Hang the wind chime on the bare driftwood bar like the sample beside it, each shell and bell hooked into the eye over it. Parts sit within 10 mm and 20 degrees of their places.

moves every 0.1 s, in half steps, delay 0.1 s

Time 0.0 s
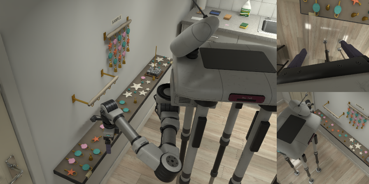C537 R476750466501600499507501600110e537713404

hold
B497499495
B488495483
B475491467
B464487452
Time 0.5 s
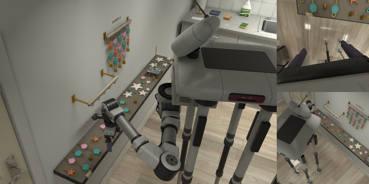C537 R478750471501600500510500599110e537713406

B456485442
B452484436
B451484435
B454485439
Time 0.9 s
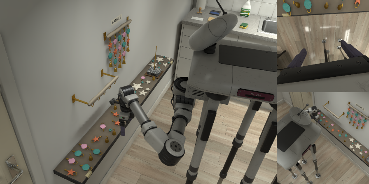C537 R497750499501600499528501596110e543712423

B461487447
B470490459
B482493474
hold
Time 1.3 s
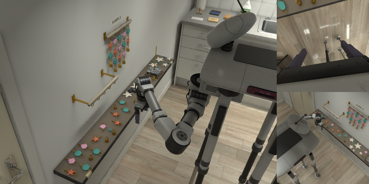C537 R516750519500600499542501591110e551712439

hold
hold
hold
hold
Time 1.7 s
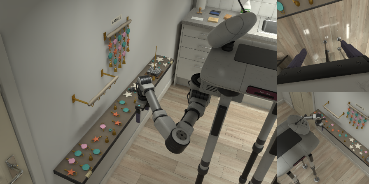C537 R516750520500600499542501591110e551712440

hold
hold
hold
hold
E510498
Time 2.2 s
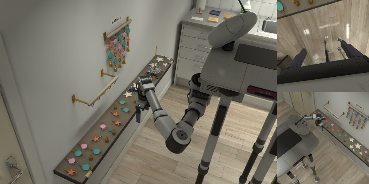C537 R517750520500600499542501591110e551713440

E536493
E569487
E596482
E606480
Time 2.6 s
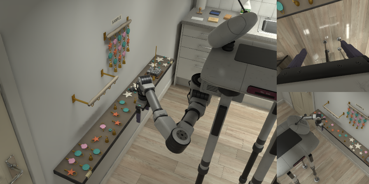C537 R517750520500600499542501591110e551713440

E596482
E566487
hold
hold
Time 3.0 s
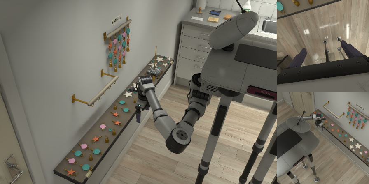C537 R517750520500600499542501591110e551713440

hold
hold
hold
hold
R500498504507494497460e510490494
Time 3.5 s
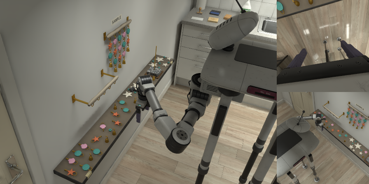C537 R517750520500600499542501591110e551712440

R499496509517488493460
R496490517530480488460
R493482525543474484500e537532485
R489472535551472483500
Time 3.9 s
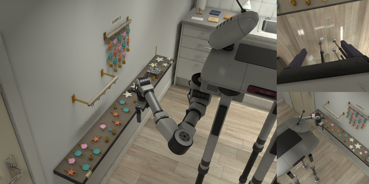C537 R516749522505599512534487593110e555715439

R485460543552474485500
R481450549554476484460
R478442550554476484460
R476432547555476486472
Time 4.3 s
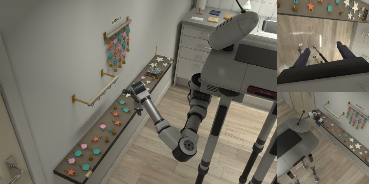C537 R513740531510586551512448585078e560725437

R477424544555478486500
R477416540556482483500
R476410536556484483500e489564526
R474406526557484481500
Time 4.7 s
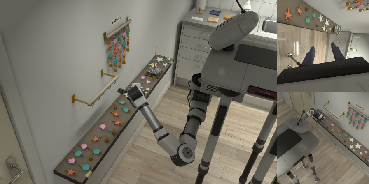C537 R508724541508557582492418557050e560738441

R475404519556486479500
R475400508555488477500
R474400500555490477500e491542525
R474402489557492474500e492542527
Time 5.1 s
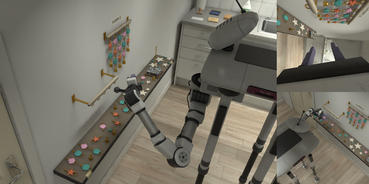C537 R502703545503517598473405517050e557750447

R473404481558494474500e491544532
R471408473558496472500
R469412463555498471500
R467420453555502471500
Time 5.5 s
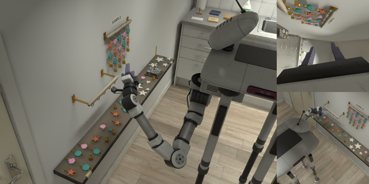C537 R496682541497475597455414476050e555758453

R464430445556504468500
R460438441556506468500
R458446435556508468500
R453460429557508465500e493536542
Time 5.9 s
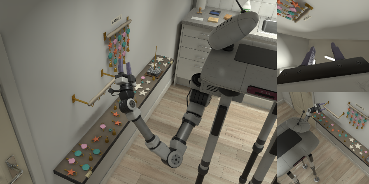C537 R488665529489439579437443448050e552767461

R452472425557510465500
R448482422555512466500
R444492422555514466500
R442508422555516466500
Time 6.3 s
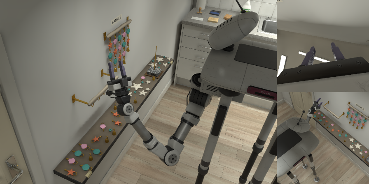C537 R478658513475417549423487438050e551775471

R438524424558516467500
R437536427558516467500
R437546431555516466500
R436560435556516468500
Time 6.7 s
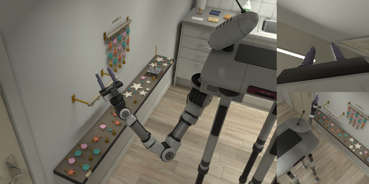C537 R466661498459411520418526449050e549782485

R437572442558518467500
R436584451558518467500
R440592454558516467500
R443602463556514468500
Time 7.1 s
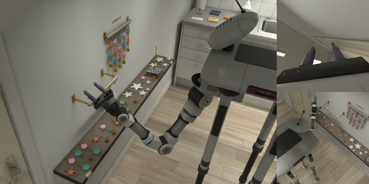C537 R450677483436424488426565484050e548788503

R447608472557512470500e498506594
R452616479557510470500e501504586
R458622487558510467500
R464628496558508467500
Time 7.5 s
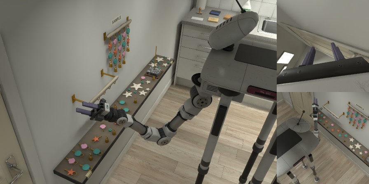C537 R439701476419451468443579523050e548790521

R469632504558506467500
R477634512558504467500
R486634519556500468500
R494634526555498466500
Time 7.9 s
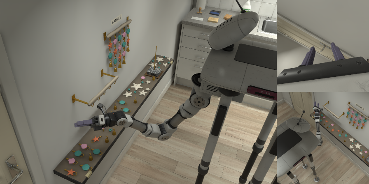C537 R432730476409488460464572560050e551791531

R503634533555496466500
R512630540555492464500e507498532
R519626546554488463500
R527616554552484463500
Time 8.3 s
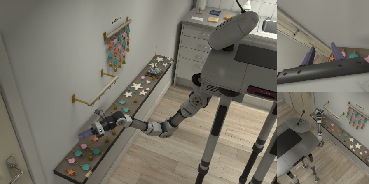C537 R432759483413528460477548584050e554792536

R535606559550480464500
R542594565547476463500
R547582571546470464500
R548562580542464465500
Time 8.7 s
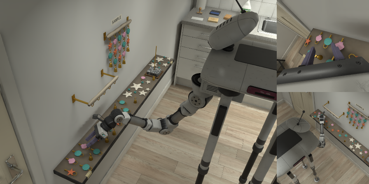C537 R439783496430563466473520594050e554791543

R547540587539460464500e476462566
R538518586533458469500e470450575
R527502580527460476500
R513500553515470485500
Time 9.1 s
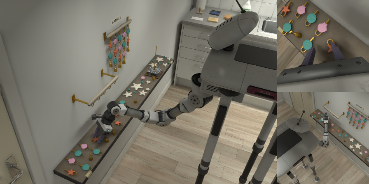C537 R449793514458586472448502586050e550784555

R502504525508484492500
R499504509503494497500
hold
R498500501
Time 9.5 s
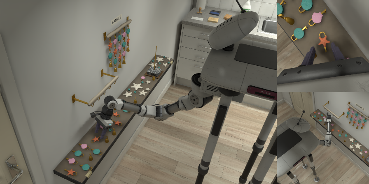C537 R451794521469591474436500577050e547779561

hold
hold
hold
R495506498
R488516496
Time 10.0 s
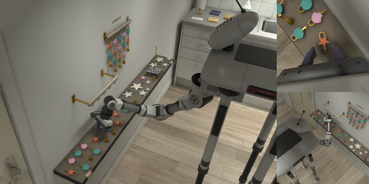C537 R450794521469591474436500577050e547779561

R485522495500498500500
R487524495
R491520493
R494516496
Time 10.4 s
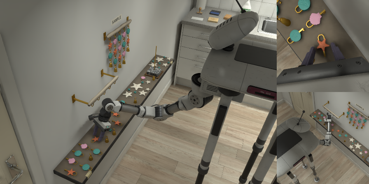C537 R448798521469591474436500576050e546779560

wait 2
R500500500
hold
R500500500502500499486
hold
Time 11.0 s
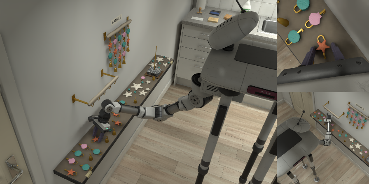C537 R447800520469591474436500576050e546779559

R500500500500500500500
hold
R500500500
hold
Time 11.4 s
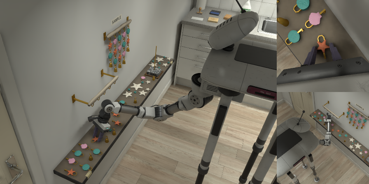C537 R447800520469591474436500576041e546779559

R500498500501500502500
R500494500507492506500
R498486501514484512500
R499468498524472520500
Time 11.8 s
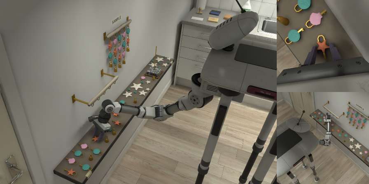C537 R447799520467591476433495574041e547779559

R502450495536460529500
R507436491543454532500
R509428485547452530500e491470536
R510424483550452527500
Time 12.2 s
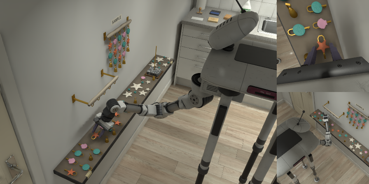C537 R448787518453587489419462545041e547777563

R512422482553454523500
R514422481557456522500
R515422483558458519500
R513420484561460516500
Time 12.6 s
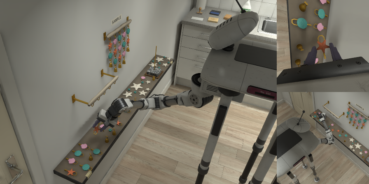C537 R450772515440580503420440501041e542767571

R512420482562462513500
R514420481563466511500
R514420481567468509500
R512420482568470507500
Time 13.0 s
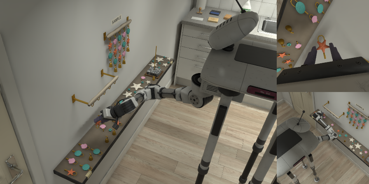C537 R454753511427565521436446445041e532749576

R511422485569472504500
R505434491567476500500
R495448498562482498500
R490468502545488499500
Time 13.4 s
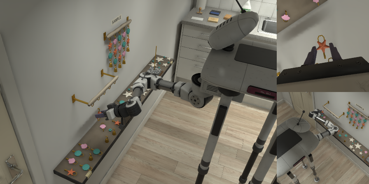C537 R456737508420548535452482414041e522726575

R489486505528492499500
R493496505515496500500
R496500502506498500500
hold
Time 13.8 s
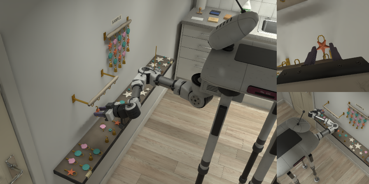C537 R454734509418541540456500410041e520716574

R500500500
R500500500500500500500
hold
R498500501
R492496506
R484494509
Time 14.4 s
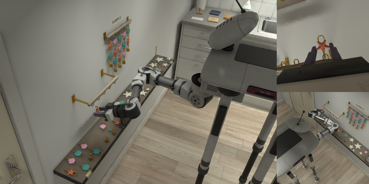C537 R453734509418541540456500410041e520715574

R484494509
R486496508501498502500
R484498509
R484500509
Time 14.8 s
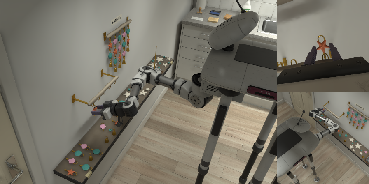C537 R450733510417540539457500410041e521715575

R490502506
R496502502
R500504500
R500508500
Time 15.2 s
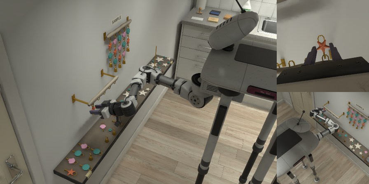C537 R448733511417540539457500410041e521715576

R500510500
R500508500
hold
hold
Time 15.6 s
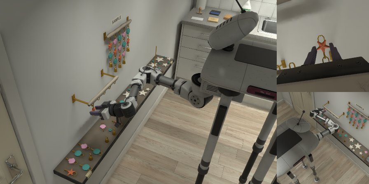C537 R448735511417540539457500410041e521715576

hold
R500500500500500500510
hold
hold
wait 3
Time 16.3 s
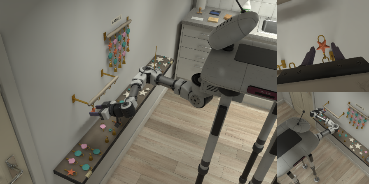C537 R448735511417540539457500410051e521715576

R506498498499504503500
R516494496499510507500
R526498494498514512500
R532510500497516514500e488498481
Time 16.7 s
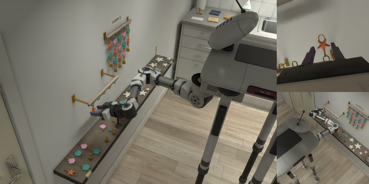C537 R450734511418537543453498412051e520716575

R533520501497518514500e484460483
R537530506497520514500e481390465
R549562519494524516500e480366446
R556594535486530514500e479400435
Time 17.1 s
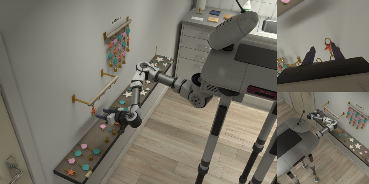C537 R458740512421529554442490419051e517705569

R551612544477530507500e482454447
R541620548470528500500e490496480
R523620555461526490500e508530529
R503614559456526482500e526548563
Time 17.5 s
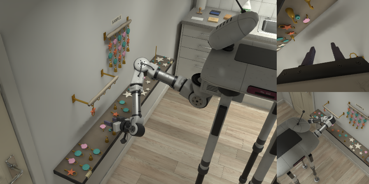C537 R468765522432537564427475437051e513692559

R481598564454524473500
R464578565455522469500
R454558560455520465500e550542574
R453544554458520461500
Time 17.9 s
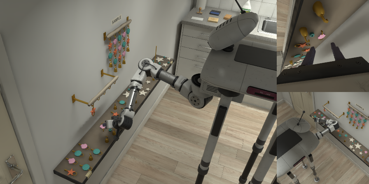C537 R463785536455569556412474461051e521702575

R459538547463520459500
R470534536471518460500
R485526521479512470500
R497518508488508481500
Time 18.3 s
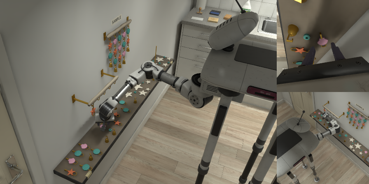C537 R455793545486591540402495479051e525710581

R501508502494504492500
hold
R499498503500500500500
hold
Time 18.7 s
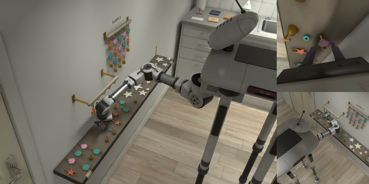C537 R455794545493593536402500481051e525713580

R500500500
R500502500
R499508503
R498514505500498500500
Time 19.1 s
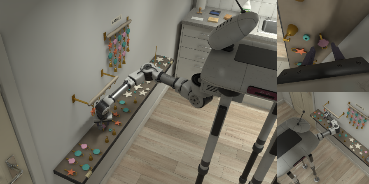C537 R454795546493593536402500481051e525713580

R497520508
R497522508502498499500
R496518506
R497512503
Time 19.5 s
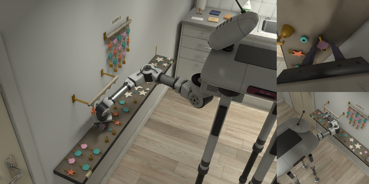C537 R454799547493593537402501480051e525715580

hold
hold
R500500500501500502483
hold
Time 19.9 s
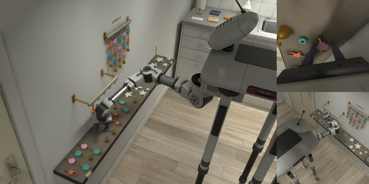C537 R453800547493593537402500480051e525716580

hold
hold
hold
R500496500498506505500
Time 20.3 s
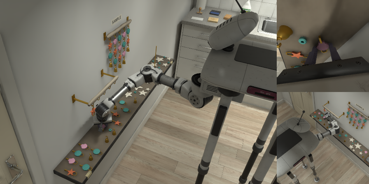C537 R454800547492592537402500480037e525716580

R502492499499514513500e508492510
R504484498498528527500e512492514
R502474495497542540500e519492520
R504464490495550550500
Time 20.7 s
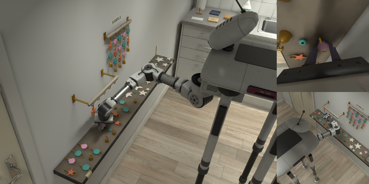C537 R454797547484591538401485496037e527715582

R508456484493554555500
R509448479487554557500
R509442475483552559500
R510438472481550558500
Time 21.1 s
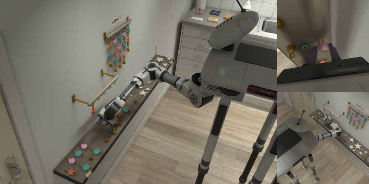C537 R456787543463584541422449535037e532715587

R509436470476550558500
R509432468473546559500e513522510
R510428468468544559500e508524503
R510422466466542559500
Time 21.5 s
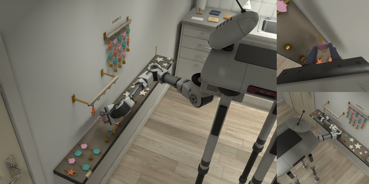C537 R458772537444571542468434568037e535720590

R511416463464538558500
R510410461459536558500
R509404459457532559500e489530483
R504406462457528557500e483522481
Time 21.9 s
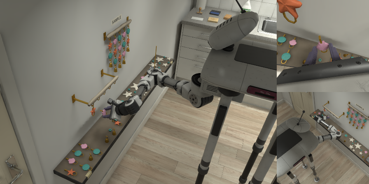C537 R460753529428556542516455588037e536728589

R496412469456526555500e483524479
R490434480463518546500e490526482
R486462493474510530500e499518492
R488484498485506517500
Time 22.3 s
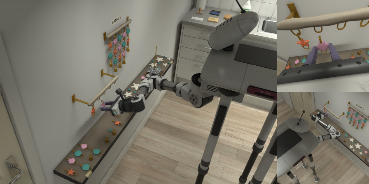C537 R460736523417540540541494591037e533733585

R494494500494504507500
R498498501497500503500
R498500501
hold
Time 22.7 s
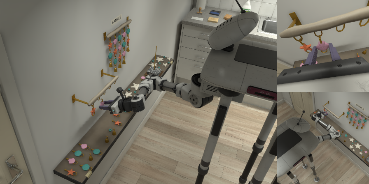C537 R459734523416537539543501590037e533735585

hold
hold
hold
R494498500501500497500
R486498502
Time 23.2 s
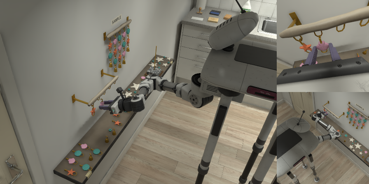C537 R458735523416538539543501590037e533735585

R481498506
R482500508
R490500506
R496502502
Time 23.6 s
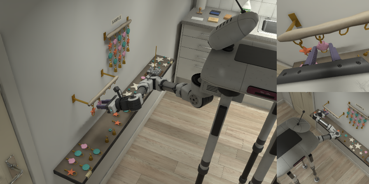C537 R455734524416538539543500590037e533735584

R500506500502500499500
R500510500
R500508500
R500506500
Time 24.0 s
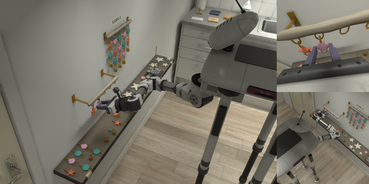C537 R454736525416538540543499590037e533735585

R500504500
hold
hold
R500502500500500500514
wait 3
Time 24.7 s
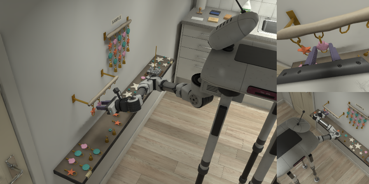C537 R454736525416538540543499590037e533736585

hold
hold
R506498498499500498500
R514496492495500493500
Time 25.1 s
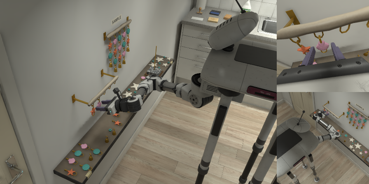C537 R454737525416538540543499590051e533736585

R521504478492500486500e485500485
R523522462490502480500
R509548449487502475500
R487578438487500473500
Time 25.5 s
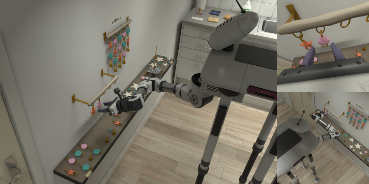C537 R458738520421548538543500590051e530737581

R465594437486500471500e469536441
R449600441486500471500e472530442
R438598445486500471500e474528442
R430596451486500471500e474522442
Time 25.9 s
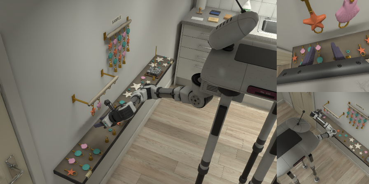C537 R452757507433567532543500590051e523745569

R426594457484500472500
R425592460485500474500
R426588463485498474500
R434582467485498474500
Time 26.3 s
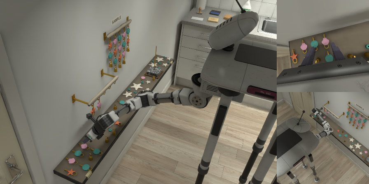C537 R436778497450583525544500590051e518749554

R449568476489500479500e478490446
R469546487492500486500
R484522498495500493500
hold
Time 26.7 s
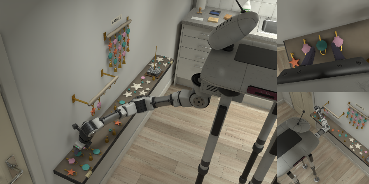C537 R426793491465592517544500590051e513748542

hold
hold
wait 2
R498500501
hold
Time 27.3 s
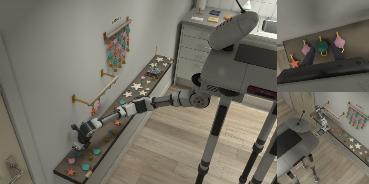C537 R425794491466593516544500590051e513748542

hold
hold
R499506498499498498500
R498514496499496498500
R496522495
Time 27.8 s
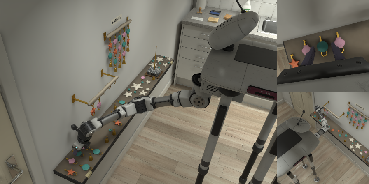C537 R425794491466593516544500590051e513748542

R493524499500498500500
R494518500
R496512502
hold
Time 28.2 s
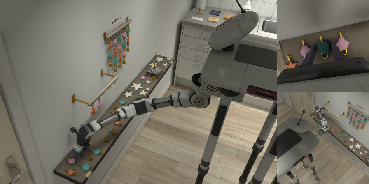C537 R423799491466593515542500591051e513749540

hold
R498500501
hold
R500500500500500500483
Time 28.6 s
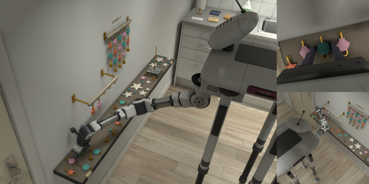C537 R423800491466593515542500591051e513750540

hold
hold
hold
hold
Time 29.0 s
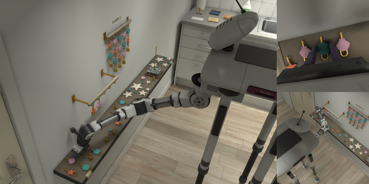C537 R423800491466593515542500591039e513750540

hold
R500498500501500502500
R501490502503498507500
R504478505508496514500
R520456511514492529500
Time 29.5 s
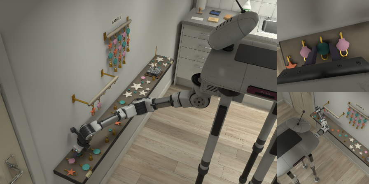C537 R423799491464592516541500591038e513750541

R542438517517490541500e533514575
R563428526517490547500e543514588
R579422534521492550500e549512588
R585422538521494552500e552508583
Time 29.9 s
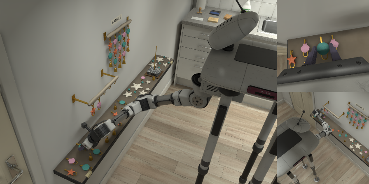C537 R432787495439576522535500594038e520753555

R586420540520496552500e551500576
R585420547519498551500e550490573
R581420555519500551500e547480571
R574418564520502552500e546470570
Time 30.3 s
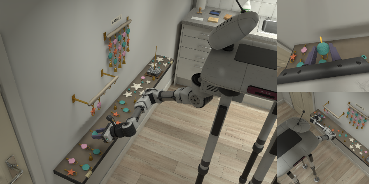C537 R451769504414543528531500595038e531753573

R566416575520506552500e545460568
R550416585520508552500e546450563
R533418590520510552500e557466559
R512426586521512550500e560492545
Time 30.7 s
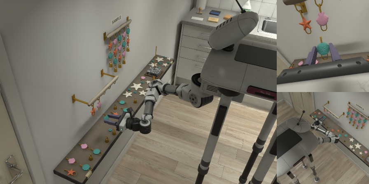C537 R465751520406503534534500594038e542745588

R496438573521512545500e555514527
R489460548516508534500e533516512
R490480524508506520500
R493490509505504511500
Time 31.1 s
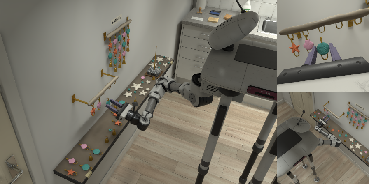C537 R466738535414468539541499591038e553745595

R495496504
hold
hold
hold
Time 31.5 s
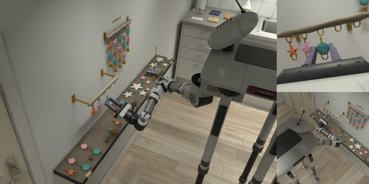C537 R465737536416463540543500590038e553745594

R496488502
R495478504501500502500
R495478504
R493482505
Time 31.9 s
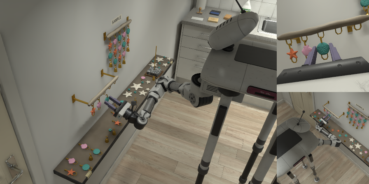C537 R464734537416462540543500590038e552745595

R492490506
R490498506
R487500505
R487500505
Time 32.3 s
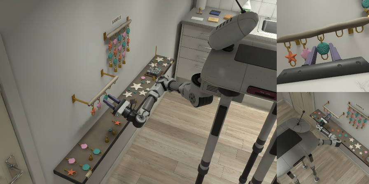C537 R462732538416462540543500590038e552744595

R493502503
hold
R500506500e498494501
R500510500
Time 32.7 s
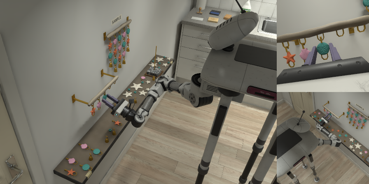C537 R461732539416462540543500590038e552744595

R500510500
R500508500
hold
hold
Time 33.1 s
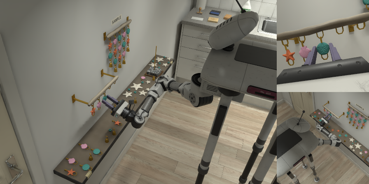C537 R461734539416462539543500590038e552743595

R500502500500500500512
hold
hold
hold
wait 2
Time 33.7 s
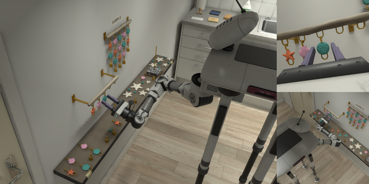C537 R460734539416462539543500590050e552744595

R506502498498500494500
R512508493495500487500
R520524481488500477500
R524546464480500463500e493530483
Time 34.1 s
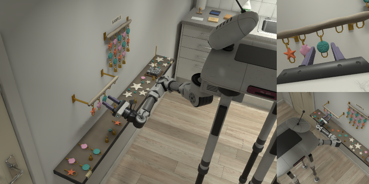C537 R462736538414469540543499590050e553744595

R516566446476500454500e477544464
R498584432477500449500e462556444
R475594430476500447500e454558430
R453596435474500448500e454554426
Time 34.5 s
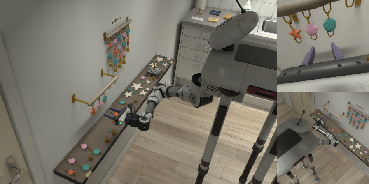C537 R464752525410508542542500591050e548753587

R438594444474500448500e457544427
R428592452474500448500e456530430
R423590456474500448500e453516433
R421588457474500448500e448502433
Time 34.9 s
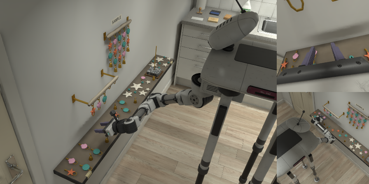C537 R450772513422550537543500590050e538763572

R426584462474500448500e447492435
R434578467475500450500e451486438
R451564475479500459500e460484451
R471542488486498471500
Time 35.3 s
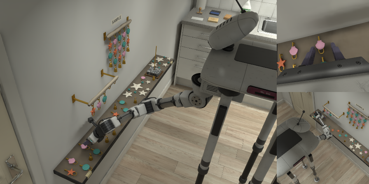C537 R436788505444579527543500590050e527762557

R484520498491498484500
R492506501
R498502501
hold
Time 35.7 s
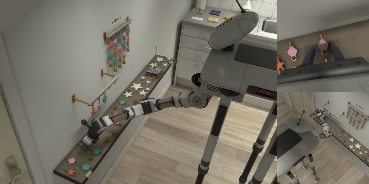C537 R432795503457588520542500591050e523760552

hold
R497506503
R493512505
R489518505
R487522505501500502500
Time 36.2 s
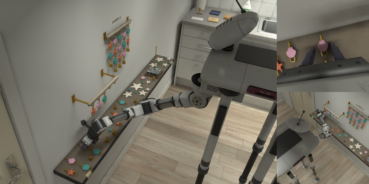C537 R431796504456588520542500591050e524761552

R491518504
R494512502
hold
hold
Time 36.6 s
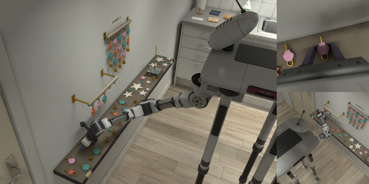C537 R430800505456587521542500591050e524762552

hold
R500500500500500500484
hold
hold
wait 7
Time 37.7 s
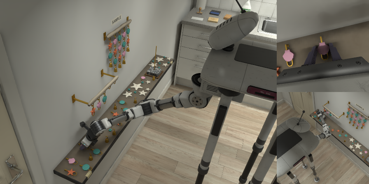C537 R430800505456587520542500591038e524762552

R501494502503500503500
R502484504506500510496
R510464509511500521500
R528442515516500534500e529510540
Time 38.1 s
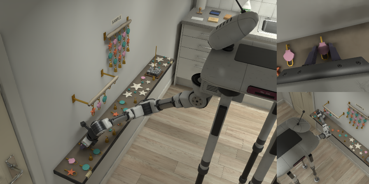C537 R430798505452585523542500591037e524762552

R549426523520500544500e542514554
R566418529522500547500e551516559
R579416534524500548500e554512562
R583416539525502550500e555502566
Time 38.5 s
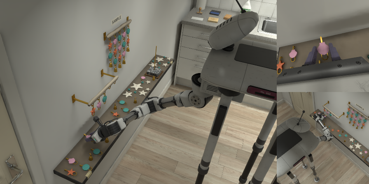C537 R440783510429563532542500591037e533765563

R586420545523502551500e556492568
R586422551525502550500e556480572
R581422560525502550500e557468576
R574424569525500550500e563456578
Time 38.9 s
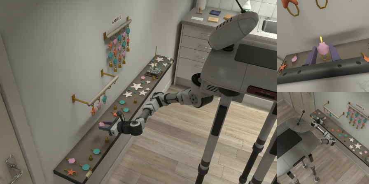C537 R459765519412526541542500591037e546763578

R563424580525500550500e565440579
R546424589525502550500e566432575
R524428590524502548500e560434562
R503438581522500547500e544442544
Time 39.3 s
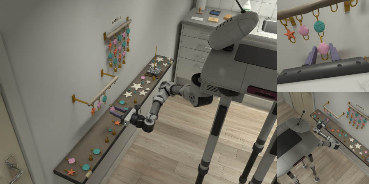C537 R472749536411484542543500591037e560751595

R492454560519500540500
R490472532513500527500
R491486515508500514500
R494494507
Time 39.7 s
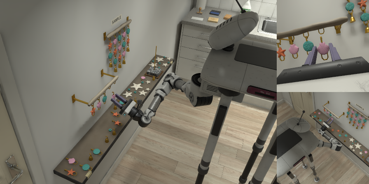C537 R472738549420454538542500591037e566743601

R497498503501500502500
hold
hold
hold
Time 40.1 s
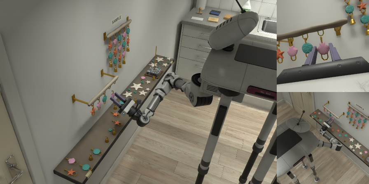C537 R471737550421451537542500591037e566742601

hold
R496488502
R494474502500502500500
R497472503
R497478503
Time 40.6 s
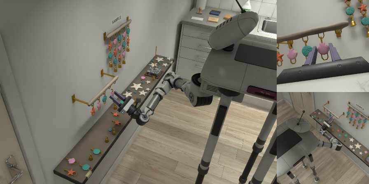C537 R470734550421451538543500590037e566741602

R492488506
R487498505e494492500
R487502505e490494498
R489502505
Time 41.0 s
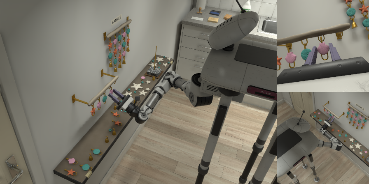C537 R468732551421451538543500590037e565740602

R493500503
R496500502
R500506500
R502510499
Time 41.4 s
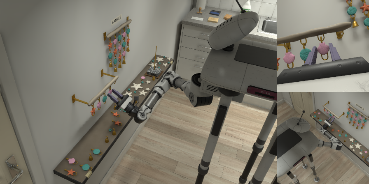C537 R467732552421451538543500590037e564739602

R500510500
R500506500
R500504500
hold
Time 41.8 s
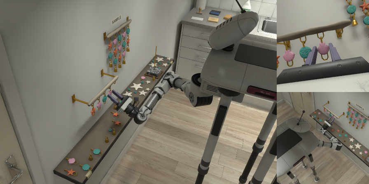C537 R467734552421451538543500590037e565740602

hold
hold
R500500500500500500513
hold
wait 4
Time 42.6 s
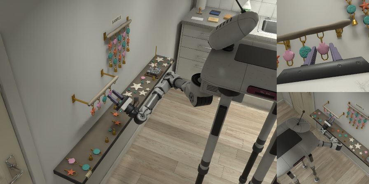C537 R467734552421451538543500590041e565740602

R503504497498500496500
R510510494494500490500
R518524482489500479500
R524544464484500468500e501520493
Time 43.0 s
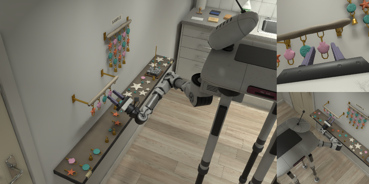C537 R468735551420455538543500590050e565741602

R517560443481500458500e481534480
R505572424479500455500e460556460
R487578412476500454500e441568440
R469576409476500454500e431568427
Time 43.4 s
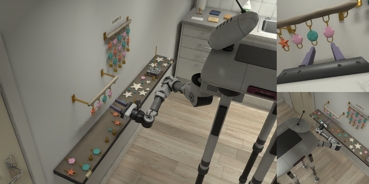C537 R472747540411485542543500590050e562749597

R449570413477500451500e427560418
R433564417477500451500e426548411
R421556424476500454500e426532411
R413548430476500454500e425516414
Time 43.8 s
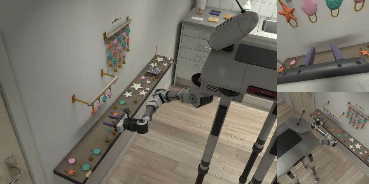C537 R461763520413525542543500590050e546762579

R408542434476500452500e424498415
R407540437476498454500e422480417
R407538437476498454500e424468417
R408538434476500454500e424456410
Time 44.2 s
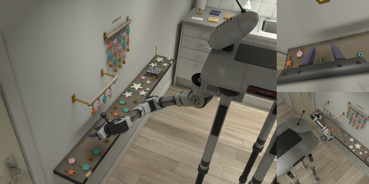C537 R442773505429561534543500590050e529762560

R417540430477500455500e430450404
R428544426477500455500e438446398
R441546427478500457500e447442394
R457546433479500461500
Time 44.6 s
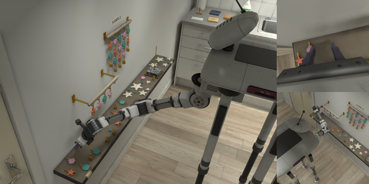C537 R425783489456587521543499590050e514752539

R470542448482500466500
R481532469486500476500
R490520487492500486500
R495508498498500494500
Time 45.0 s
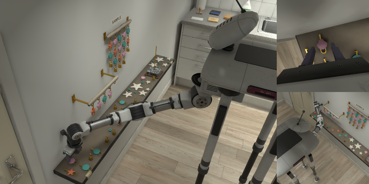C537 R419793477481598509542500591050e507741518

hold
R497498503498502501500
hold
R499500503500500500500
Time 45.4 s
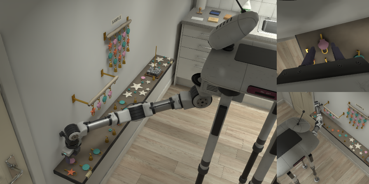C537 R418794476484598507542500591050e507740516

hold
hold
R498508501
R498516501
R498524501
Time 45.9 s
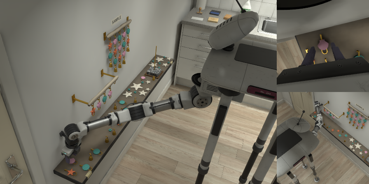C537 R418795477484598507542500591050e507740516

R497526503503498501500
R497522503
R498514501500500500500
hold
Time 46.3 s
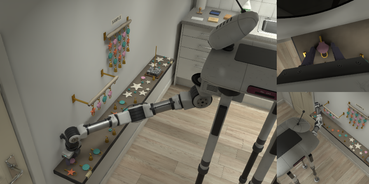C537 R417800477484598508542499591050e507741514

hold
hold
R500500500500500500484
hold
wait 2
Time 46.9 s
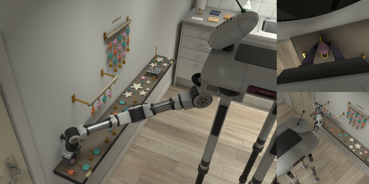C537 R417801477484598508542500591050e507741514

hold
hold
R499496503502500504496
R500486504505500511500
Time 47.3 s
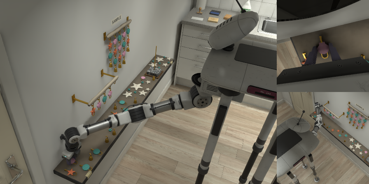C537 R417801477484598508542500591037e507741514

R506476515510500520500
R517468532514500529500
R528460542516500534500e528552594
R543456556519500540500e538552603
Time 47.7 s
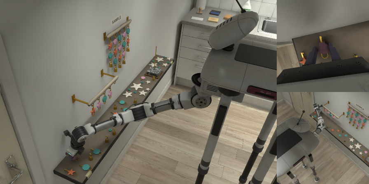C537 R419796481470594514542500591037e510748525

R557452569522500543500e552554604
R565450579523502545500e562550602
R569446582524502548500e567542598
R569442584524500548500e572534596
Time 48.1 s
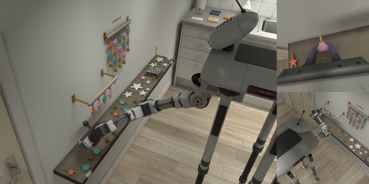C537 R432783497438573529542500591037e521760548

R569442584524500548500e575524592
R572442585525502550500e579512591
R572440585525502550500e581500590
R571438583525502550500e582488589
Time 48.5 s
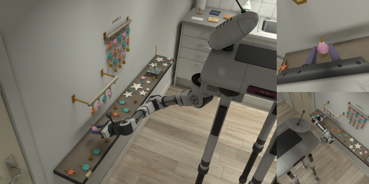C537 R448771516417539539542500591037e538765568

R573440582525502550500e581476586
R562444576524502548500e573468576
R545450566523500545500e559466558
R520464544519500535500e535472537
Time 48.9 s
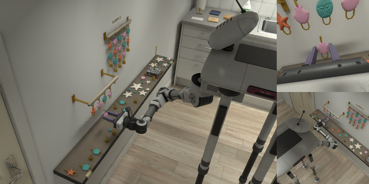C537 R463758532410500543543501590037e555761586

R503480523512500523500e511484517
R496492510507500512500
hold
R499498503501500502500
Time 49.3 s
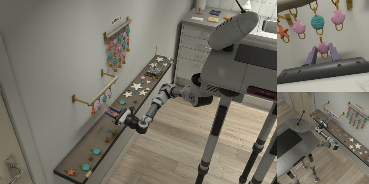C537 R464754537411482542543500590037e560757592

hold
hold
R498494501
R496484502499502498500
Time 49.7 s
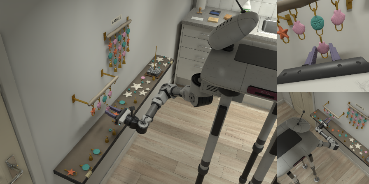C537 R464753537411482542543500590037e560757592

R494482502
R494486502
R493494503
R489498505
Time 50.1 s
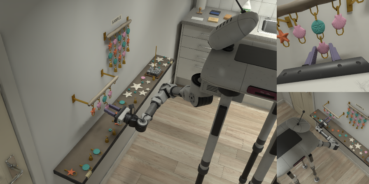C537 R462750538411483543543500590037e559756592

R487500505
R487500505
R491502504
hold
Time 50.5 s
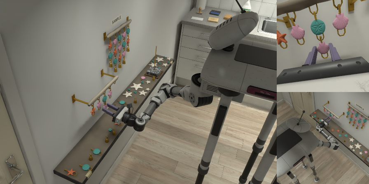C537 R460750539411483543543500590037e559756592

R500506500
R502508499
R503510501
R501508502
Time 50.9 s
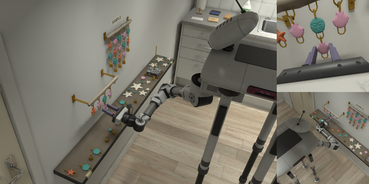C537 R460751539411483543543500590037e559756592

hold
hold
R500500500502500499513
hold
R500500500500500500500
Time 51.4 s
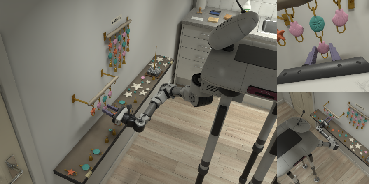C537 R460752539411483543543500590037e559757592

hold
hold
hold
hold
R503504497497498493500e500494504
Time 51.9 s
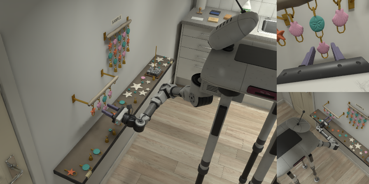C537 R460752539411483543543500590050e559757592

R510508494492496486500e506492508
R520512490487492473500e518492512
R526516485482488462500e523492514
R527524487480486456500e527490517
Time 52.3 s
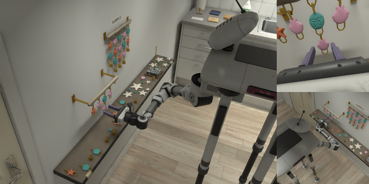C537 R463754537408500539539500592050e561755593

R525534492479486455500e527488517
R516548506478488453500e530484520
R508562520479490450500e530480520
R503574533481492449500e528476521
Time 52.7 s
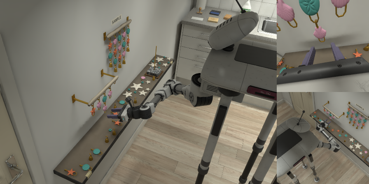C537 R467763537411537527530503595050e567753597

R502578540481494449500e521474519
R503578549481498449500e511472517
R505578554482500447500
R505576565482506447500
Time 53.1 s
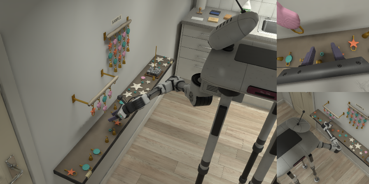C537 R467780547431570517528504596050e571747601

R507568575483512449500
R511550589484518450500e485474506
R514530596485524452500e481468506
R515514589483528455500e475472502
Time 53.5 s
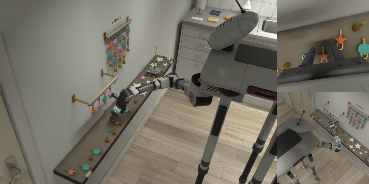C537 R469793565464592512540503592050e569742603

R513504573484528461500e471476499
R510504546489524472500e474488495
R506506519493516483500
R502506506496508491500
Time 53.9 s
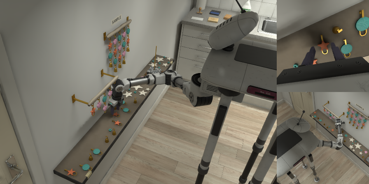C537 R471794578489599507556501583050e564738602

hold
hold
hold
R500506500
R498514501
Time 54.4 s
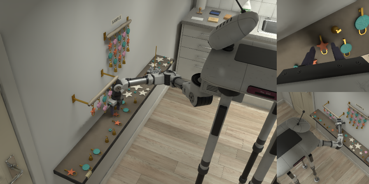C537 R471795578493600505558500581050e562738602

R498522501501498502500
R497526499
R498522501
R498514501
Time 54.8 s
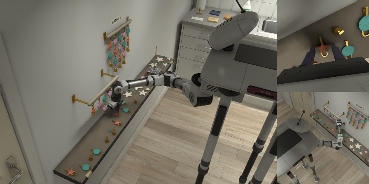C537 R471799578492600506558500582050e563740601

hold
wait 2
R500500500500500500486
hold
hold
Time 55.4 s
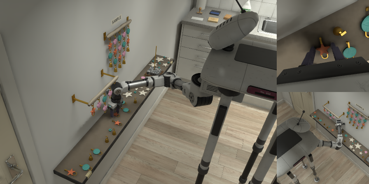C537 R471801578492600506558500582050e563741601

hold
hold
hold
R500498500502500504500
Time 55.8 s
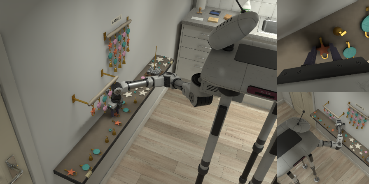C537 R471801578492600506558500582041e563741601

R498492501505500511500
R498486501511498521500
R499480498518496534500e549502514
R496474491522496543500e557508513
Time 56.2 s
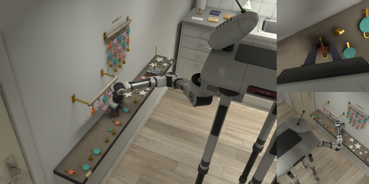C537 R470798578480597512557502582041e566742602

R492468480524494546500e552516506
R487468464526494548500e541524500
R486468452527496549500e527532493
R483466444527496549500
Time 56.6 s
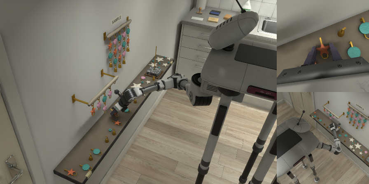C537 R469792573448581527552505585041e577745603

R482464440527494549500
R483460438529494549500
R487458432529496549500e479538474
R490454424529498549500
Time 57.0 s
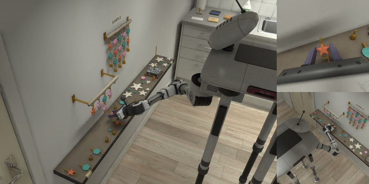C537 R465784559422550538547506588041e578754599

R495452415531498548500
R499452420530498546500
R498456434529498544500e453520470
R494466455526498537500
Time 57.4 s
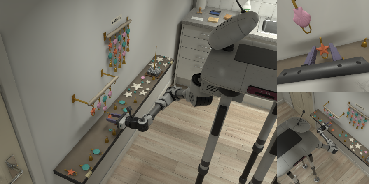C537 R465774542411511543544503590041e570762592

R491478478519498525500
R493488494510500513500
R496494500505500507500
hold
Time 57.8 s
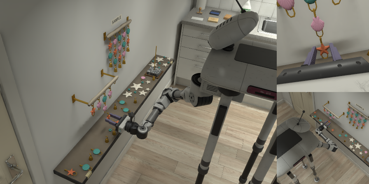C537 R464770537410492543543500590041e564764589

hold
hold
R494490502
R490480506501500502500
R488486507
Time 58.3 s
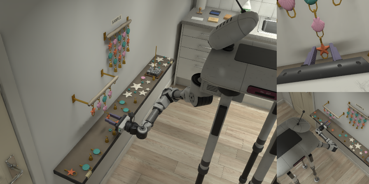C537 R463769537410491543543500590041e564763589

R487496505
R487500505
R487500505
R493502503
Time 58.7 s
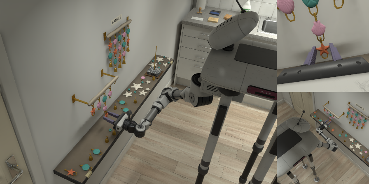C537 R460767539410490543543500590041e563763589

R496502502
R500504500
R500508500
R501510502
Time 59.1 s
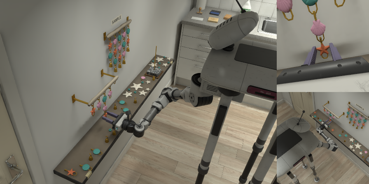C537 R459767539410490543543500590041e563763589

R500508500
hold
hold
hold
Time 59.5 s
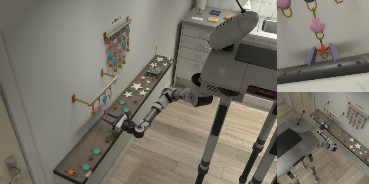C537 R459769539410490543543500590041e563763589

R501500502500500500510
hold
R500500500
hold
hold
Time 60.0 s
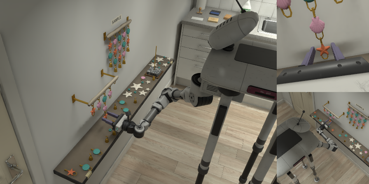C537 R459769540410490543543500590051e563763589

hold
R506502498498500496500
R513506495495500489500
R528514499489500479500e516498508
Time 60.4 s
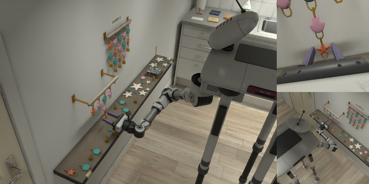C537 R460769539410492543543500590051e563763589

R543526510483502468500e531494517
R552538532479502459500e555486529
R556548561477502455500e579472543
R553550586477500455500e590452549
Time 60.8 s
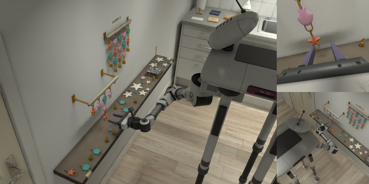C537 R469776544412521543544500590051e571762592

R546546600477500455500e590438549
R536538608478502457500e579426545
R527528612478502457500e564418539
R522522614479502459500e546410533
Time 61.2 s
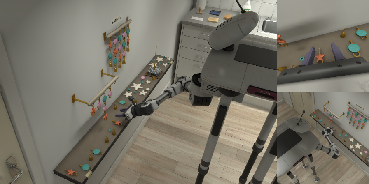C537 R478785566425554537544500590051e590749603

R518520616479502461500
R513516616481502460500
R513514614480502463500
R511518606481502465500e488432512
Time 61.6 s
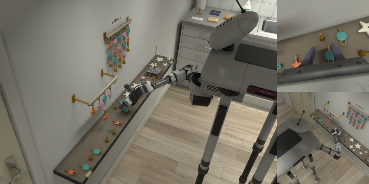C537 R481789592445579528545500589051e597730609

R510522591482502466500e471444508
R505524563487500473500
R503522533490500482500
R501516513494500490500
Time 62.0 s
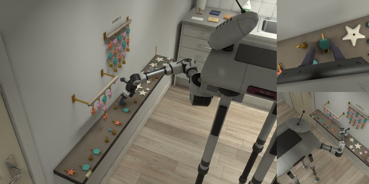C537 R483793609464591519546500589051e593719611

hold
hold
hold
hold
hold
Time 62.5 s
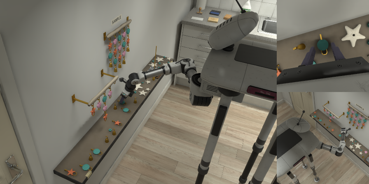C537 R483795610466593517546501589051e590719611

hold
R502502499
hold
R500500500
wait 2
R496506502
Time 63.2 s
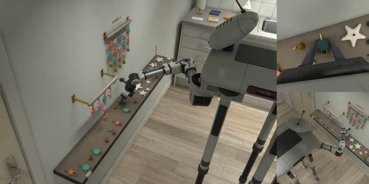C537 R483795610466593517546501589051e591719611

R494512502502500499500
R490518502
R489522505
R493518505
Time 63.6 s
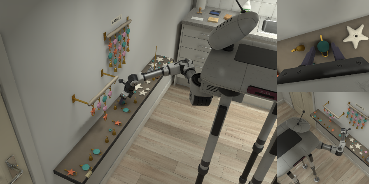C537 R481798610467593517546500589051e589721611

R496510502
R498504501
hold
hold
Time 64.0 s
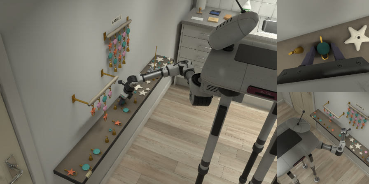C537 R481800611467593518546500589051e588723610

R500500500500500500484
hold
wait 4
R500498500
R497490499503504507496
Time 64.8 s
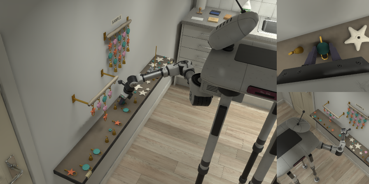C537 R481800611467593518546500589038e588723610

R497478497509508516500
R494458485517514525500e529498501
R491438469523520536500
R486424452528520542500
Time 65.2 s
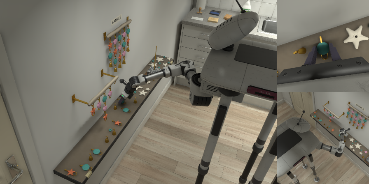C537 R480795610458587526551499586038e592723610

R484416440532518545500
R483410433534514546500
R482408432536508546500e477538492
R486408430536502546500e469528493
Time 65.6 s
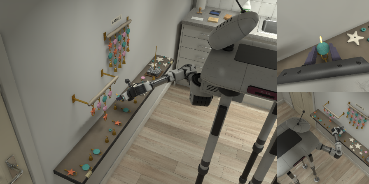C537 R477777597438561549562500578038e594731609

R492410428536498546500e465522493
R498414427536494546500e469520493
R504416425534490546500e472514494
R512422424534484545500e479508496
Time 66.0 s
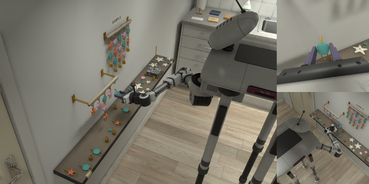C537 R475757582423522560562501579040e587735608

R516430428531482543500e484502498
R510440442529480544500e489496500
R505452459526480541500e491492499
R498470479519486531500
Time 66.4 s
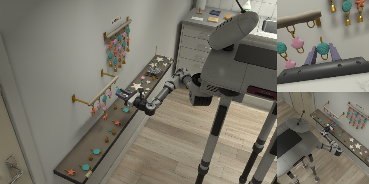C537 R478741567415482550550502586038e584736607

R492484492512490519500
R493494499506494510500
R496498502
R498500501
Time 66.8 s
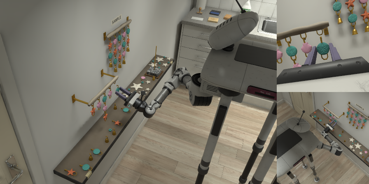C537 R477737564416463540543501590038e583735607

hold
hold
hold
R498488501502500499500
R494476502504500498500
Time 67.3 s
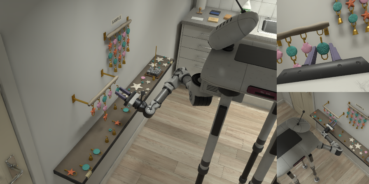C537 R477737564416463540543501590038e583735607

R495474504
R495480504503502501500
R491490504
R487498505
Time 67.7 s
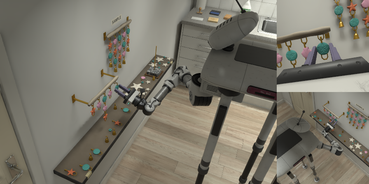C537 R476732565416462540543499590038e583733608

R487502505e492494501
R489502505
R493500503
R496502502
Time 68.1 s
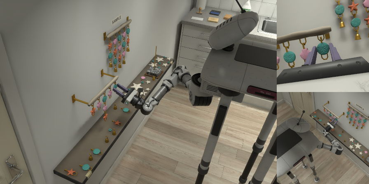C537 R473732566417462540544499590038e581732608

R500506500
R502508499
R500508500
R500508500
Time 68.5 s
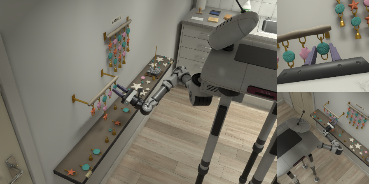C537 R473733566416462540543499590038e581733608

hold
hold
hold
R501500502500500500512
hold
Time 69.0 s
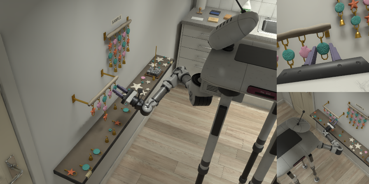C537 R473734566417462540544499590038e581733608

R500500500
hold
hold
hold
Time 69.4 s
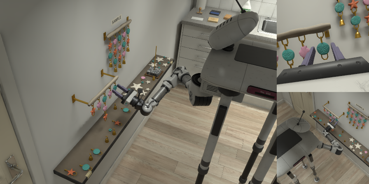C537 R473734566417462540544499590050e581733608

R506504498498500496500
R512510493496500491500
R519524477492500482500
R521544457489500472500e488508496
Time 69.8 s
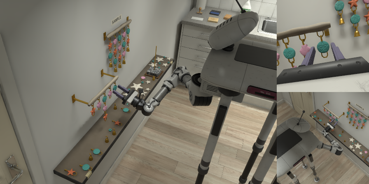C537 R475736565415467541544498590050e582733608

R511560433486500467500
R496572411485500463500
R479572396484500461500e407572452
R467562388483498459500e390566438
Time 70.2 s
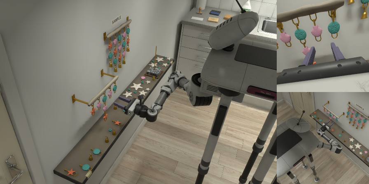C537 R476749548410494542543497590050e574741604

R459548385482498458500e385564422
R452536384482498458500e386558407
R444526385482498458500e387546395
R438522387482498456500e393530388
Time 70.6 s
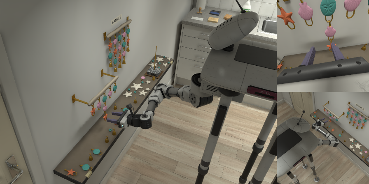C537 R466759523413528540540495591050e550755588

R438522387479498455500e402516385
R439526389479498455500e414502386
R438538392478498453500e426494390
R441550395478496453500e438492393
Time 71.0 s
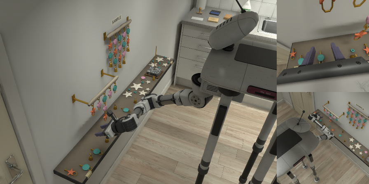C537 R453765499429562532538495592050e528759563

R450564400478496453500e452492401
R456576405477498451500e463490405
R465584415477498451500e473490414
R474588426476496454500e479490424
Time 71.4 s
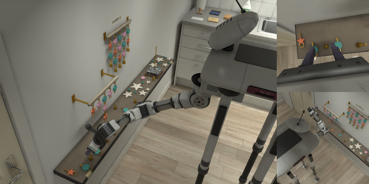C537 R444778479454586521534496594050e517757540

R481574449479498461500e487490443
R487550473485500474500e492490464
R492526490492500486500
R496510500496500495500
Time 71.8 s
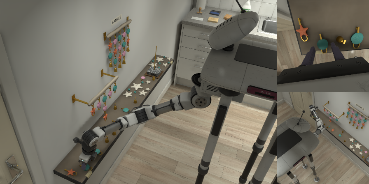C537 R440794467483598506532499595050e513755526

R498502501
hold
hold
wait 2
R499500503
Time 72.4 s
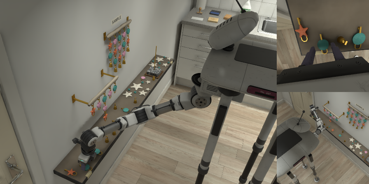C537 R440795467484599505532500595050e513754526

hold
hold
hold
R498506501
R498512501
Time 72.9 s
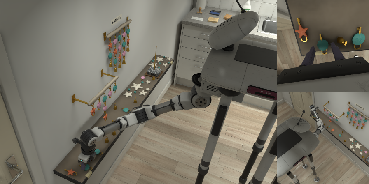C537 R440795467484599505532500595050e513754526

R497520499502498499500
R496524500
R496520502
R499512503
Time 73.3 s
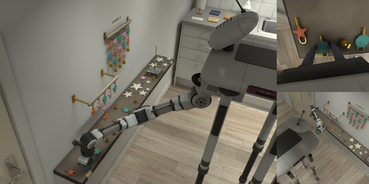C537 R439799467484599506531499595050e514755525

R500506500
R500502500
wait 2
R500500500500500500484
hold
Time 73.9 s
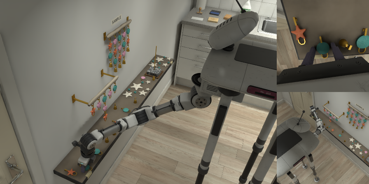C537 R439800467484599506531499595050e514756525

hold
hold
hold
hold
R500496500502500504500
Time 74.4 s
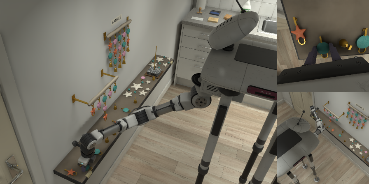C537 R439800467484599506531499595038e514756525

R500490500505502511500
R503478503510502524500
R507460506516502534500
R512442514520504544500
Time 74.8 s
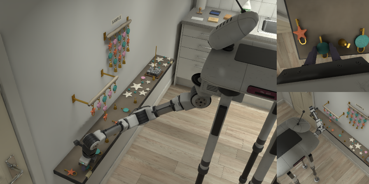C537 R439799467478597509532499595038e515757527

R519428525523504549500e509506544
R524424538523504549500e509502553
R526424548523504549500e510500556
R525430559521504550500e515498561
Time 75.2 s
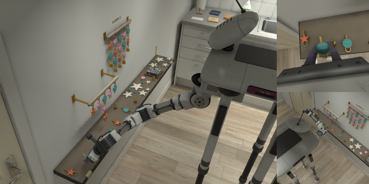C537 R443783473444579525536496593038e517759536

R520436570521504552500e519494568
R517444577523504551500e522492573
R517452582523504549500e526488578
R517454584521504550500e528482579
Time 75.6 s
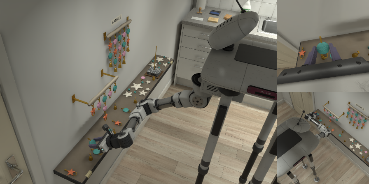C537 R448769487420547537540496592038e522758551

R521452582521502552500e530476577
R518452570521502550500e533486564
R510454554520502548500e537508543
R500464537516502539500e533520523
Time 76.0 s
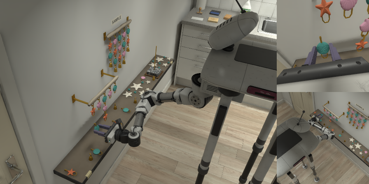C537 R452759505410508542542498591038e528755568

R495478519511500526500e522518510
R494488507507500517500e512514502
R495496504e510516498
Re510514498
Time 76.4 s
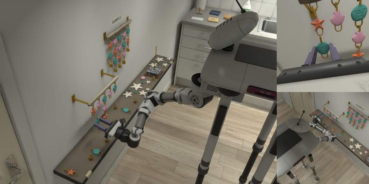C537 R452753510411484543543500590038e534758571

R498500501501500502500
hold
hold
hold
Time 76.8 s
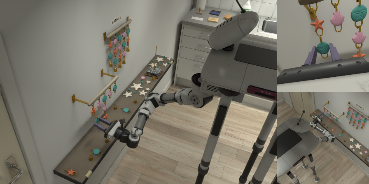C537 R451753510411482543543500590038e535760570

R496488502499500498500
R490478502
R489484505
R487494505
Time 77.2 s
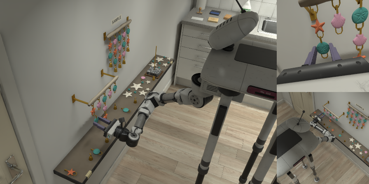C537 R450751510411483543543499590038e534759571

R485500506
R487500505
R493502505
hold
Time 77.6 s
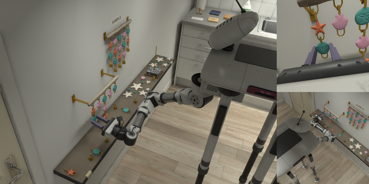C537 R447750512411483543543500590038e534759571

R500506500
R500508500
R500508500
R500508500
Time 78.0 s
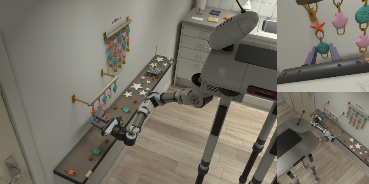C537 R447751512411483543543500590038e534759571

hold
R500502500500502500500
hold
hold
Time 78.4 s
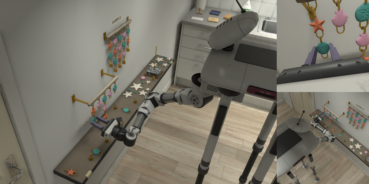C537 R447752512411483543544500590038e535760570

R500502500500500500512
hold
hold
R500500500
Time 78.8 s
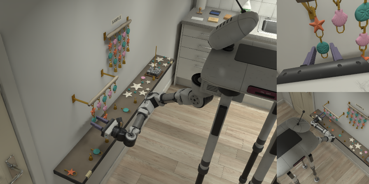C537 R447752512412483543544500590044e535760570

R502500499499500498500
R508502494498500494500e498498501
R514508488495500487500e498502496
R520520470490498476500e496514480
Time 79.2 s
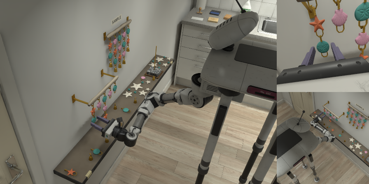C537 R448753511411486543544499590050e534760570

R516532450484498468500e489526459
R495546431481500460500e474528433
R472558416482500456500e465524415
R452562416481498454500e461512410
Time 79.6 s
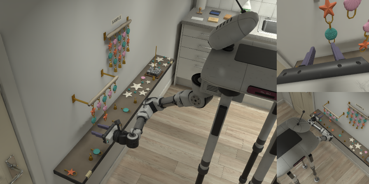C537 R449761499411515543543498590050e532764562

R437562422478498453500e460498413
R430558430477498451500e457486416
R429556434477498451500e458476420
R433552437477498451500e459466422
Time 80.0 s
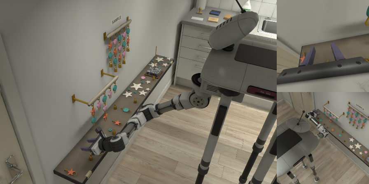C537 R436774482423552537541497591050e522764542

R439550437476496452500e461458421
R448548433476496454500e464452418
R457546433476498454500e466444412
R471544441476498454500
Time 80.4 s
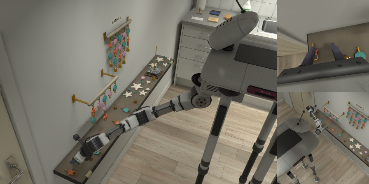C537 R424786467447581524539498592050e514756524

R481540454479498459500
R489530472485498469500
R495518489490498480500
R497508499494500492500
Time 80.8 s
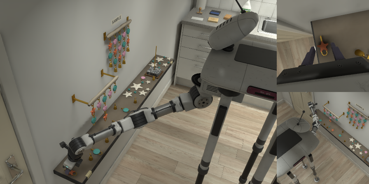C537 R420794458472595512537499593050e509744507

hold
hold
hold
R498508501
R496516502
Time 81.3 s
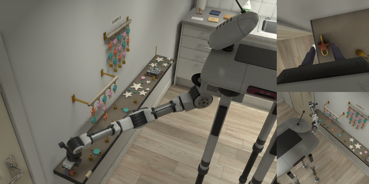C537 R420794458474596510537500593050e509743505

R493522503
R493524503
R494518502
R496512502
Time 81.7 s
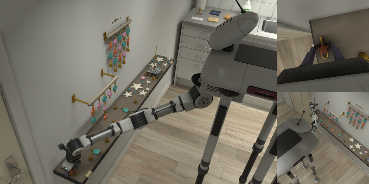C537 R419798459474596510537500593050e509743503

R498506501
hold
hold
R500500500500500500486
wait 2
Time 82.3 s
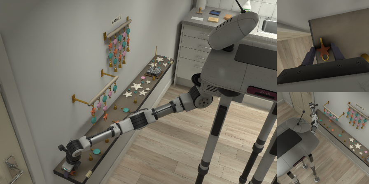C537 R419801459474596510537500593050e510743503

hold
hold
hold
R500494500502500504500
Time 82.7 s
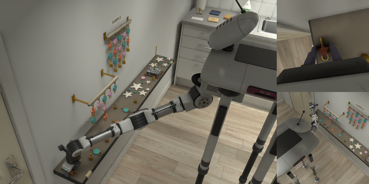C537 R419801459474596510537500593041e510743502

R503486501505502511500
R513476510511506521500
R528462521516510532500
R543454536521512539500e521558578
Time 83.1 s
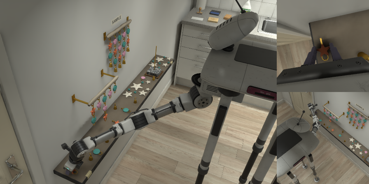C537 R420796461463591517540499592041e510747508

R560450555524512542500e529558585
R572450570525510544500e537558589
R578446578525510546500e541552589
R578444584528508547500e540540587
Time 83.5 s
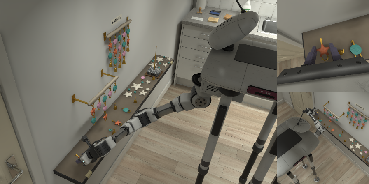C537 R434785473438571534547499588041e517761526

R574442589529506549500e539528590
R569440593529504549500e539512594
R561438596528502547500e545504598
R555438601528498547500e570522595
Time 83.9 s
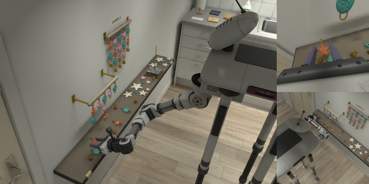C537 R450772493419536547550500587041e526767547

R546440605529496549500e600542590
R534438603527494549500e600524590
R517442593526492548500
R503454575524492542500
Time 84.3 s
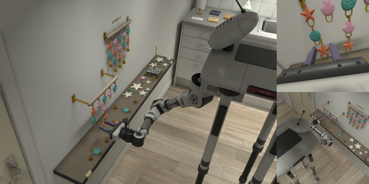C537 R459759514412496546546501589041e545772567

R495470545517494530500
R491484521510496518500
R493494509504498509500
R495498504
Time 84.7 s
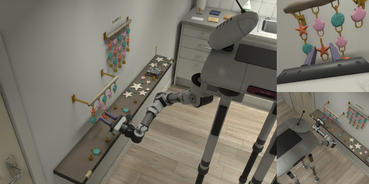C537 R458753523413473541542500591041e551766579

hold
hold
R498490501
R495480504501502502500
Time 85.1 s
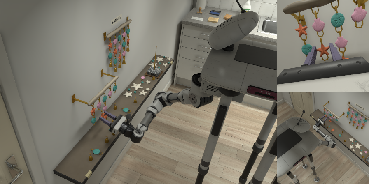C537 R457752523413473541542500591041e551766580

R495480504
R494486502
R493492503
R490498506
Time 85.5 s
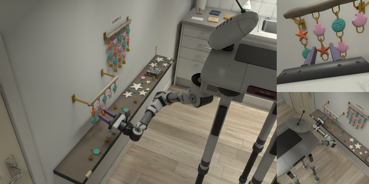C537 R456748524413472541543501590041e550765580

R486500508
R487500505e492492501
R493500503
R496502502
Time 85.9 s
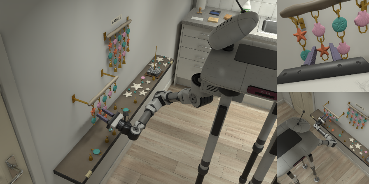C537 R454748525414472542543500590041e549764580

R500506500
R502508499
R500508500
R500508500
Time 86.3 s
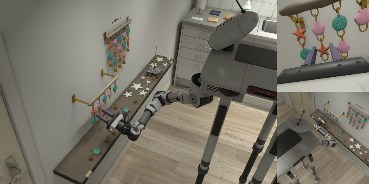C537 R454750525413472541543501590041e549764580

hold
hold
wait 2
R500500500500502500510
hold
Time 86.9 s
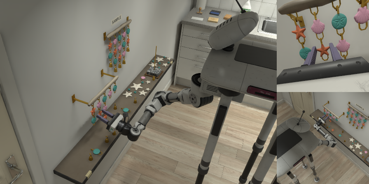C537 R454751525413472541543501590041e549764580

R500500500500500500500
hold
hold
hold
hold
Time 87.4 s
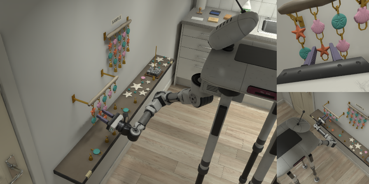C537 R454751525414472542544501590041e549765580

hold
R501502497499500498500
R508506494497500493500
R519512494491500484500
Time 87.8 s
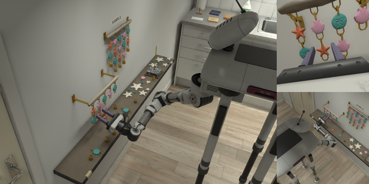C537 R454751525414472542544500590051e549765580

R537524506483500470500
R552536522478502457500e546514518
R562548546473502451500e567508531
R566554570472502449500e587502544
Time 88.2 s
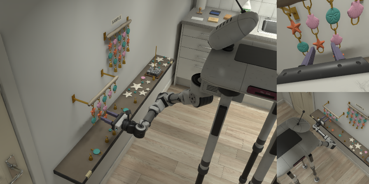C537 R461756527410496544544501590051e556768581

R560558588472500449500e600492547
R551558596474500448500e598484544
R543558599473502446500e589478537
R538558601471502447500e576474531
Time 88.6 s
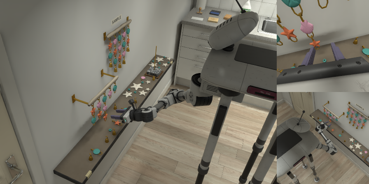C537 R474768544417539541545502589051e576766591

R534556603471502447500e559470527
R532554604471502447500e543466525
R533552601471502447500e527464523
R534552598473502446500e511464521
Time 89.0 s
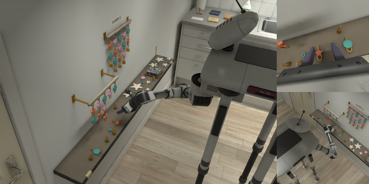C537 R481780567441575530546502589051e590760597

R533552586474502448500e492466518
R531548569476502454500e480472515
R520538544481502465500e476482510
R510526520488502477500
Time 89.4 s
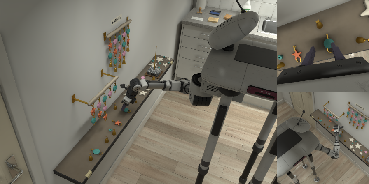C537 R488791586474595514548501588051e590753601

R504514505495500487500
hold
hold
R499506503
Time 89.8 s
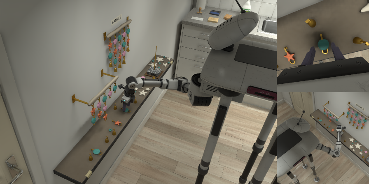C537 R490795589485599508548500588051e587751602

R499514503
R497522503
R495524504
R497520503501498502500
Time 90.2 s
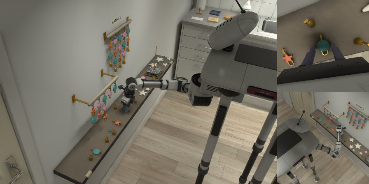C537 R489797590485598508548500587051e587753601

R498514501
R500506500500500500500
hold
hold
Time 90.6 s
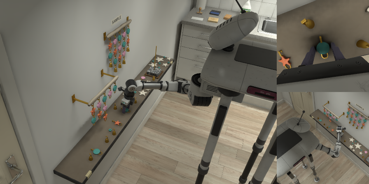C537 R489801590484598508548500588051e587754600

R500500500500500500484
hold
hold
hold
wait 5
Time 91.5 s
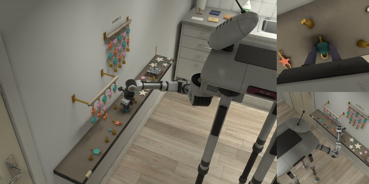C537 R489801590484598508548500588039e587754600

hold
R498494501502502504496
R496488500506502510500
R491480489513504521500
R486470471518508534500
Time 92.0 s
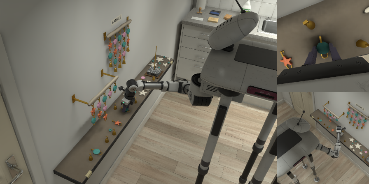C537 R488799590481598511549500587038e588754600

R477460451524510542500e527524487
R472454433528508547500e513526484
R471450425528506547500e499528481
R473444429528504547500e490528482
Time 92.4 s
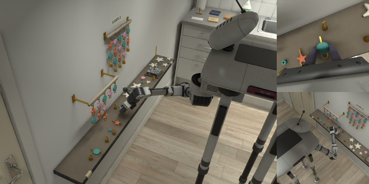C537 R483790578451582531554501584038e593759598

R475436435531500548500e485522485
R477432438531498548500e482518488
R478430442531496548500e478512490
R480430446531494548500e477508492
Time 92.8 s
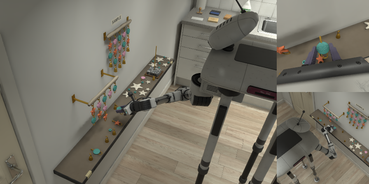C537 R479778565430556544555502584038e590764594

R482428451531492548500e479504496
R483428453530490546500e480500498
R481436465530490546500e483496501
R479448476527490545500e489492505
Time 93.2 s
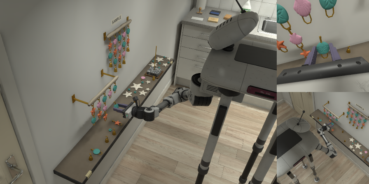C537 R475760552413512548548501588038e585765593

R482462488522492536500e494490507
R486478497514494524500
R492490501508496514500
R496498502503498507500
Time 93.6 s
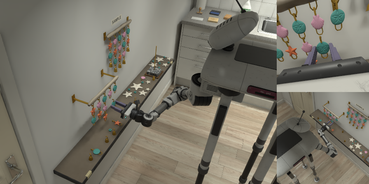C537 R471753550411485543543500590038e583764594

R499500503502500504500
hold
hold
R497490503
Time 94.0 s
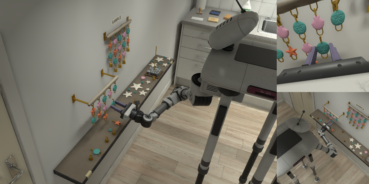C537 R471753550411482542543500590038e583764594

R493482505
R493484505
R493488505
R492492506
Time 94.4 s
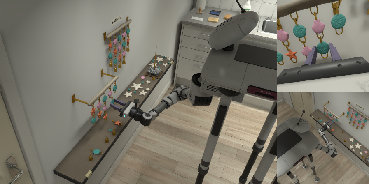C537 R470750551411482542543500590038e582763594

R489498505
R487500505
R488500507
R492502506
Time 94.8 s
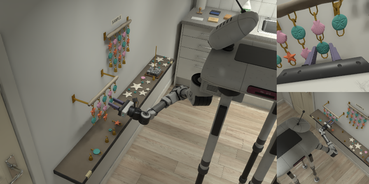C537 R467750553411482542543500590038e581763594

hold
R499506498
R501508497
R500508500
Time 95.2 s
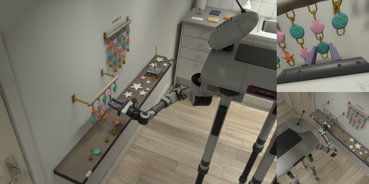C537 R466751553411482542543500590038e581763594

R500508500
hold
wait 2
R501500502500500500512
hold
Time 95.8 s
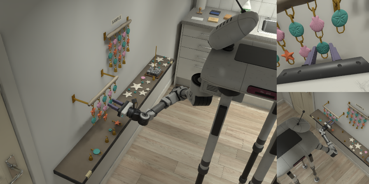C537 R466752553411482542543500590038e581763594

R500500500
hold
hold
hold
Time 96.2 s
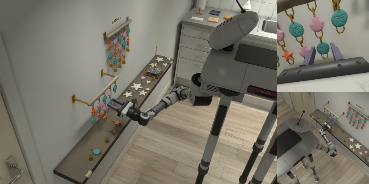C537 R466752553411482542543500590050e581763594

R504502498498500496500
R509506496493500488500
R518512492486500478500e504494505
R528524490480500463500e504494505
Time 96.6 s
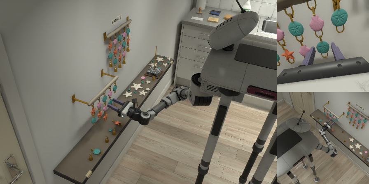C537 R467753552410487542543500590050e582763594

R535540490476500454500e505498502
R534558494474502448500e506502500
R525570503473502446500e501504497
R513578510471502447500e497504497
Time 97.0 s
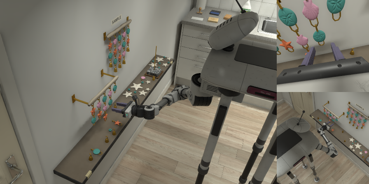C537 R473759551411517542543501590050e583763595

R504578516472502449500e488502496
R498574516474500448500e477498497
R496572517473500446500e468498496
R498568516473502446500e462496496
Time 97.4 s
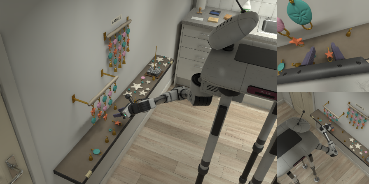C537 R475777554430562534545502589050e581763594

R501562513474502448500e456494494
R503552507475502450500e454492493
R505538502478502457500e458492492
R504524498485502469500e467494494
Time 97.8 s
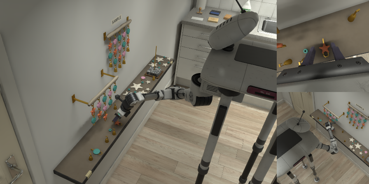C537 R475791557461590520547501588050e572762593

R502514499490500482500
hold
hold
hold
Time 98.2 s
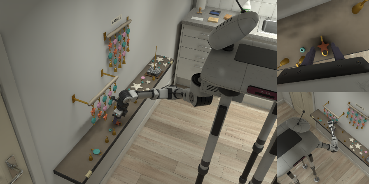C537 R476795557475596512547501588050e567761592

R498506501
R497514503
R497522503502502499500
R497526503
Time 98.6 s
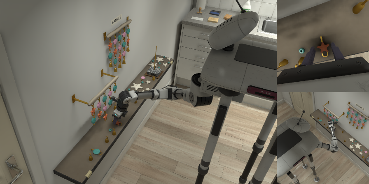C537 R475796557475596513547500588050e568762592

R496520502
R496512502
R498506501
hold
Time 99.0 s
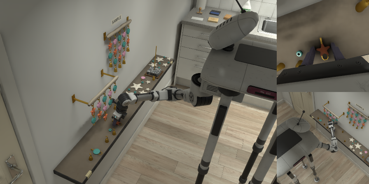C537 R475800557476596514548500588050e568763591

hold
hold
R500500500500500500486
hold
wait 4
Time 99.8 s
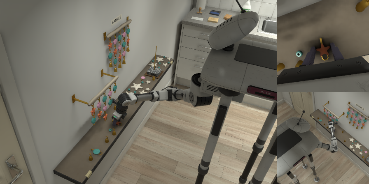C537 R475800558476596514548500588042e568763591

hold
hold
R500496500502502504500
R500492500506504510500
R501484502513510521500
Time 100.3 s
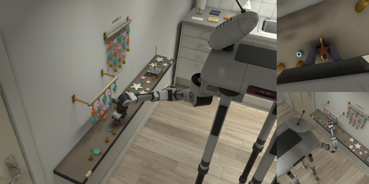C537 R475800558474595515549500587041e568763591

R502472504520516533500e528508504
R504460505526518541500e530506505
R507448506530518546500e528504506
R510440509532516545500e525500507
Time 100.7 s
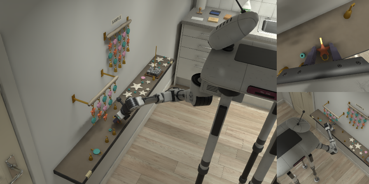C537 R475794558456585531557500582041e573765591

R515434511534512545500e522492510
R519430509535508544500e520484516
R520426507536502546500e519476520
R516426506536496546500e521468526
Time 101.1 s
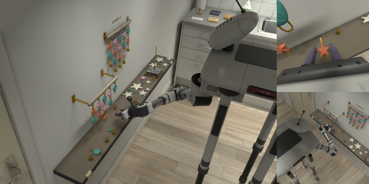C537 R479778560434551555564502577041e578763593

R511426511535492544500e525460529
R505426511534488545500e525454529
R496428510533482543500
R485440511531480543500
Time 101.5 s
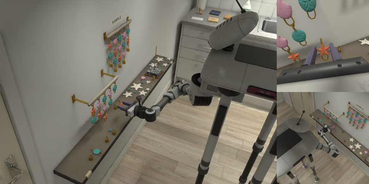C537 R481762562419511557558502582041e584755600

R479454513527480543500
R482470508521482535500e511472515
R488482503514486524500
R492492501508492514500
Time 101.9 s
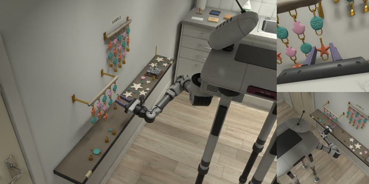C537 R477753564413478544545502589041e588747604

R496498502505496507500
hold
hold
R500498500
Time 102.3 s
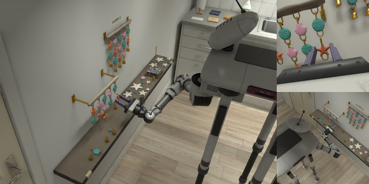C537 R477753564413472541542501591041e588746604

hold
hold
R496490502
R494482502
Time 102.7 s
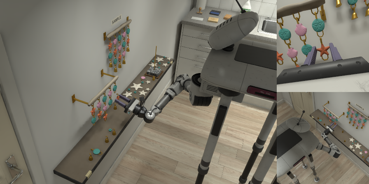C537 R477752564413472541543501591041e588746604

R494482502499502498500
R495484504
R493492505
R490498506
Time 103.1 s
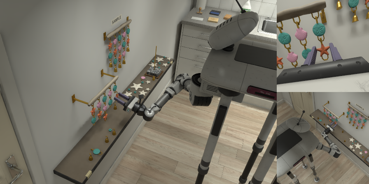C537 R475749565413473542543501590041e587745605

R487500505
R487500505
R491500504
R496502502
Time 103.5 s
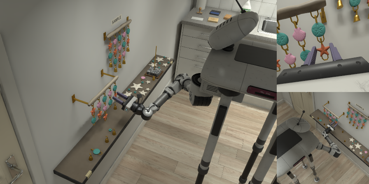C537 R473748566413473542543501590041e586745605

R500506500
R502510499
R500510500
R500508500e496496502
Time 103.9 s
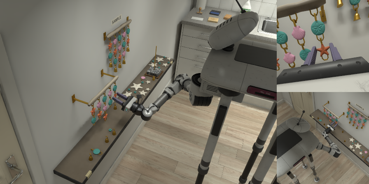C537 R473750566413473542543501590041e586745604

hold
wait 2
R500500500500500500510
hold
hold
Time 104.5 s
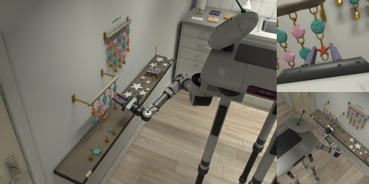C537 R473751566413473542543501590041e586745604

hold
hold
hold
R504502498498500496500
R510506494495500489500
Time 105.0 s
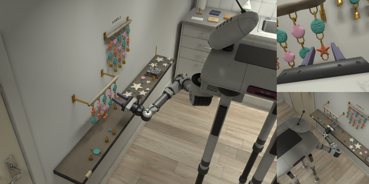C537 R473751566413473542543501590051e586745604

R517514484491500478500
R523524467484500468500
R520536444479502459500e479512496
R509546423476502454500e444528484
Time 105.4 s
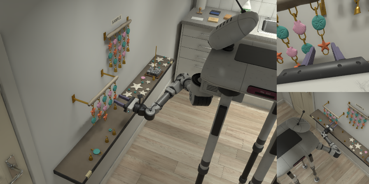C537 R476754562410490543543500590051e587745605

R495550409477500449500e418542469
R486552404477500449500e400552453
R479552403477500451500e395556440
R471554404476500452500e396554426
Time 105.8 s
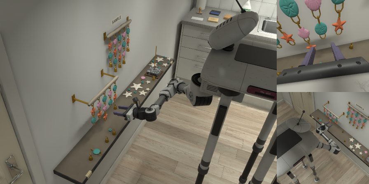C537 R476763546413525542544500590051e571753598

R464554407475500450500e400546420
R459552411477500449500e405534416
R455550413476500452500e413522415
R450548417476500452500e418510417
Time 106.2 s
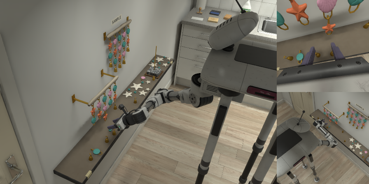C537 R468776523433566533544499590051e548763581

R447546418476498452500e422500417
R446544421476498452500e427490418
R449544428476500454500e434482424
R456544440477500455500e444478432
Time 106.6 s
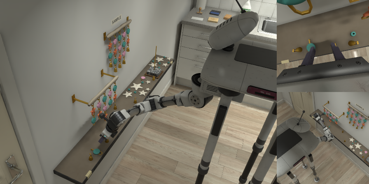C537 R457786505463591519543499590051e531763562

R470536458481500465500
R483526479486500476500
R493516494492500486500
R497506499
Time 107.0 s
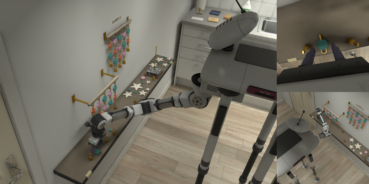C537 R451794495490599505543499590051e522760550

hold
hold
hold
R499506503
R498514501
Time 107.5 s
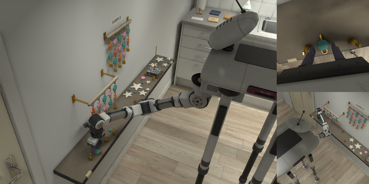C537 R450795495492600504543499590051e522759550

R500522500498498501500
R500524500
R498518501
R498512501
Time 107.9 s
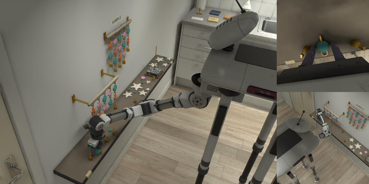C537 R450799495492600503542500591051e523761550

hold
R500502500
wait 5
R502500499
hold
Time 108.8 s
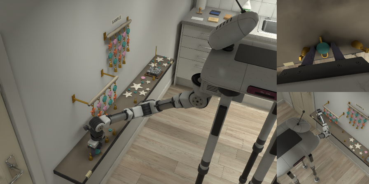C537 R450801495492600503542500591051e523762550

hold
hold
R500500500500500500484
hold
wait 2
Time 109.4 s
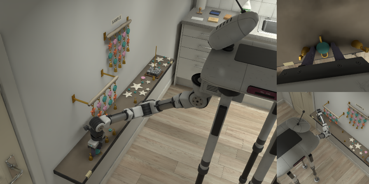C537 R450801495492600503542500591044e523762550

hold
hold
R498498501502496504496
R496494502505490511500
R496486502507480521500
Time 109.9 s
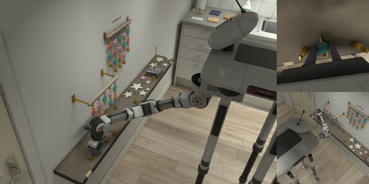C537 R450800495489599504540500592038e523762550

R498478505510470530500
R503472512512464538500e535508553
R513470516510462546500e552514567
R524468520507466549500
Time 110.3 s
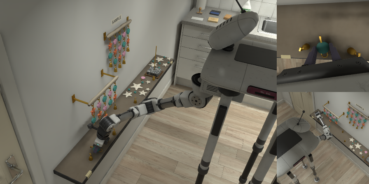C537 R450796496468594506521501598038e528764557

R533468523505472550500
R538466523502478551500
R540464524500486552500e606530558
R536462530501496554500e603526546
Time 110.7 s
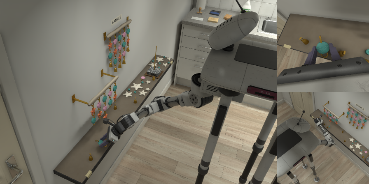C537 R458788502430571498498500600038e547770572

R529460538501506554500e600526532
R517460545502514551500
R503460553504522550500
R490464554505528548500
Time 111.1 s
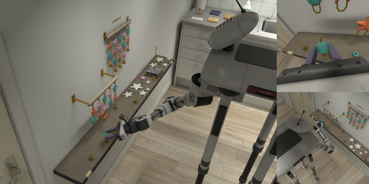C537 R463780510410543502502499600038e568776579

R482470551508534546500
R478474542511536543500
R479478533512536538500e489534448
R485482521511530532500e483526455
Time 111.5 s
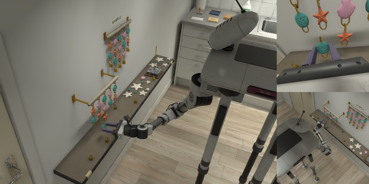C537 R459773521405506529529499596038e575784572

R492488512507520523500
R496494506503512512500
R497498503502506506500
hold
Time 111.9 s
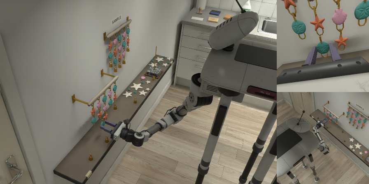C537 R457771524410491542542500591038e572788564

hold
hold
R497488503
R493478505
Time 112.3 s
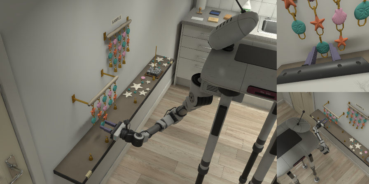C537 R457771524410491542542500591038e572788564

R490484506
R488494507
R488500507
R487500505
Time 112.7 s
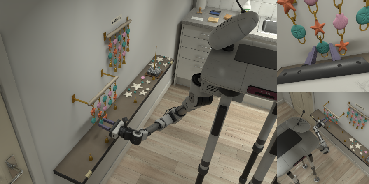C537 R455768525410491542542500591038e571788564

R493500503
R498502501
R500506500
R500510500
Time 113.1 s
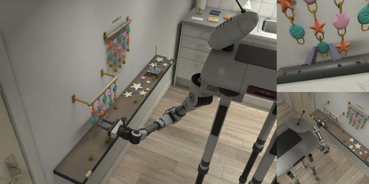C537 R453768526410491542542500591038e570788564

R500510500
R500506500
R500504500
hold
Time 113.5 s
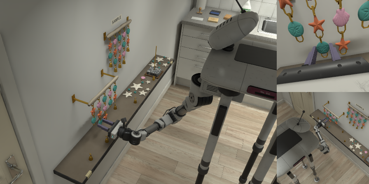C537 R453770526410491542542500591038e571788564

R500500500
hold
hold
R500500500500500500512
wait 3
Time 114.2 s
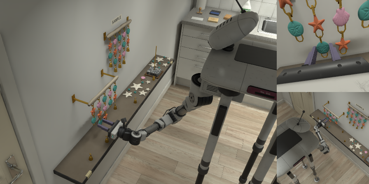C537 R453770526410491542542500591041e571788564

hold
hold
R506502498503502497500
R515504494506504489500
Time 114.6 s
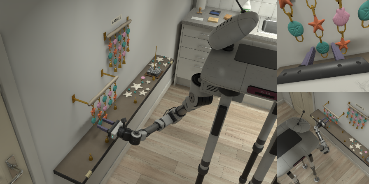C537 R453770526410491542542499591050e571788564

R528506495512504476500
R545512503518506460500
R553516528524506449500
R553518565527504445500e521470556
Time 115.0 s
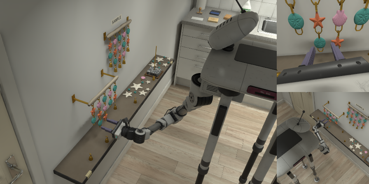C537 R461772526411506545543479588050e572788564

R551518596525502444500e531456576
R549518614524500442500e542446580
R547518619522496443500e549438581
R546516622520494444500e552430578
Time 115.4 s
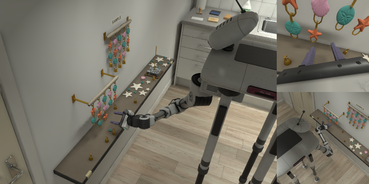C537 R472776547419533549527447580050e579779579

R544516622519492447500e554422573
R542514621517488447500
R541514619513486449500
R541512619512486450500
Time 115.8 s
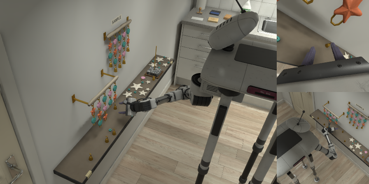C537 R481779573433555550496431572050e592762595

R541512619510484450500
R539512620507482454500e546404537
R539512620506480456500
R541510619504480457500
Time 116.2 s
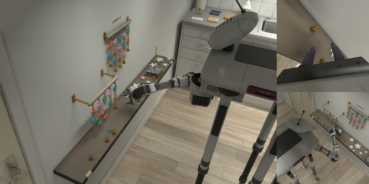C537 R490782600450573547463433564050e603743605

R540510618503480460500
R540510618502480462500
R540510618500480463500
R540510618499480466500
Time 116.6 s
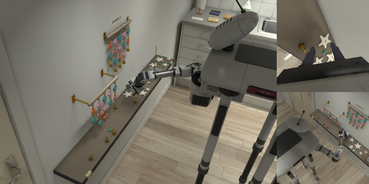C537 R498784626466584542435447554050e608726609

R540510618497480467500e485456506
R542512617498480468500e481462506
R542510617497478471500
R546512615495480472500
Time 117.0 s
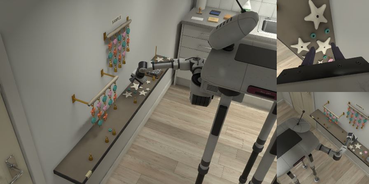C537 R507787652482591537417466544050e605716610

R546512615495480472500
R549514614493480473500e445504503
R546518606494482474500e434510502
R542522595494482476500e427518496
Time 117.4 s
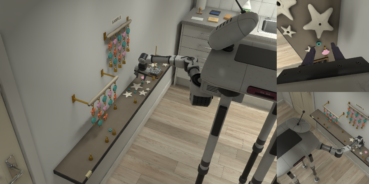C537 R517789678496595530406486532050e596716611

R534526571494484481500e427524496
R519522542496490486500e447518492
R510518518499494492500
hold
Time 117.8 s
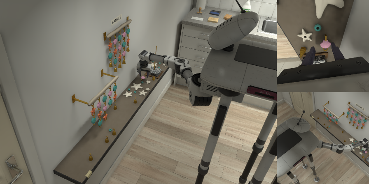C537 R522794690504596527403498523050e581720610

hold
hold
R495506509502500499500
R489512515501498497500
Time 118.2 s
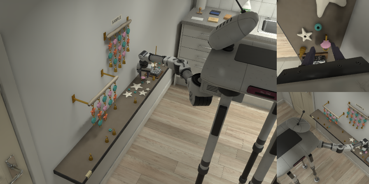C537 R523795691505596527402499522050e580721610

R488518514
R494524511
R499522509
R500516506
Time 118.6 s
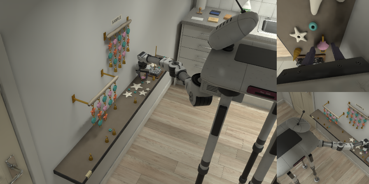C537 R521799694506596527402500521050e572724608

hold
R501502502
hold
R500500500
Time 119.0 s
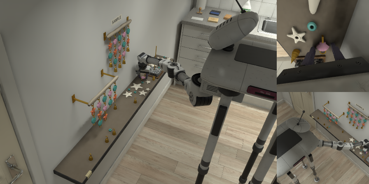C537 R521800695506596527402500521050e569726607

R500500500500500500484
R500500500
hold
hold
hold
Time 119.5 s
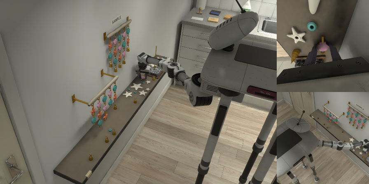C537 R521800695506596527402500521039e569726607

hold
R500498500
R502492499501502502500
R503482492502508506500
R501466471504514509500
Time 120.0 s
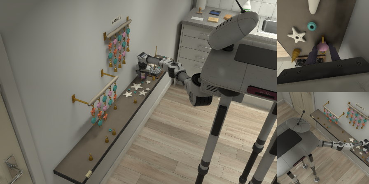C537 R521800695506596527402500522036e570725607

R494456448503518512500e593458516
R484452420504520514500e593452511
R473456399504522516500e583460507
R468462387503524518500e570468501
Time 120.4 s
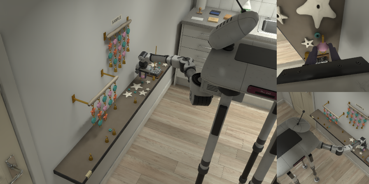C537 R519790681500595530407489535036e589717611

R467468384502524521500e558472500
R466472382503524523500
R467482379501524523500
R465488380502524525500
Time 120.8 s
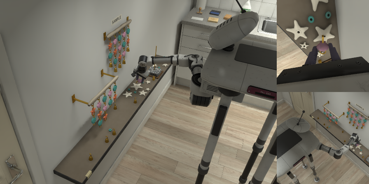C537 R512783655491594534418474551036e602711611

R465492380501526528500e524510496
R465496378500526532500
R463500379501526534500
R463502379498528538500
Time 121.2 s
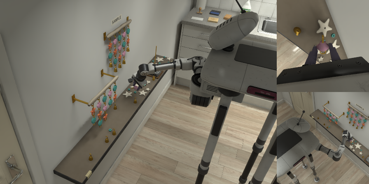C537 R505781629477590538437457565036e608714610

R462502382497528540500
R460502382497526545500e490572491
R459500381496526547500e478578488
R456498379492526549500
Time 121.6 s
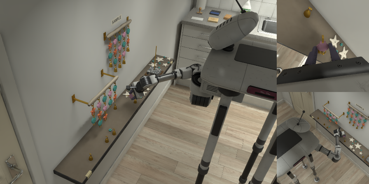C537 R497781603458580543468443575036e608728608

R453496381491524551500
R452490384488522555500
R450484384486520556500
R448476385483518559500e444598448
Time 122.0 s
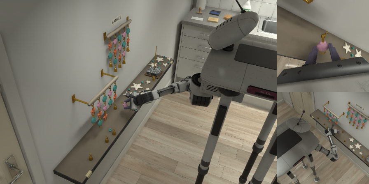C537 R487780576438563546505445583036e599750602

R445472389481514560500e445590441
R445468408481512560500e456578440
R449468430482510555500
R462476460485504541500
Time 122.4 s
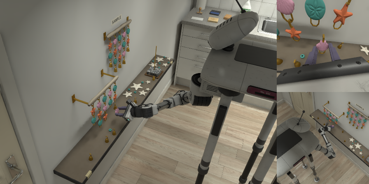C537 R476773554420539546534466588036e588770590

R477486486491502525500
R488492498497500514500
R494496500499500507500
hold
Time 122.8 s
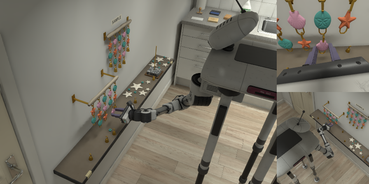C537 R471770551415527545541479589036e586776584

hold
hold
R493496505507500495500
R487492510514500492500
R482494510
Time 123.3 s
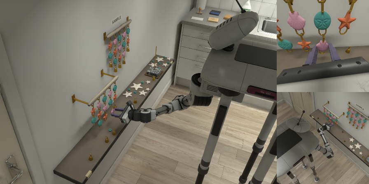C537 R470770551415527546541477588036e585776584

R482498510
R489500505
R496500502
R500506500
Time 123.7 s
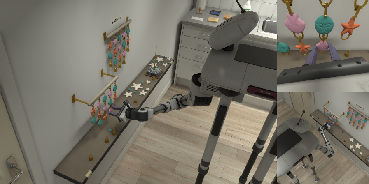C537 R467769553416527547540472587036e582775584

R500510500
R500508500
R500506500
hold
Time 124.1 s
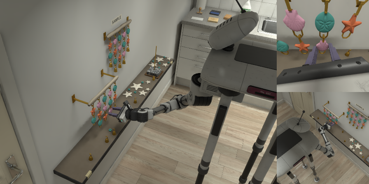C537 R467771553416527547540472587036e582775584

R500502500
hold
hold
R500500500500500500515
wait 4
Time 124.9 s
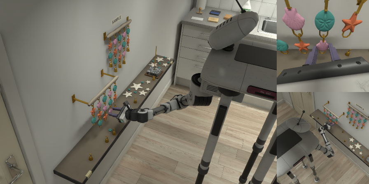C537 R467771553416527547540472587036e583775584

hold
R502500499
R510498494498500501500
R519494488496502502500
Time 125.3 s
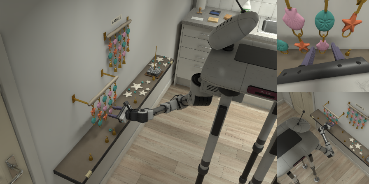C537 R467771553416527547540472587051e583775584

R525490470493504503500
R522492450489504505500
R503496423487504505500e457536449
R481500402484506504500e428546421
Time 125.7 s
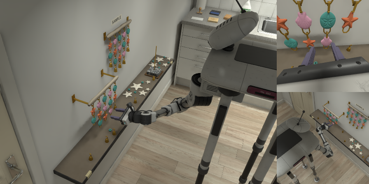C537 R472770544416528547543480588051e583779580

R469500389484508502500e414550397
R468498386485510500500e422552374
R472502395486510497500e439544369
R476508406487510495500e442518396
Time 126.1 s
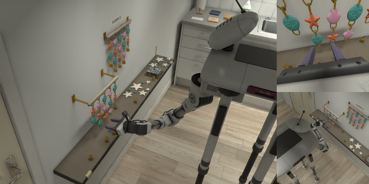C537 R466770521420533549549490587051e566789559

R475510413486510493500e427492428
R469518409484512492500e415474440
R464528402483514490500e410466435
R459544402479516485500e417462426
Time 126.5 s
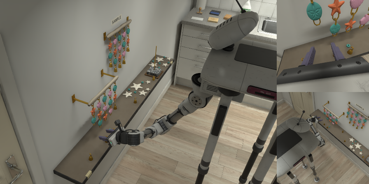C537 R459773501427544552557497582051e550789540

R455560406477520481500e428460420
R453570422478522479500e442462422
R457574442478522479500e457466433
R467558468482516484500
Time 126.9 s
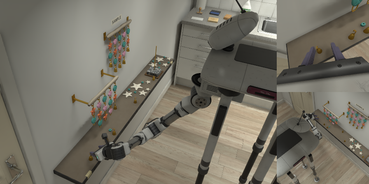C537 R451785485441560554568500573051e534780523

R478536488486510488500
R488518498493506494500
R496506502
R500502500
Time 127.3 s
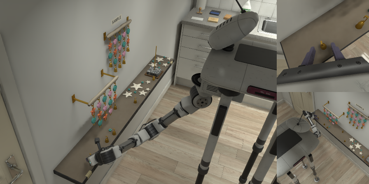C537 R446794480453570554575500566051e529776516

hold
R498500501500498500487
R495504504
R491512510498498501500
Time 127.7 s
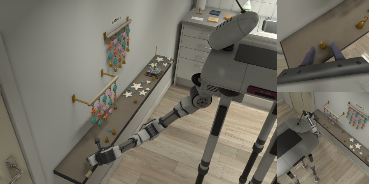C537 R446794481453570553575500566050e530776516

R486518514497498499500
R484522520499496498500
R485520517
R491514510
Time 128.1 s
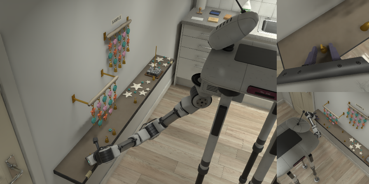C537 R443798484452571552573500568038e530777518

R495508504
hold
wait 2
R500500500500500500478
hold
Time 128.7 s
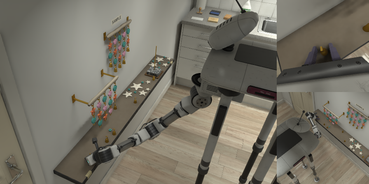C537 R442800485452571552573500568038e531778519

hold
hold
hold
hold
R500496500500498500495
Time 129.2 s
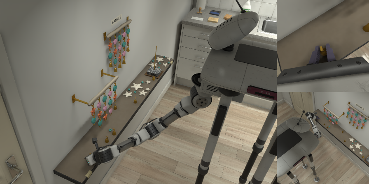C537 R442800485452571552573500568021e531778519

R501488502500496500500
R503478507500492500500
R508460520498486501500
R516444539499482498500
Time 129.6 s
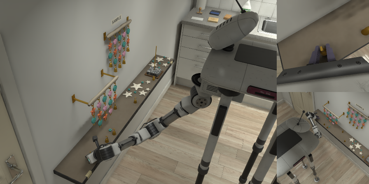C537 R442796486450571549570500572021e531778520

R524434557499478498500
R528430567500478500500e527516560
R527428571500478500500
R524434568502478499500
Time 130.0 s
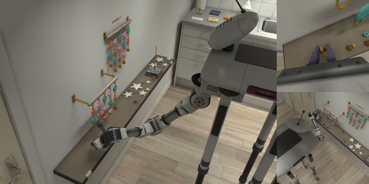C537 R447781499442571539557501582021e537782531

R513444557502478499500
R503458544500482500500
R494474526501488502500
R492488512501494502500
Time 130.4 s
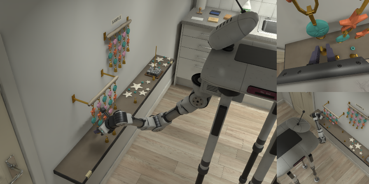C537 R450771509437571531545500589021e541783540

R495496504
R496500502500498500500
R498500501
hold
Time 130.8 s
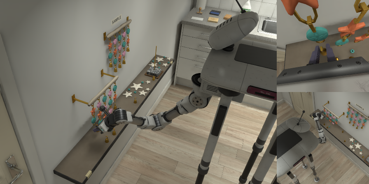C537 R449769511436571529541500591021e541783541

hold
R493496503500502500500
R484492509502502499500
R480492510
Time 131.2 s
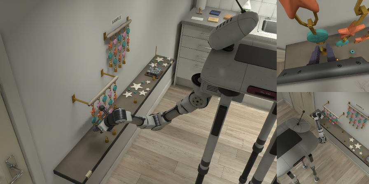C537 R447768512436571530542500591021e540782541

R480498510
R488500507
R494502502
R500506500
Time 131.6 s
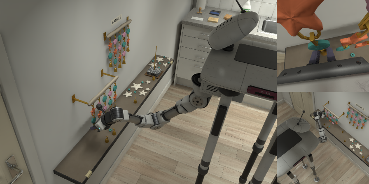C537 R444768514436571530542499591021e538780542

R502508499
R500508500
R500508500
hold
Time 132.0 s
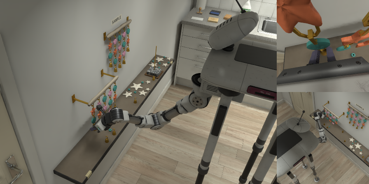C537 R444770513436571530542499591021e539781542

hold
hold
R500500500500500500517
hold
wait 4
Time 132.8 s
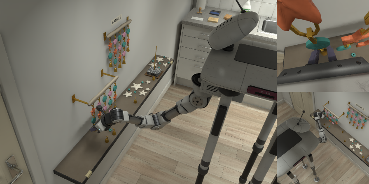C537 R444770513436571530542499591032e539781542

hold
hold
R504498498502500504500
R511496495504500509500e513508505
R522496491510498518500
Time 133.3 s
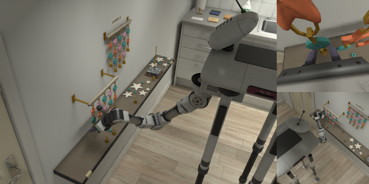C537 R444770513436570531542499591038e540782542

R536496487514498529500
R553510487515498531500
R565532490513496525500
R568550496
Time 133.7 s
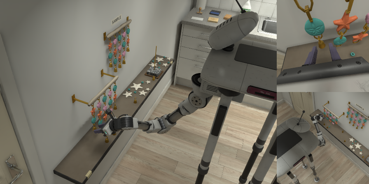C537 R452770511424554535541499591038e552790540

R560560503498498496500
R550568510492498486500
R528570516488498477500
R509568522485498469500
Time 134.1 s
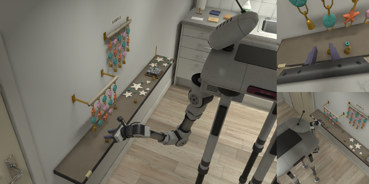C537 R464781512422552534539499592038e579801524

R497552519489498472500e467492551
R494530511492498482500e462490555
R496512506495500489500e475492534
Re489496511
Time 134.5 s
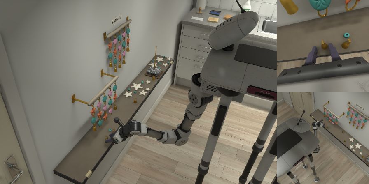C537 R466793515432568528538500593038e576800530

hold
hold
R493506503
R487512505
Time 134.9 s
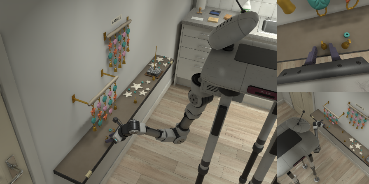C537 R466794516435571527538500593038e575800531

R482518510
R479522511501500502500
R482518510
R489512505
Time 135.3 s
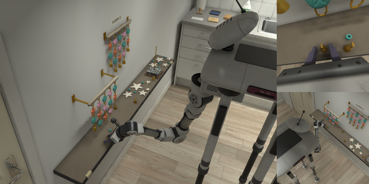C537 R462798518435571527538500593038e574799532

hold
hold
hold
R500500500500500500478
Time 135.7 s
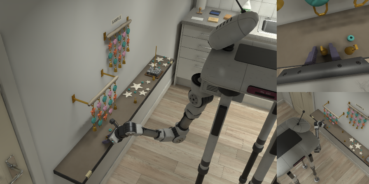C537 R460799518434570527538500593038e574799533

hold
hold
hold
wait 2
R500496500
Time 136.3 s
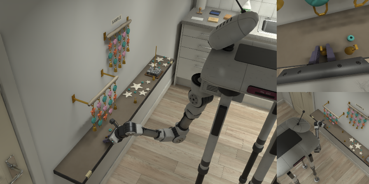C537 R460799518434570527538500593021e574799533

R499490503500502500494
R497476508
R492462516500504500500
R486454523
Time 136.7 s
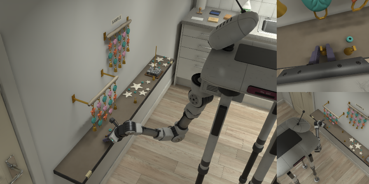C537 R460797519435570528539500592021e572798535

R480454526500504500500e451476544
R481464521e459478537
R485480515500502500500
R490492508
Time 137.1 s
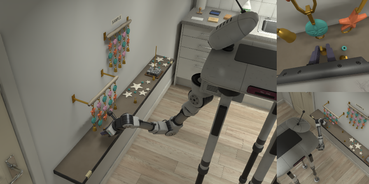C537 R456787524435570529541500591021e562794543

R495498504
hold
hold
R491496504498502501500
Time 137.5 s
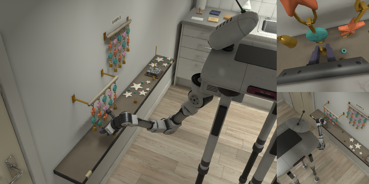C537 R455786525435570530542500591021e561793544

R484492509
R480494510
R482498510
R489502505
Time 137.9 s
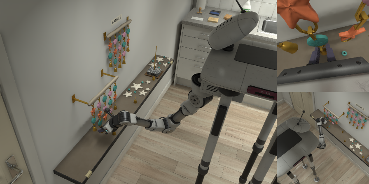C537 R452785526436570530542501591021e558791546

R494502502
R498504501
R500508500
R502510499
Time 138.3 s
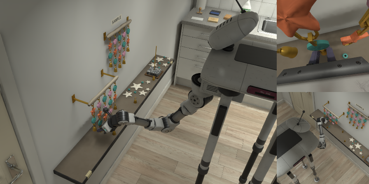C537 R451786527435570530542501591021e557791546

R502508499
R500504500
hold
hold
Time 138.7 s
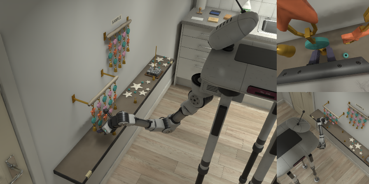C537 R451787527435570530542501591021e558792545

R500500500
R500500500500500500517
hold
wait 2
R502500499
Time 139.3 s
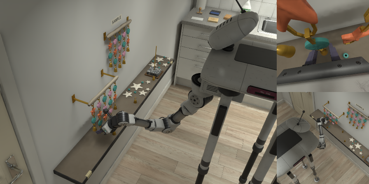C537 R451787527435570530542501591038e558792545

R506494498
R513486495
R526476489
R540470486
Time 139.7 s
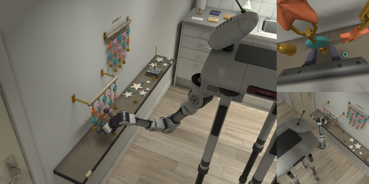C537 R452786526435570530542501591038e559792545

R558476489e525512492
R572488496502500499500e549524477
R572508507
R569524515499498498500
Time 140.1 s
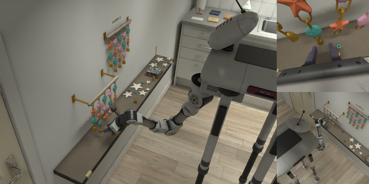C537 R464781524435570530542500591038e565795542

R556536520
R532546526
R513548525
R499538518
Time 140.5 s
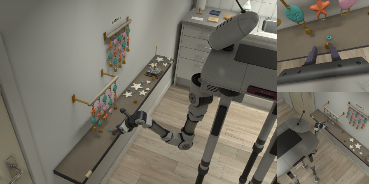C537 R475787528435571529541501591038e585802517

R496522510
R497510503
hold
R500500500
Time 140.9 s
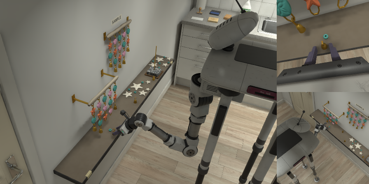C537 R475794532436571529542500591038e589801508

hold
R497502503
R490508506
R485516511500502500500
R481520512
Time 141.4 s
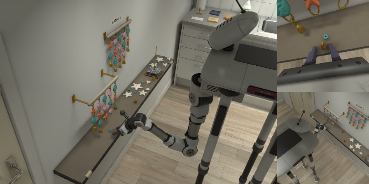C537 R474795532436571529542500591038e588801509

R483520511501502502500
R486516508
R493508503500500500500
R496504502
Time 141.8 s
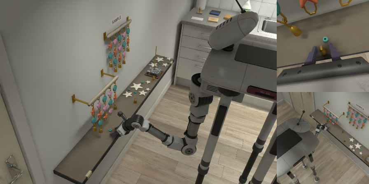C537 R471799535436570531543500590038e587802512

hold
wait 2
R500500500500500500478
hold
hold
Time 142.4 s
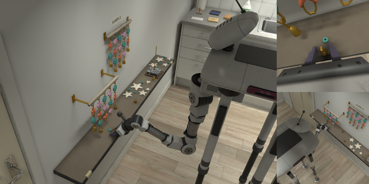C537 R470799535436570530543500590038e587802513

hold
hold
hold
R500496500500500500495
R500490500
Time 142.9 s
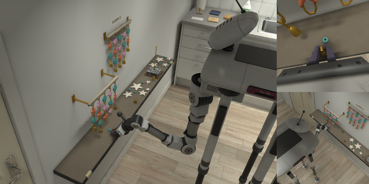C537 R470799535436570530543500590020e587802513

R493478503
R482462508
R473454513
R464456517
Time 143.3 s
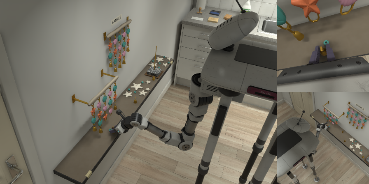C537 R468794536436570531543500590020e582801524

R465464515500498500500
R473478509
R485490506
hold
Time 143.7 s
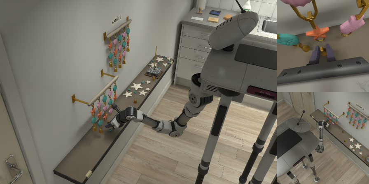C537 R462787538436571530542500591020e571796543

R498500501
hold
hold
hold
R493496505
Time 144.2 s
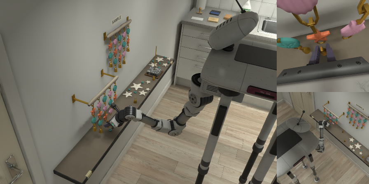C537 R461786539436570530542500591020e570796544

R488492512
R484494513
R482498510e483488522
R487500505
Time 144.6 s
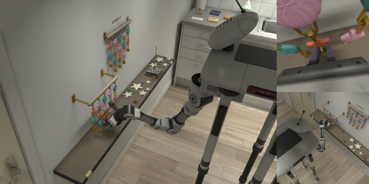C537 R458785541436570530542500591020e567795547

hold
R500504500
R502508499
R500510500
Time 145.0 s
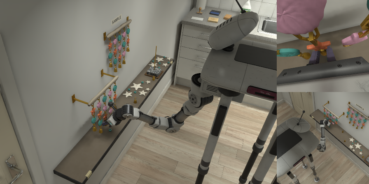C537 R457786541436570530542500591020e566794548

R501508502
hold
hold
R499500498
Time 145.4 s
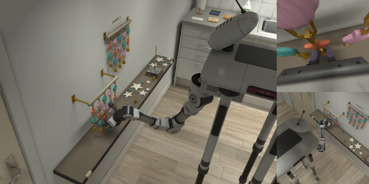C537 R457787541436570530542500591020e568794548

hold
R500500500
hold
R500500500500500500517
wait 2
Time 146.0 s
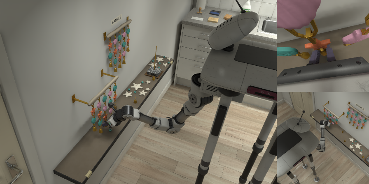C537 R457787541436570530542500591020e567794547

hold
hold
hold
R504496498
R509488496500498500500
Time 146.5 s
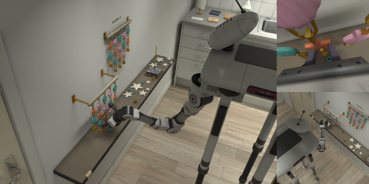C537 R457787541436570530542500591037e567794547

R520480492498494501500
R533476486496490502500
R544488492496490502500
R552516506496492502500
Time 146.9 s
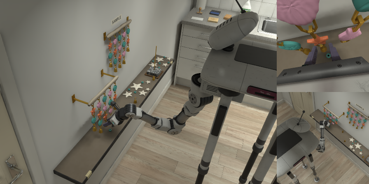C537 R460784540434570527539501592037e570796546

R553534523497498503500
R547540545498504505500
R539544564502510504500e542502355
R528536588503518503500e517496437
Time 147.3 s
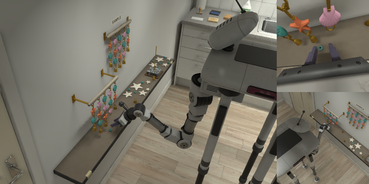C537 R472789545431569523536505593037e585802519

R514520611505526502500e498500512
R501502627506536504500
R491492629508544503500
R487494620510548504500
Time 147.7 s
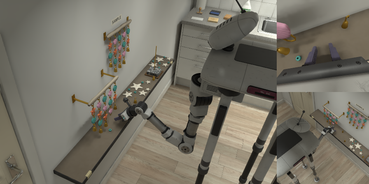C537 R476794568436566538553503585037e585802517

R487502605510548504500
R489506574509538505500
R493506542506526504500
R497506519503514501500
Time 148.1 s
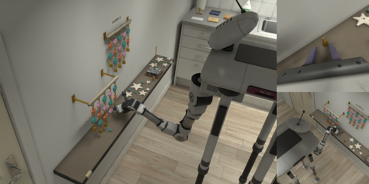C537 R473794590450561562578500563037e581800538

hold
R500500500
hold
hold
R496506506
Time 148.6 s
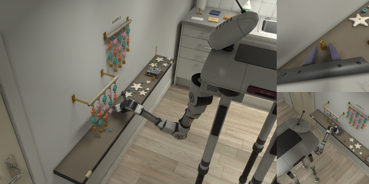C537 R472794592454560565582500558037e579799540

R492512512
R488516518
R486520519
R489518515
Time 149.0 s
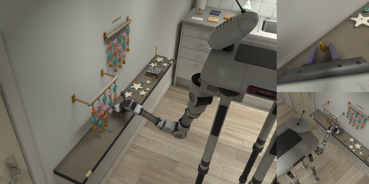C537 R471796595454560565582500558037e579799542

R491510510
R496504506
hold
hold
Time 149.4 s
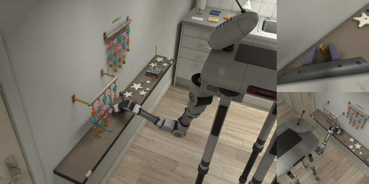C537 R469799597454560565582500558037e578798543

hold
R500500500501500502478
hold
hold
hold
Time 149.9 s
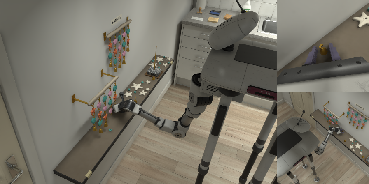C537 R469799597453560565582500558037e579798543

hold
hold
R499496498499496498500
R500490496497488497500
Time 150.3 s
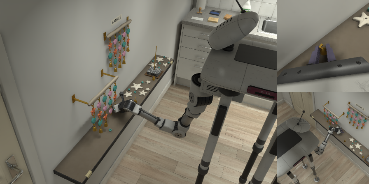C537 R469799597453560565582500558021e579798543

R504484488495476493500
R505476470492458492500e517502499
R506474446492446490500e520504492
R506478420492440492500e518508475
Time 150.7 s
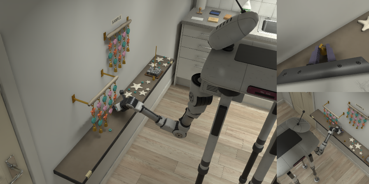C537 R470796594445564554569499572021e581798543

R507484402496438495500e515510463
R508486395497436497500e512510456
R508484393496436502500e508508456
R503484393498436505500
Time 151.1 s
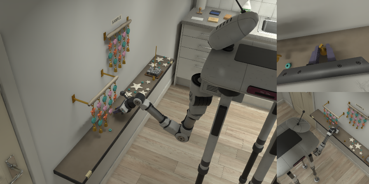C537 R471791574430568522529499596021e584801535

R497484404499438507500
R488484423498440512500
R485486448498450512500
R486490476499466509500
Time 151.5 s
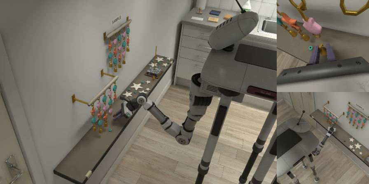C537 R471788554424563487483500599021e585801532

R488496492500480504500
R493500499499490503500
hold
hold
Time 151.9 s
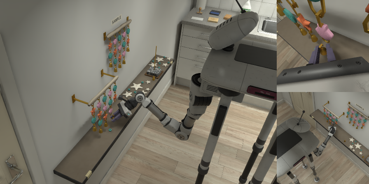C537 R468786550425560473466500594021e584800540

hold
R492494506
R485490511
R481494512
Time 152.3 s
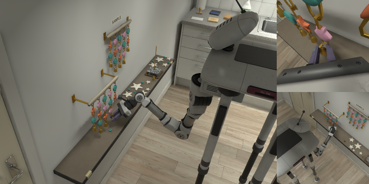C537 R468786551424560473466500594021e584799541

R482498510
R487500505
R496502502
R500506500
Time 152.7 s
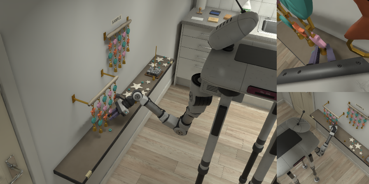C537 R464785553425560473466500594021e582797548

R502508499
R500510500
R500508500
hold
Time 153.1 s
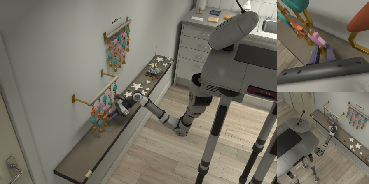C537 R464787553424560473466500594021e583798546

hold
hold
R500500500500500500517
hold
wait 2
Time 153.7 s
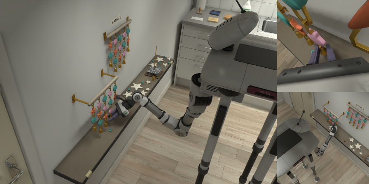C537 R464787553424560473466500594028e583798546

hold
hold
R505500502497504497500
R513498505492512490500
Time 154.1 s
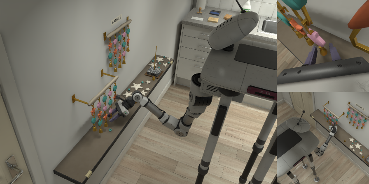C537 R464787553424560473466500594038e583798546

R528496510481522480500
R546496518471534467500
R566496523464544461500
R581498527463550459500
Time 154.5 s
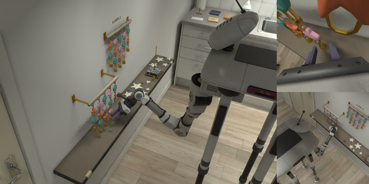C537 R470787555430567476483517597038e583798546

R591502536465554458500e510500504
R596502543467556457500
R590502549471556460500
R577502555475554465500e509492527
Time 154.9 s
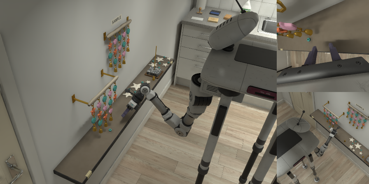C537 R487786561442579481523539589038e585798546

R566502559480552467500e529478566
R559502573481558465500e551458607
R552502589482564462500e555440622
R536500598485568465500e538430617
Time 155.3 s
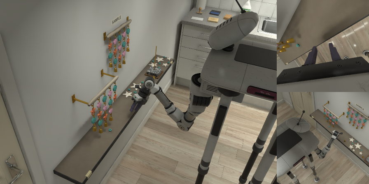C537 R504787576460591487571540558038e591793559

R521498602488570466500e518424607
R504498602491570469500e505410606
R489498600496570469500e496398601
R487504588499570472500e486400586
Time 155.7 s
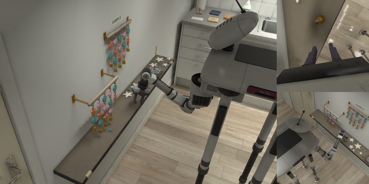C537 R509787598480598493597521509038e596776584

R485508569503566475500e481412564
R490512543503550481500e485438541
R497514519504532488500e492462523
R500510504502516495500e499484509
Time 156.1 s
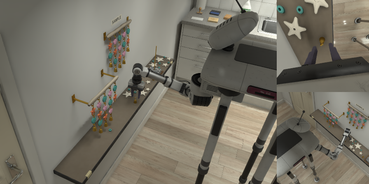C537 R506788613498600499593502464038e593757599

R500502500502504499500
hold
hold
R498508501e503496503
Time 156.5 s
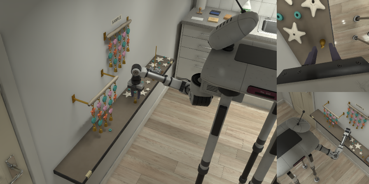C537 R506789614500600500590500457038e592755600

R498518501e508494503
R500530500e510490504
R500536500500502500500e514486507
R500536500e512484508
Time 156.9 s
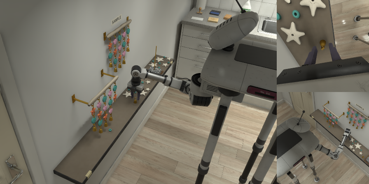C537 R506793614500600500591500458038e594754601

R499532498e508494503
R500524500
R500516500
hold
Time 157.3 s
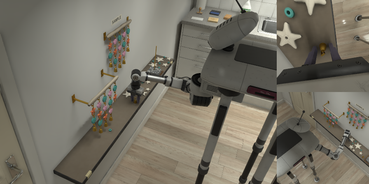C537 R506800614500600500590500457038e595752601

hold
R500500500
hold
R500500500500500500480
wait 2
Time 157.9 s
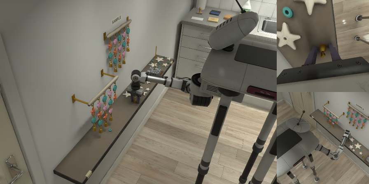C537 R506801614500600500590500457037e595753601

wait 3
R500500500500500500495
R500498500500498500500
R500494500500492500500
R500492500500470500500
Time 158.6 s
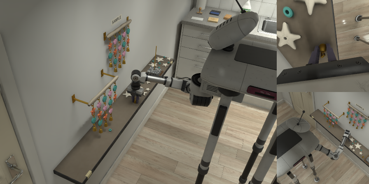C537 R506801614500600500591500458023e595753601

R500492500500448500500
R500496500498430501500e505474511
R500498500498420501500
R500498500500418500500
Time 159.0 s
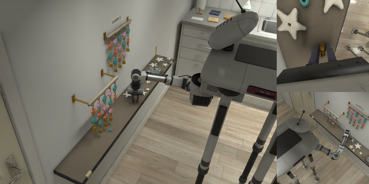C537 R506799614500600500600500500023e596749603

R500500500500418500500e500476511
R500500500500418500500
R501500502500418500500
R500500500500416500500e501476508
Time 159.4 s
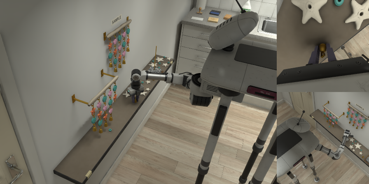C537 R505799614500600500586500552023e596744605

R501498502500416500500
R500500500497418499500
R500500500500418500500e497478508
R500500500500416500500
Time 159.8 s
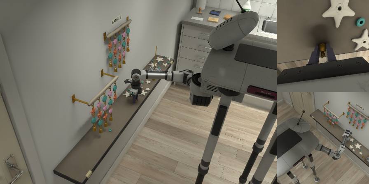C537 R505799614500600500532500595023e597740606

R500498500500416500500
R500500500500418500500
R500502500500422500500e498482505
R500504500500440500500
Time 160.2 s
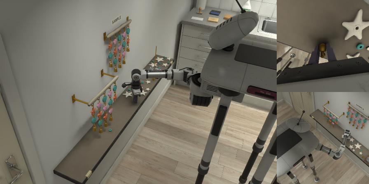C537 R505799614499600500470500595023e597736608

R500506500500460500500
R500506500500480500500
R500506500
hold
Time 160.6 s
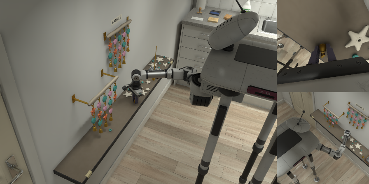C537 R505801614499600500446499584023e597734608

hold
hold
R500500500500500500515
hold
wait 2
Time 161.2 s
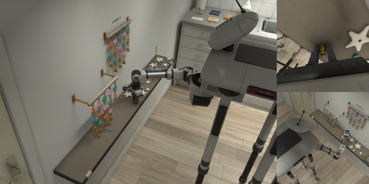C537 R505801613499600500446499584031e596734608

hold
hold
R500496500499506503500
R498488501501516508500
R496476502504532516500
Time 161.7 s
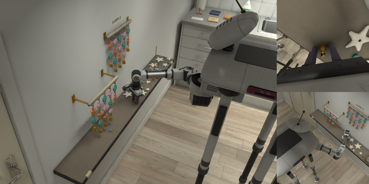C537 R505801614498600500448499585038e597735608

R493464503506550526500e547508493
R494462502506560534500e559520486
R502474499503562540500e570538475
R513488495503558544500
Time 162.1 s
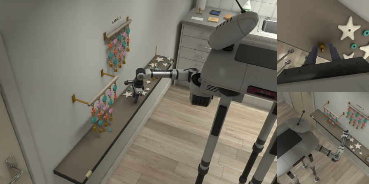C537 R504795614485599506475490596038e606737606

R525500487503552549500
R524506486501544554500
R510508492499538555500
R497508499498530546500
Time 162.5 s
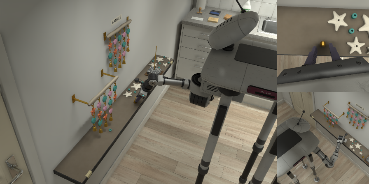C537 R509793612453586521524490596038e627753593

R493506503499520533500
R493504503499512518500
hold
R498502501501500502500
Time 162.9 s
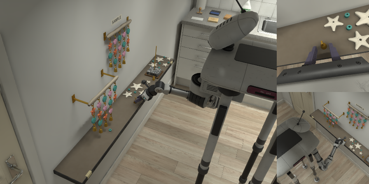C537 R508794612436571529542500591038e633767579

hold
hold
R495506504
R488514507
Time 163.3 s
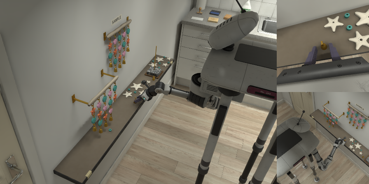C537 R508794613436571530542500591038e633768578

R482520510500502500500
R479522511
R484516509
R489510505
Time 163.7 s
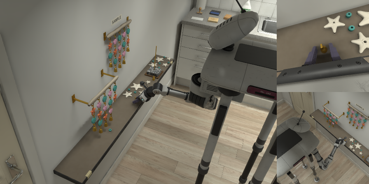C537 R504798615436571530543500590038e630770579

hold
R498502501
hold
hold
R500500500500500500478
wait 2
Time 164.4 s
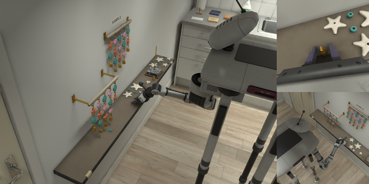C537 R503799615436571530543500590038e628770579

hold
hold
hold
R499496498
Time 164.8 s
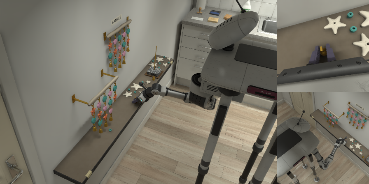C537 R503799615436571530543500590021e628770579

R498486494500500500494
R490472480e493492514
R477458455
R465452430
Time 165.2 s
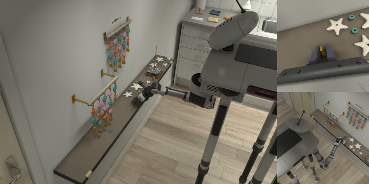C537 R501795612436571530543500590021e628769581

R454448411
R450448400
R448448396e418510521
R446450397e405504522
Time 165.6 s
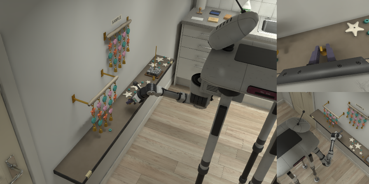C537 R491784592436571530543500590021e616772584

R446450397e393502518
R448452407e391496513
R451456423e398490510
R459468448
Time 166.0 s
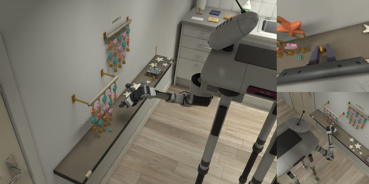C537 R480773571436571530543500590021e594772588

R470482475
R482490494
R491496499
hold
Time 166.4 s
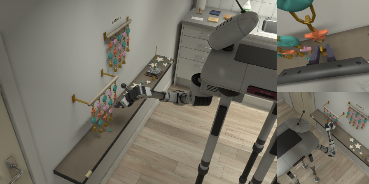C537 R475769565436571530543500590021e581770589

hold
hold
R492496506
R483492511502500499500
R479494511
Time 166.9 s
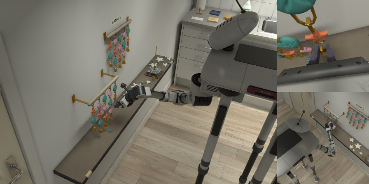C537 R474769566436571530543500590021e580770589

R482498510
R489500505
R494502502
R498506501
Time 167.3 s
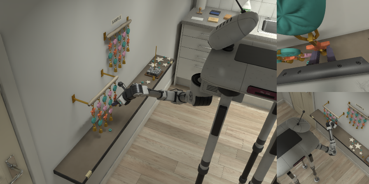C537 R470768568436571530543500590021e578768589

R502510499
R502510499
R500506500
hold
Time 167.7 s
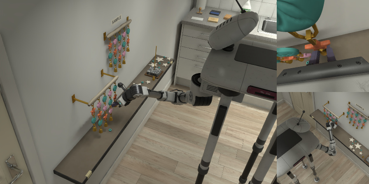C537 R470770568436571530543500590021e578769589

hold
R500500500
hold
R500500500500500500517
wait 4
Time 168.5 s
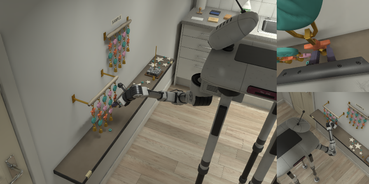C537 R470770568436571530543500590021e578770589

hold
R502500499
R511498495
R521496489
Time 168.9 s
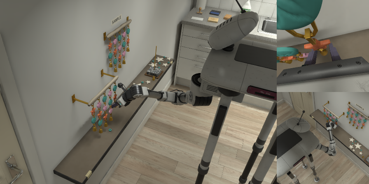C537 R470770568436571530543500590038e579770589

R537492474e517504499
R548492454e516508496
R543494430e494512490
R526498418500500500500e467512483
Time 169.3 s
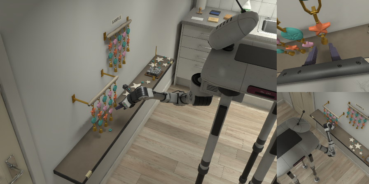C537 R479768560436571530543500590038e582771588

R511500428e457508485
R501500450
R496498474
R497500493
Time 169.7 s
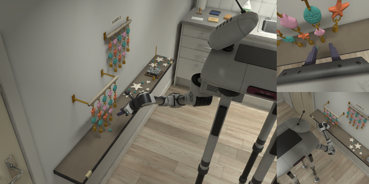C537 R481768547436570530543500591038e574773585

hold
hold
hold
hold
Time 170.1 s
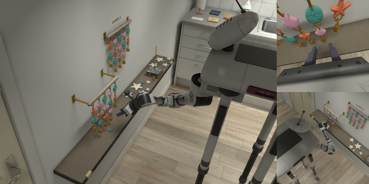C537 R481768546436571530542500591038e573773584

hold
hold
hold
hold
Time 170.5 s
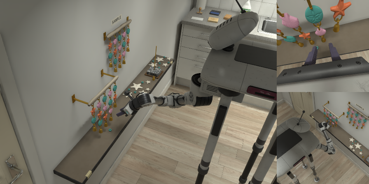C537 R481768546436571530542500591038e573773584

hold
hold
hold
hold
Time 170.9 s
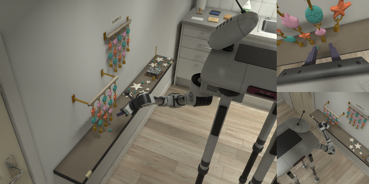C537 R481768546436571530542500591038e573773584

done
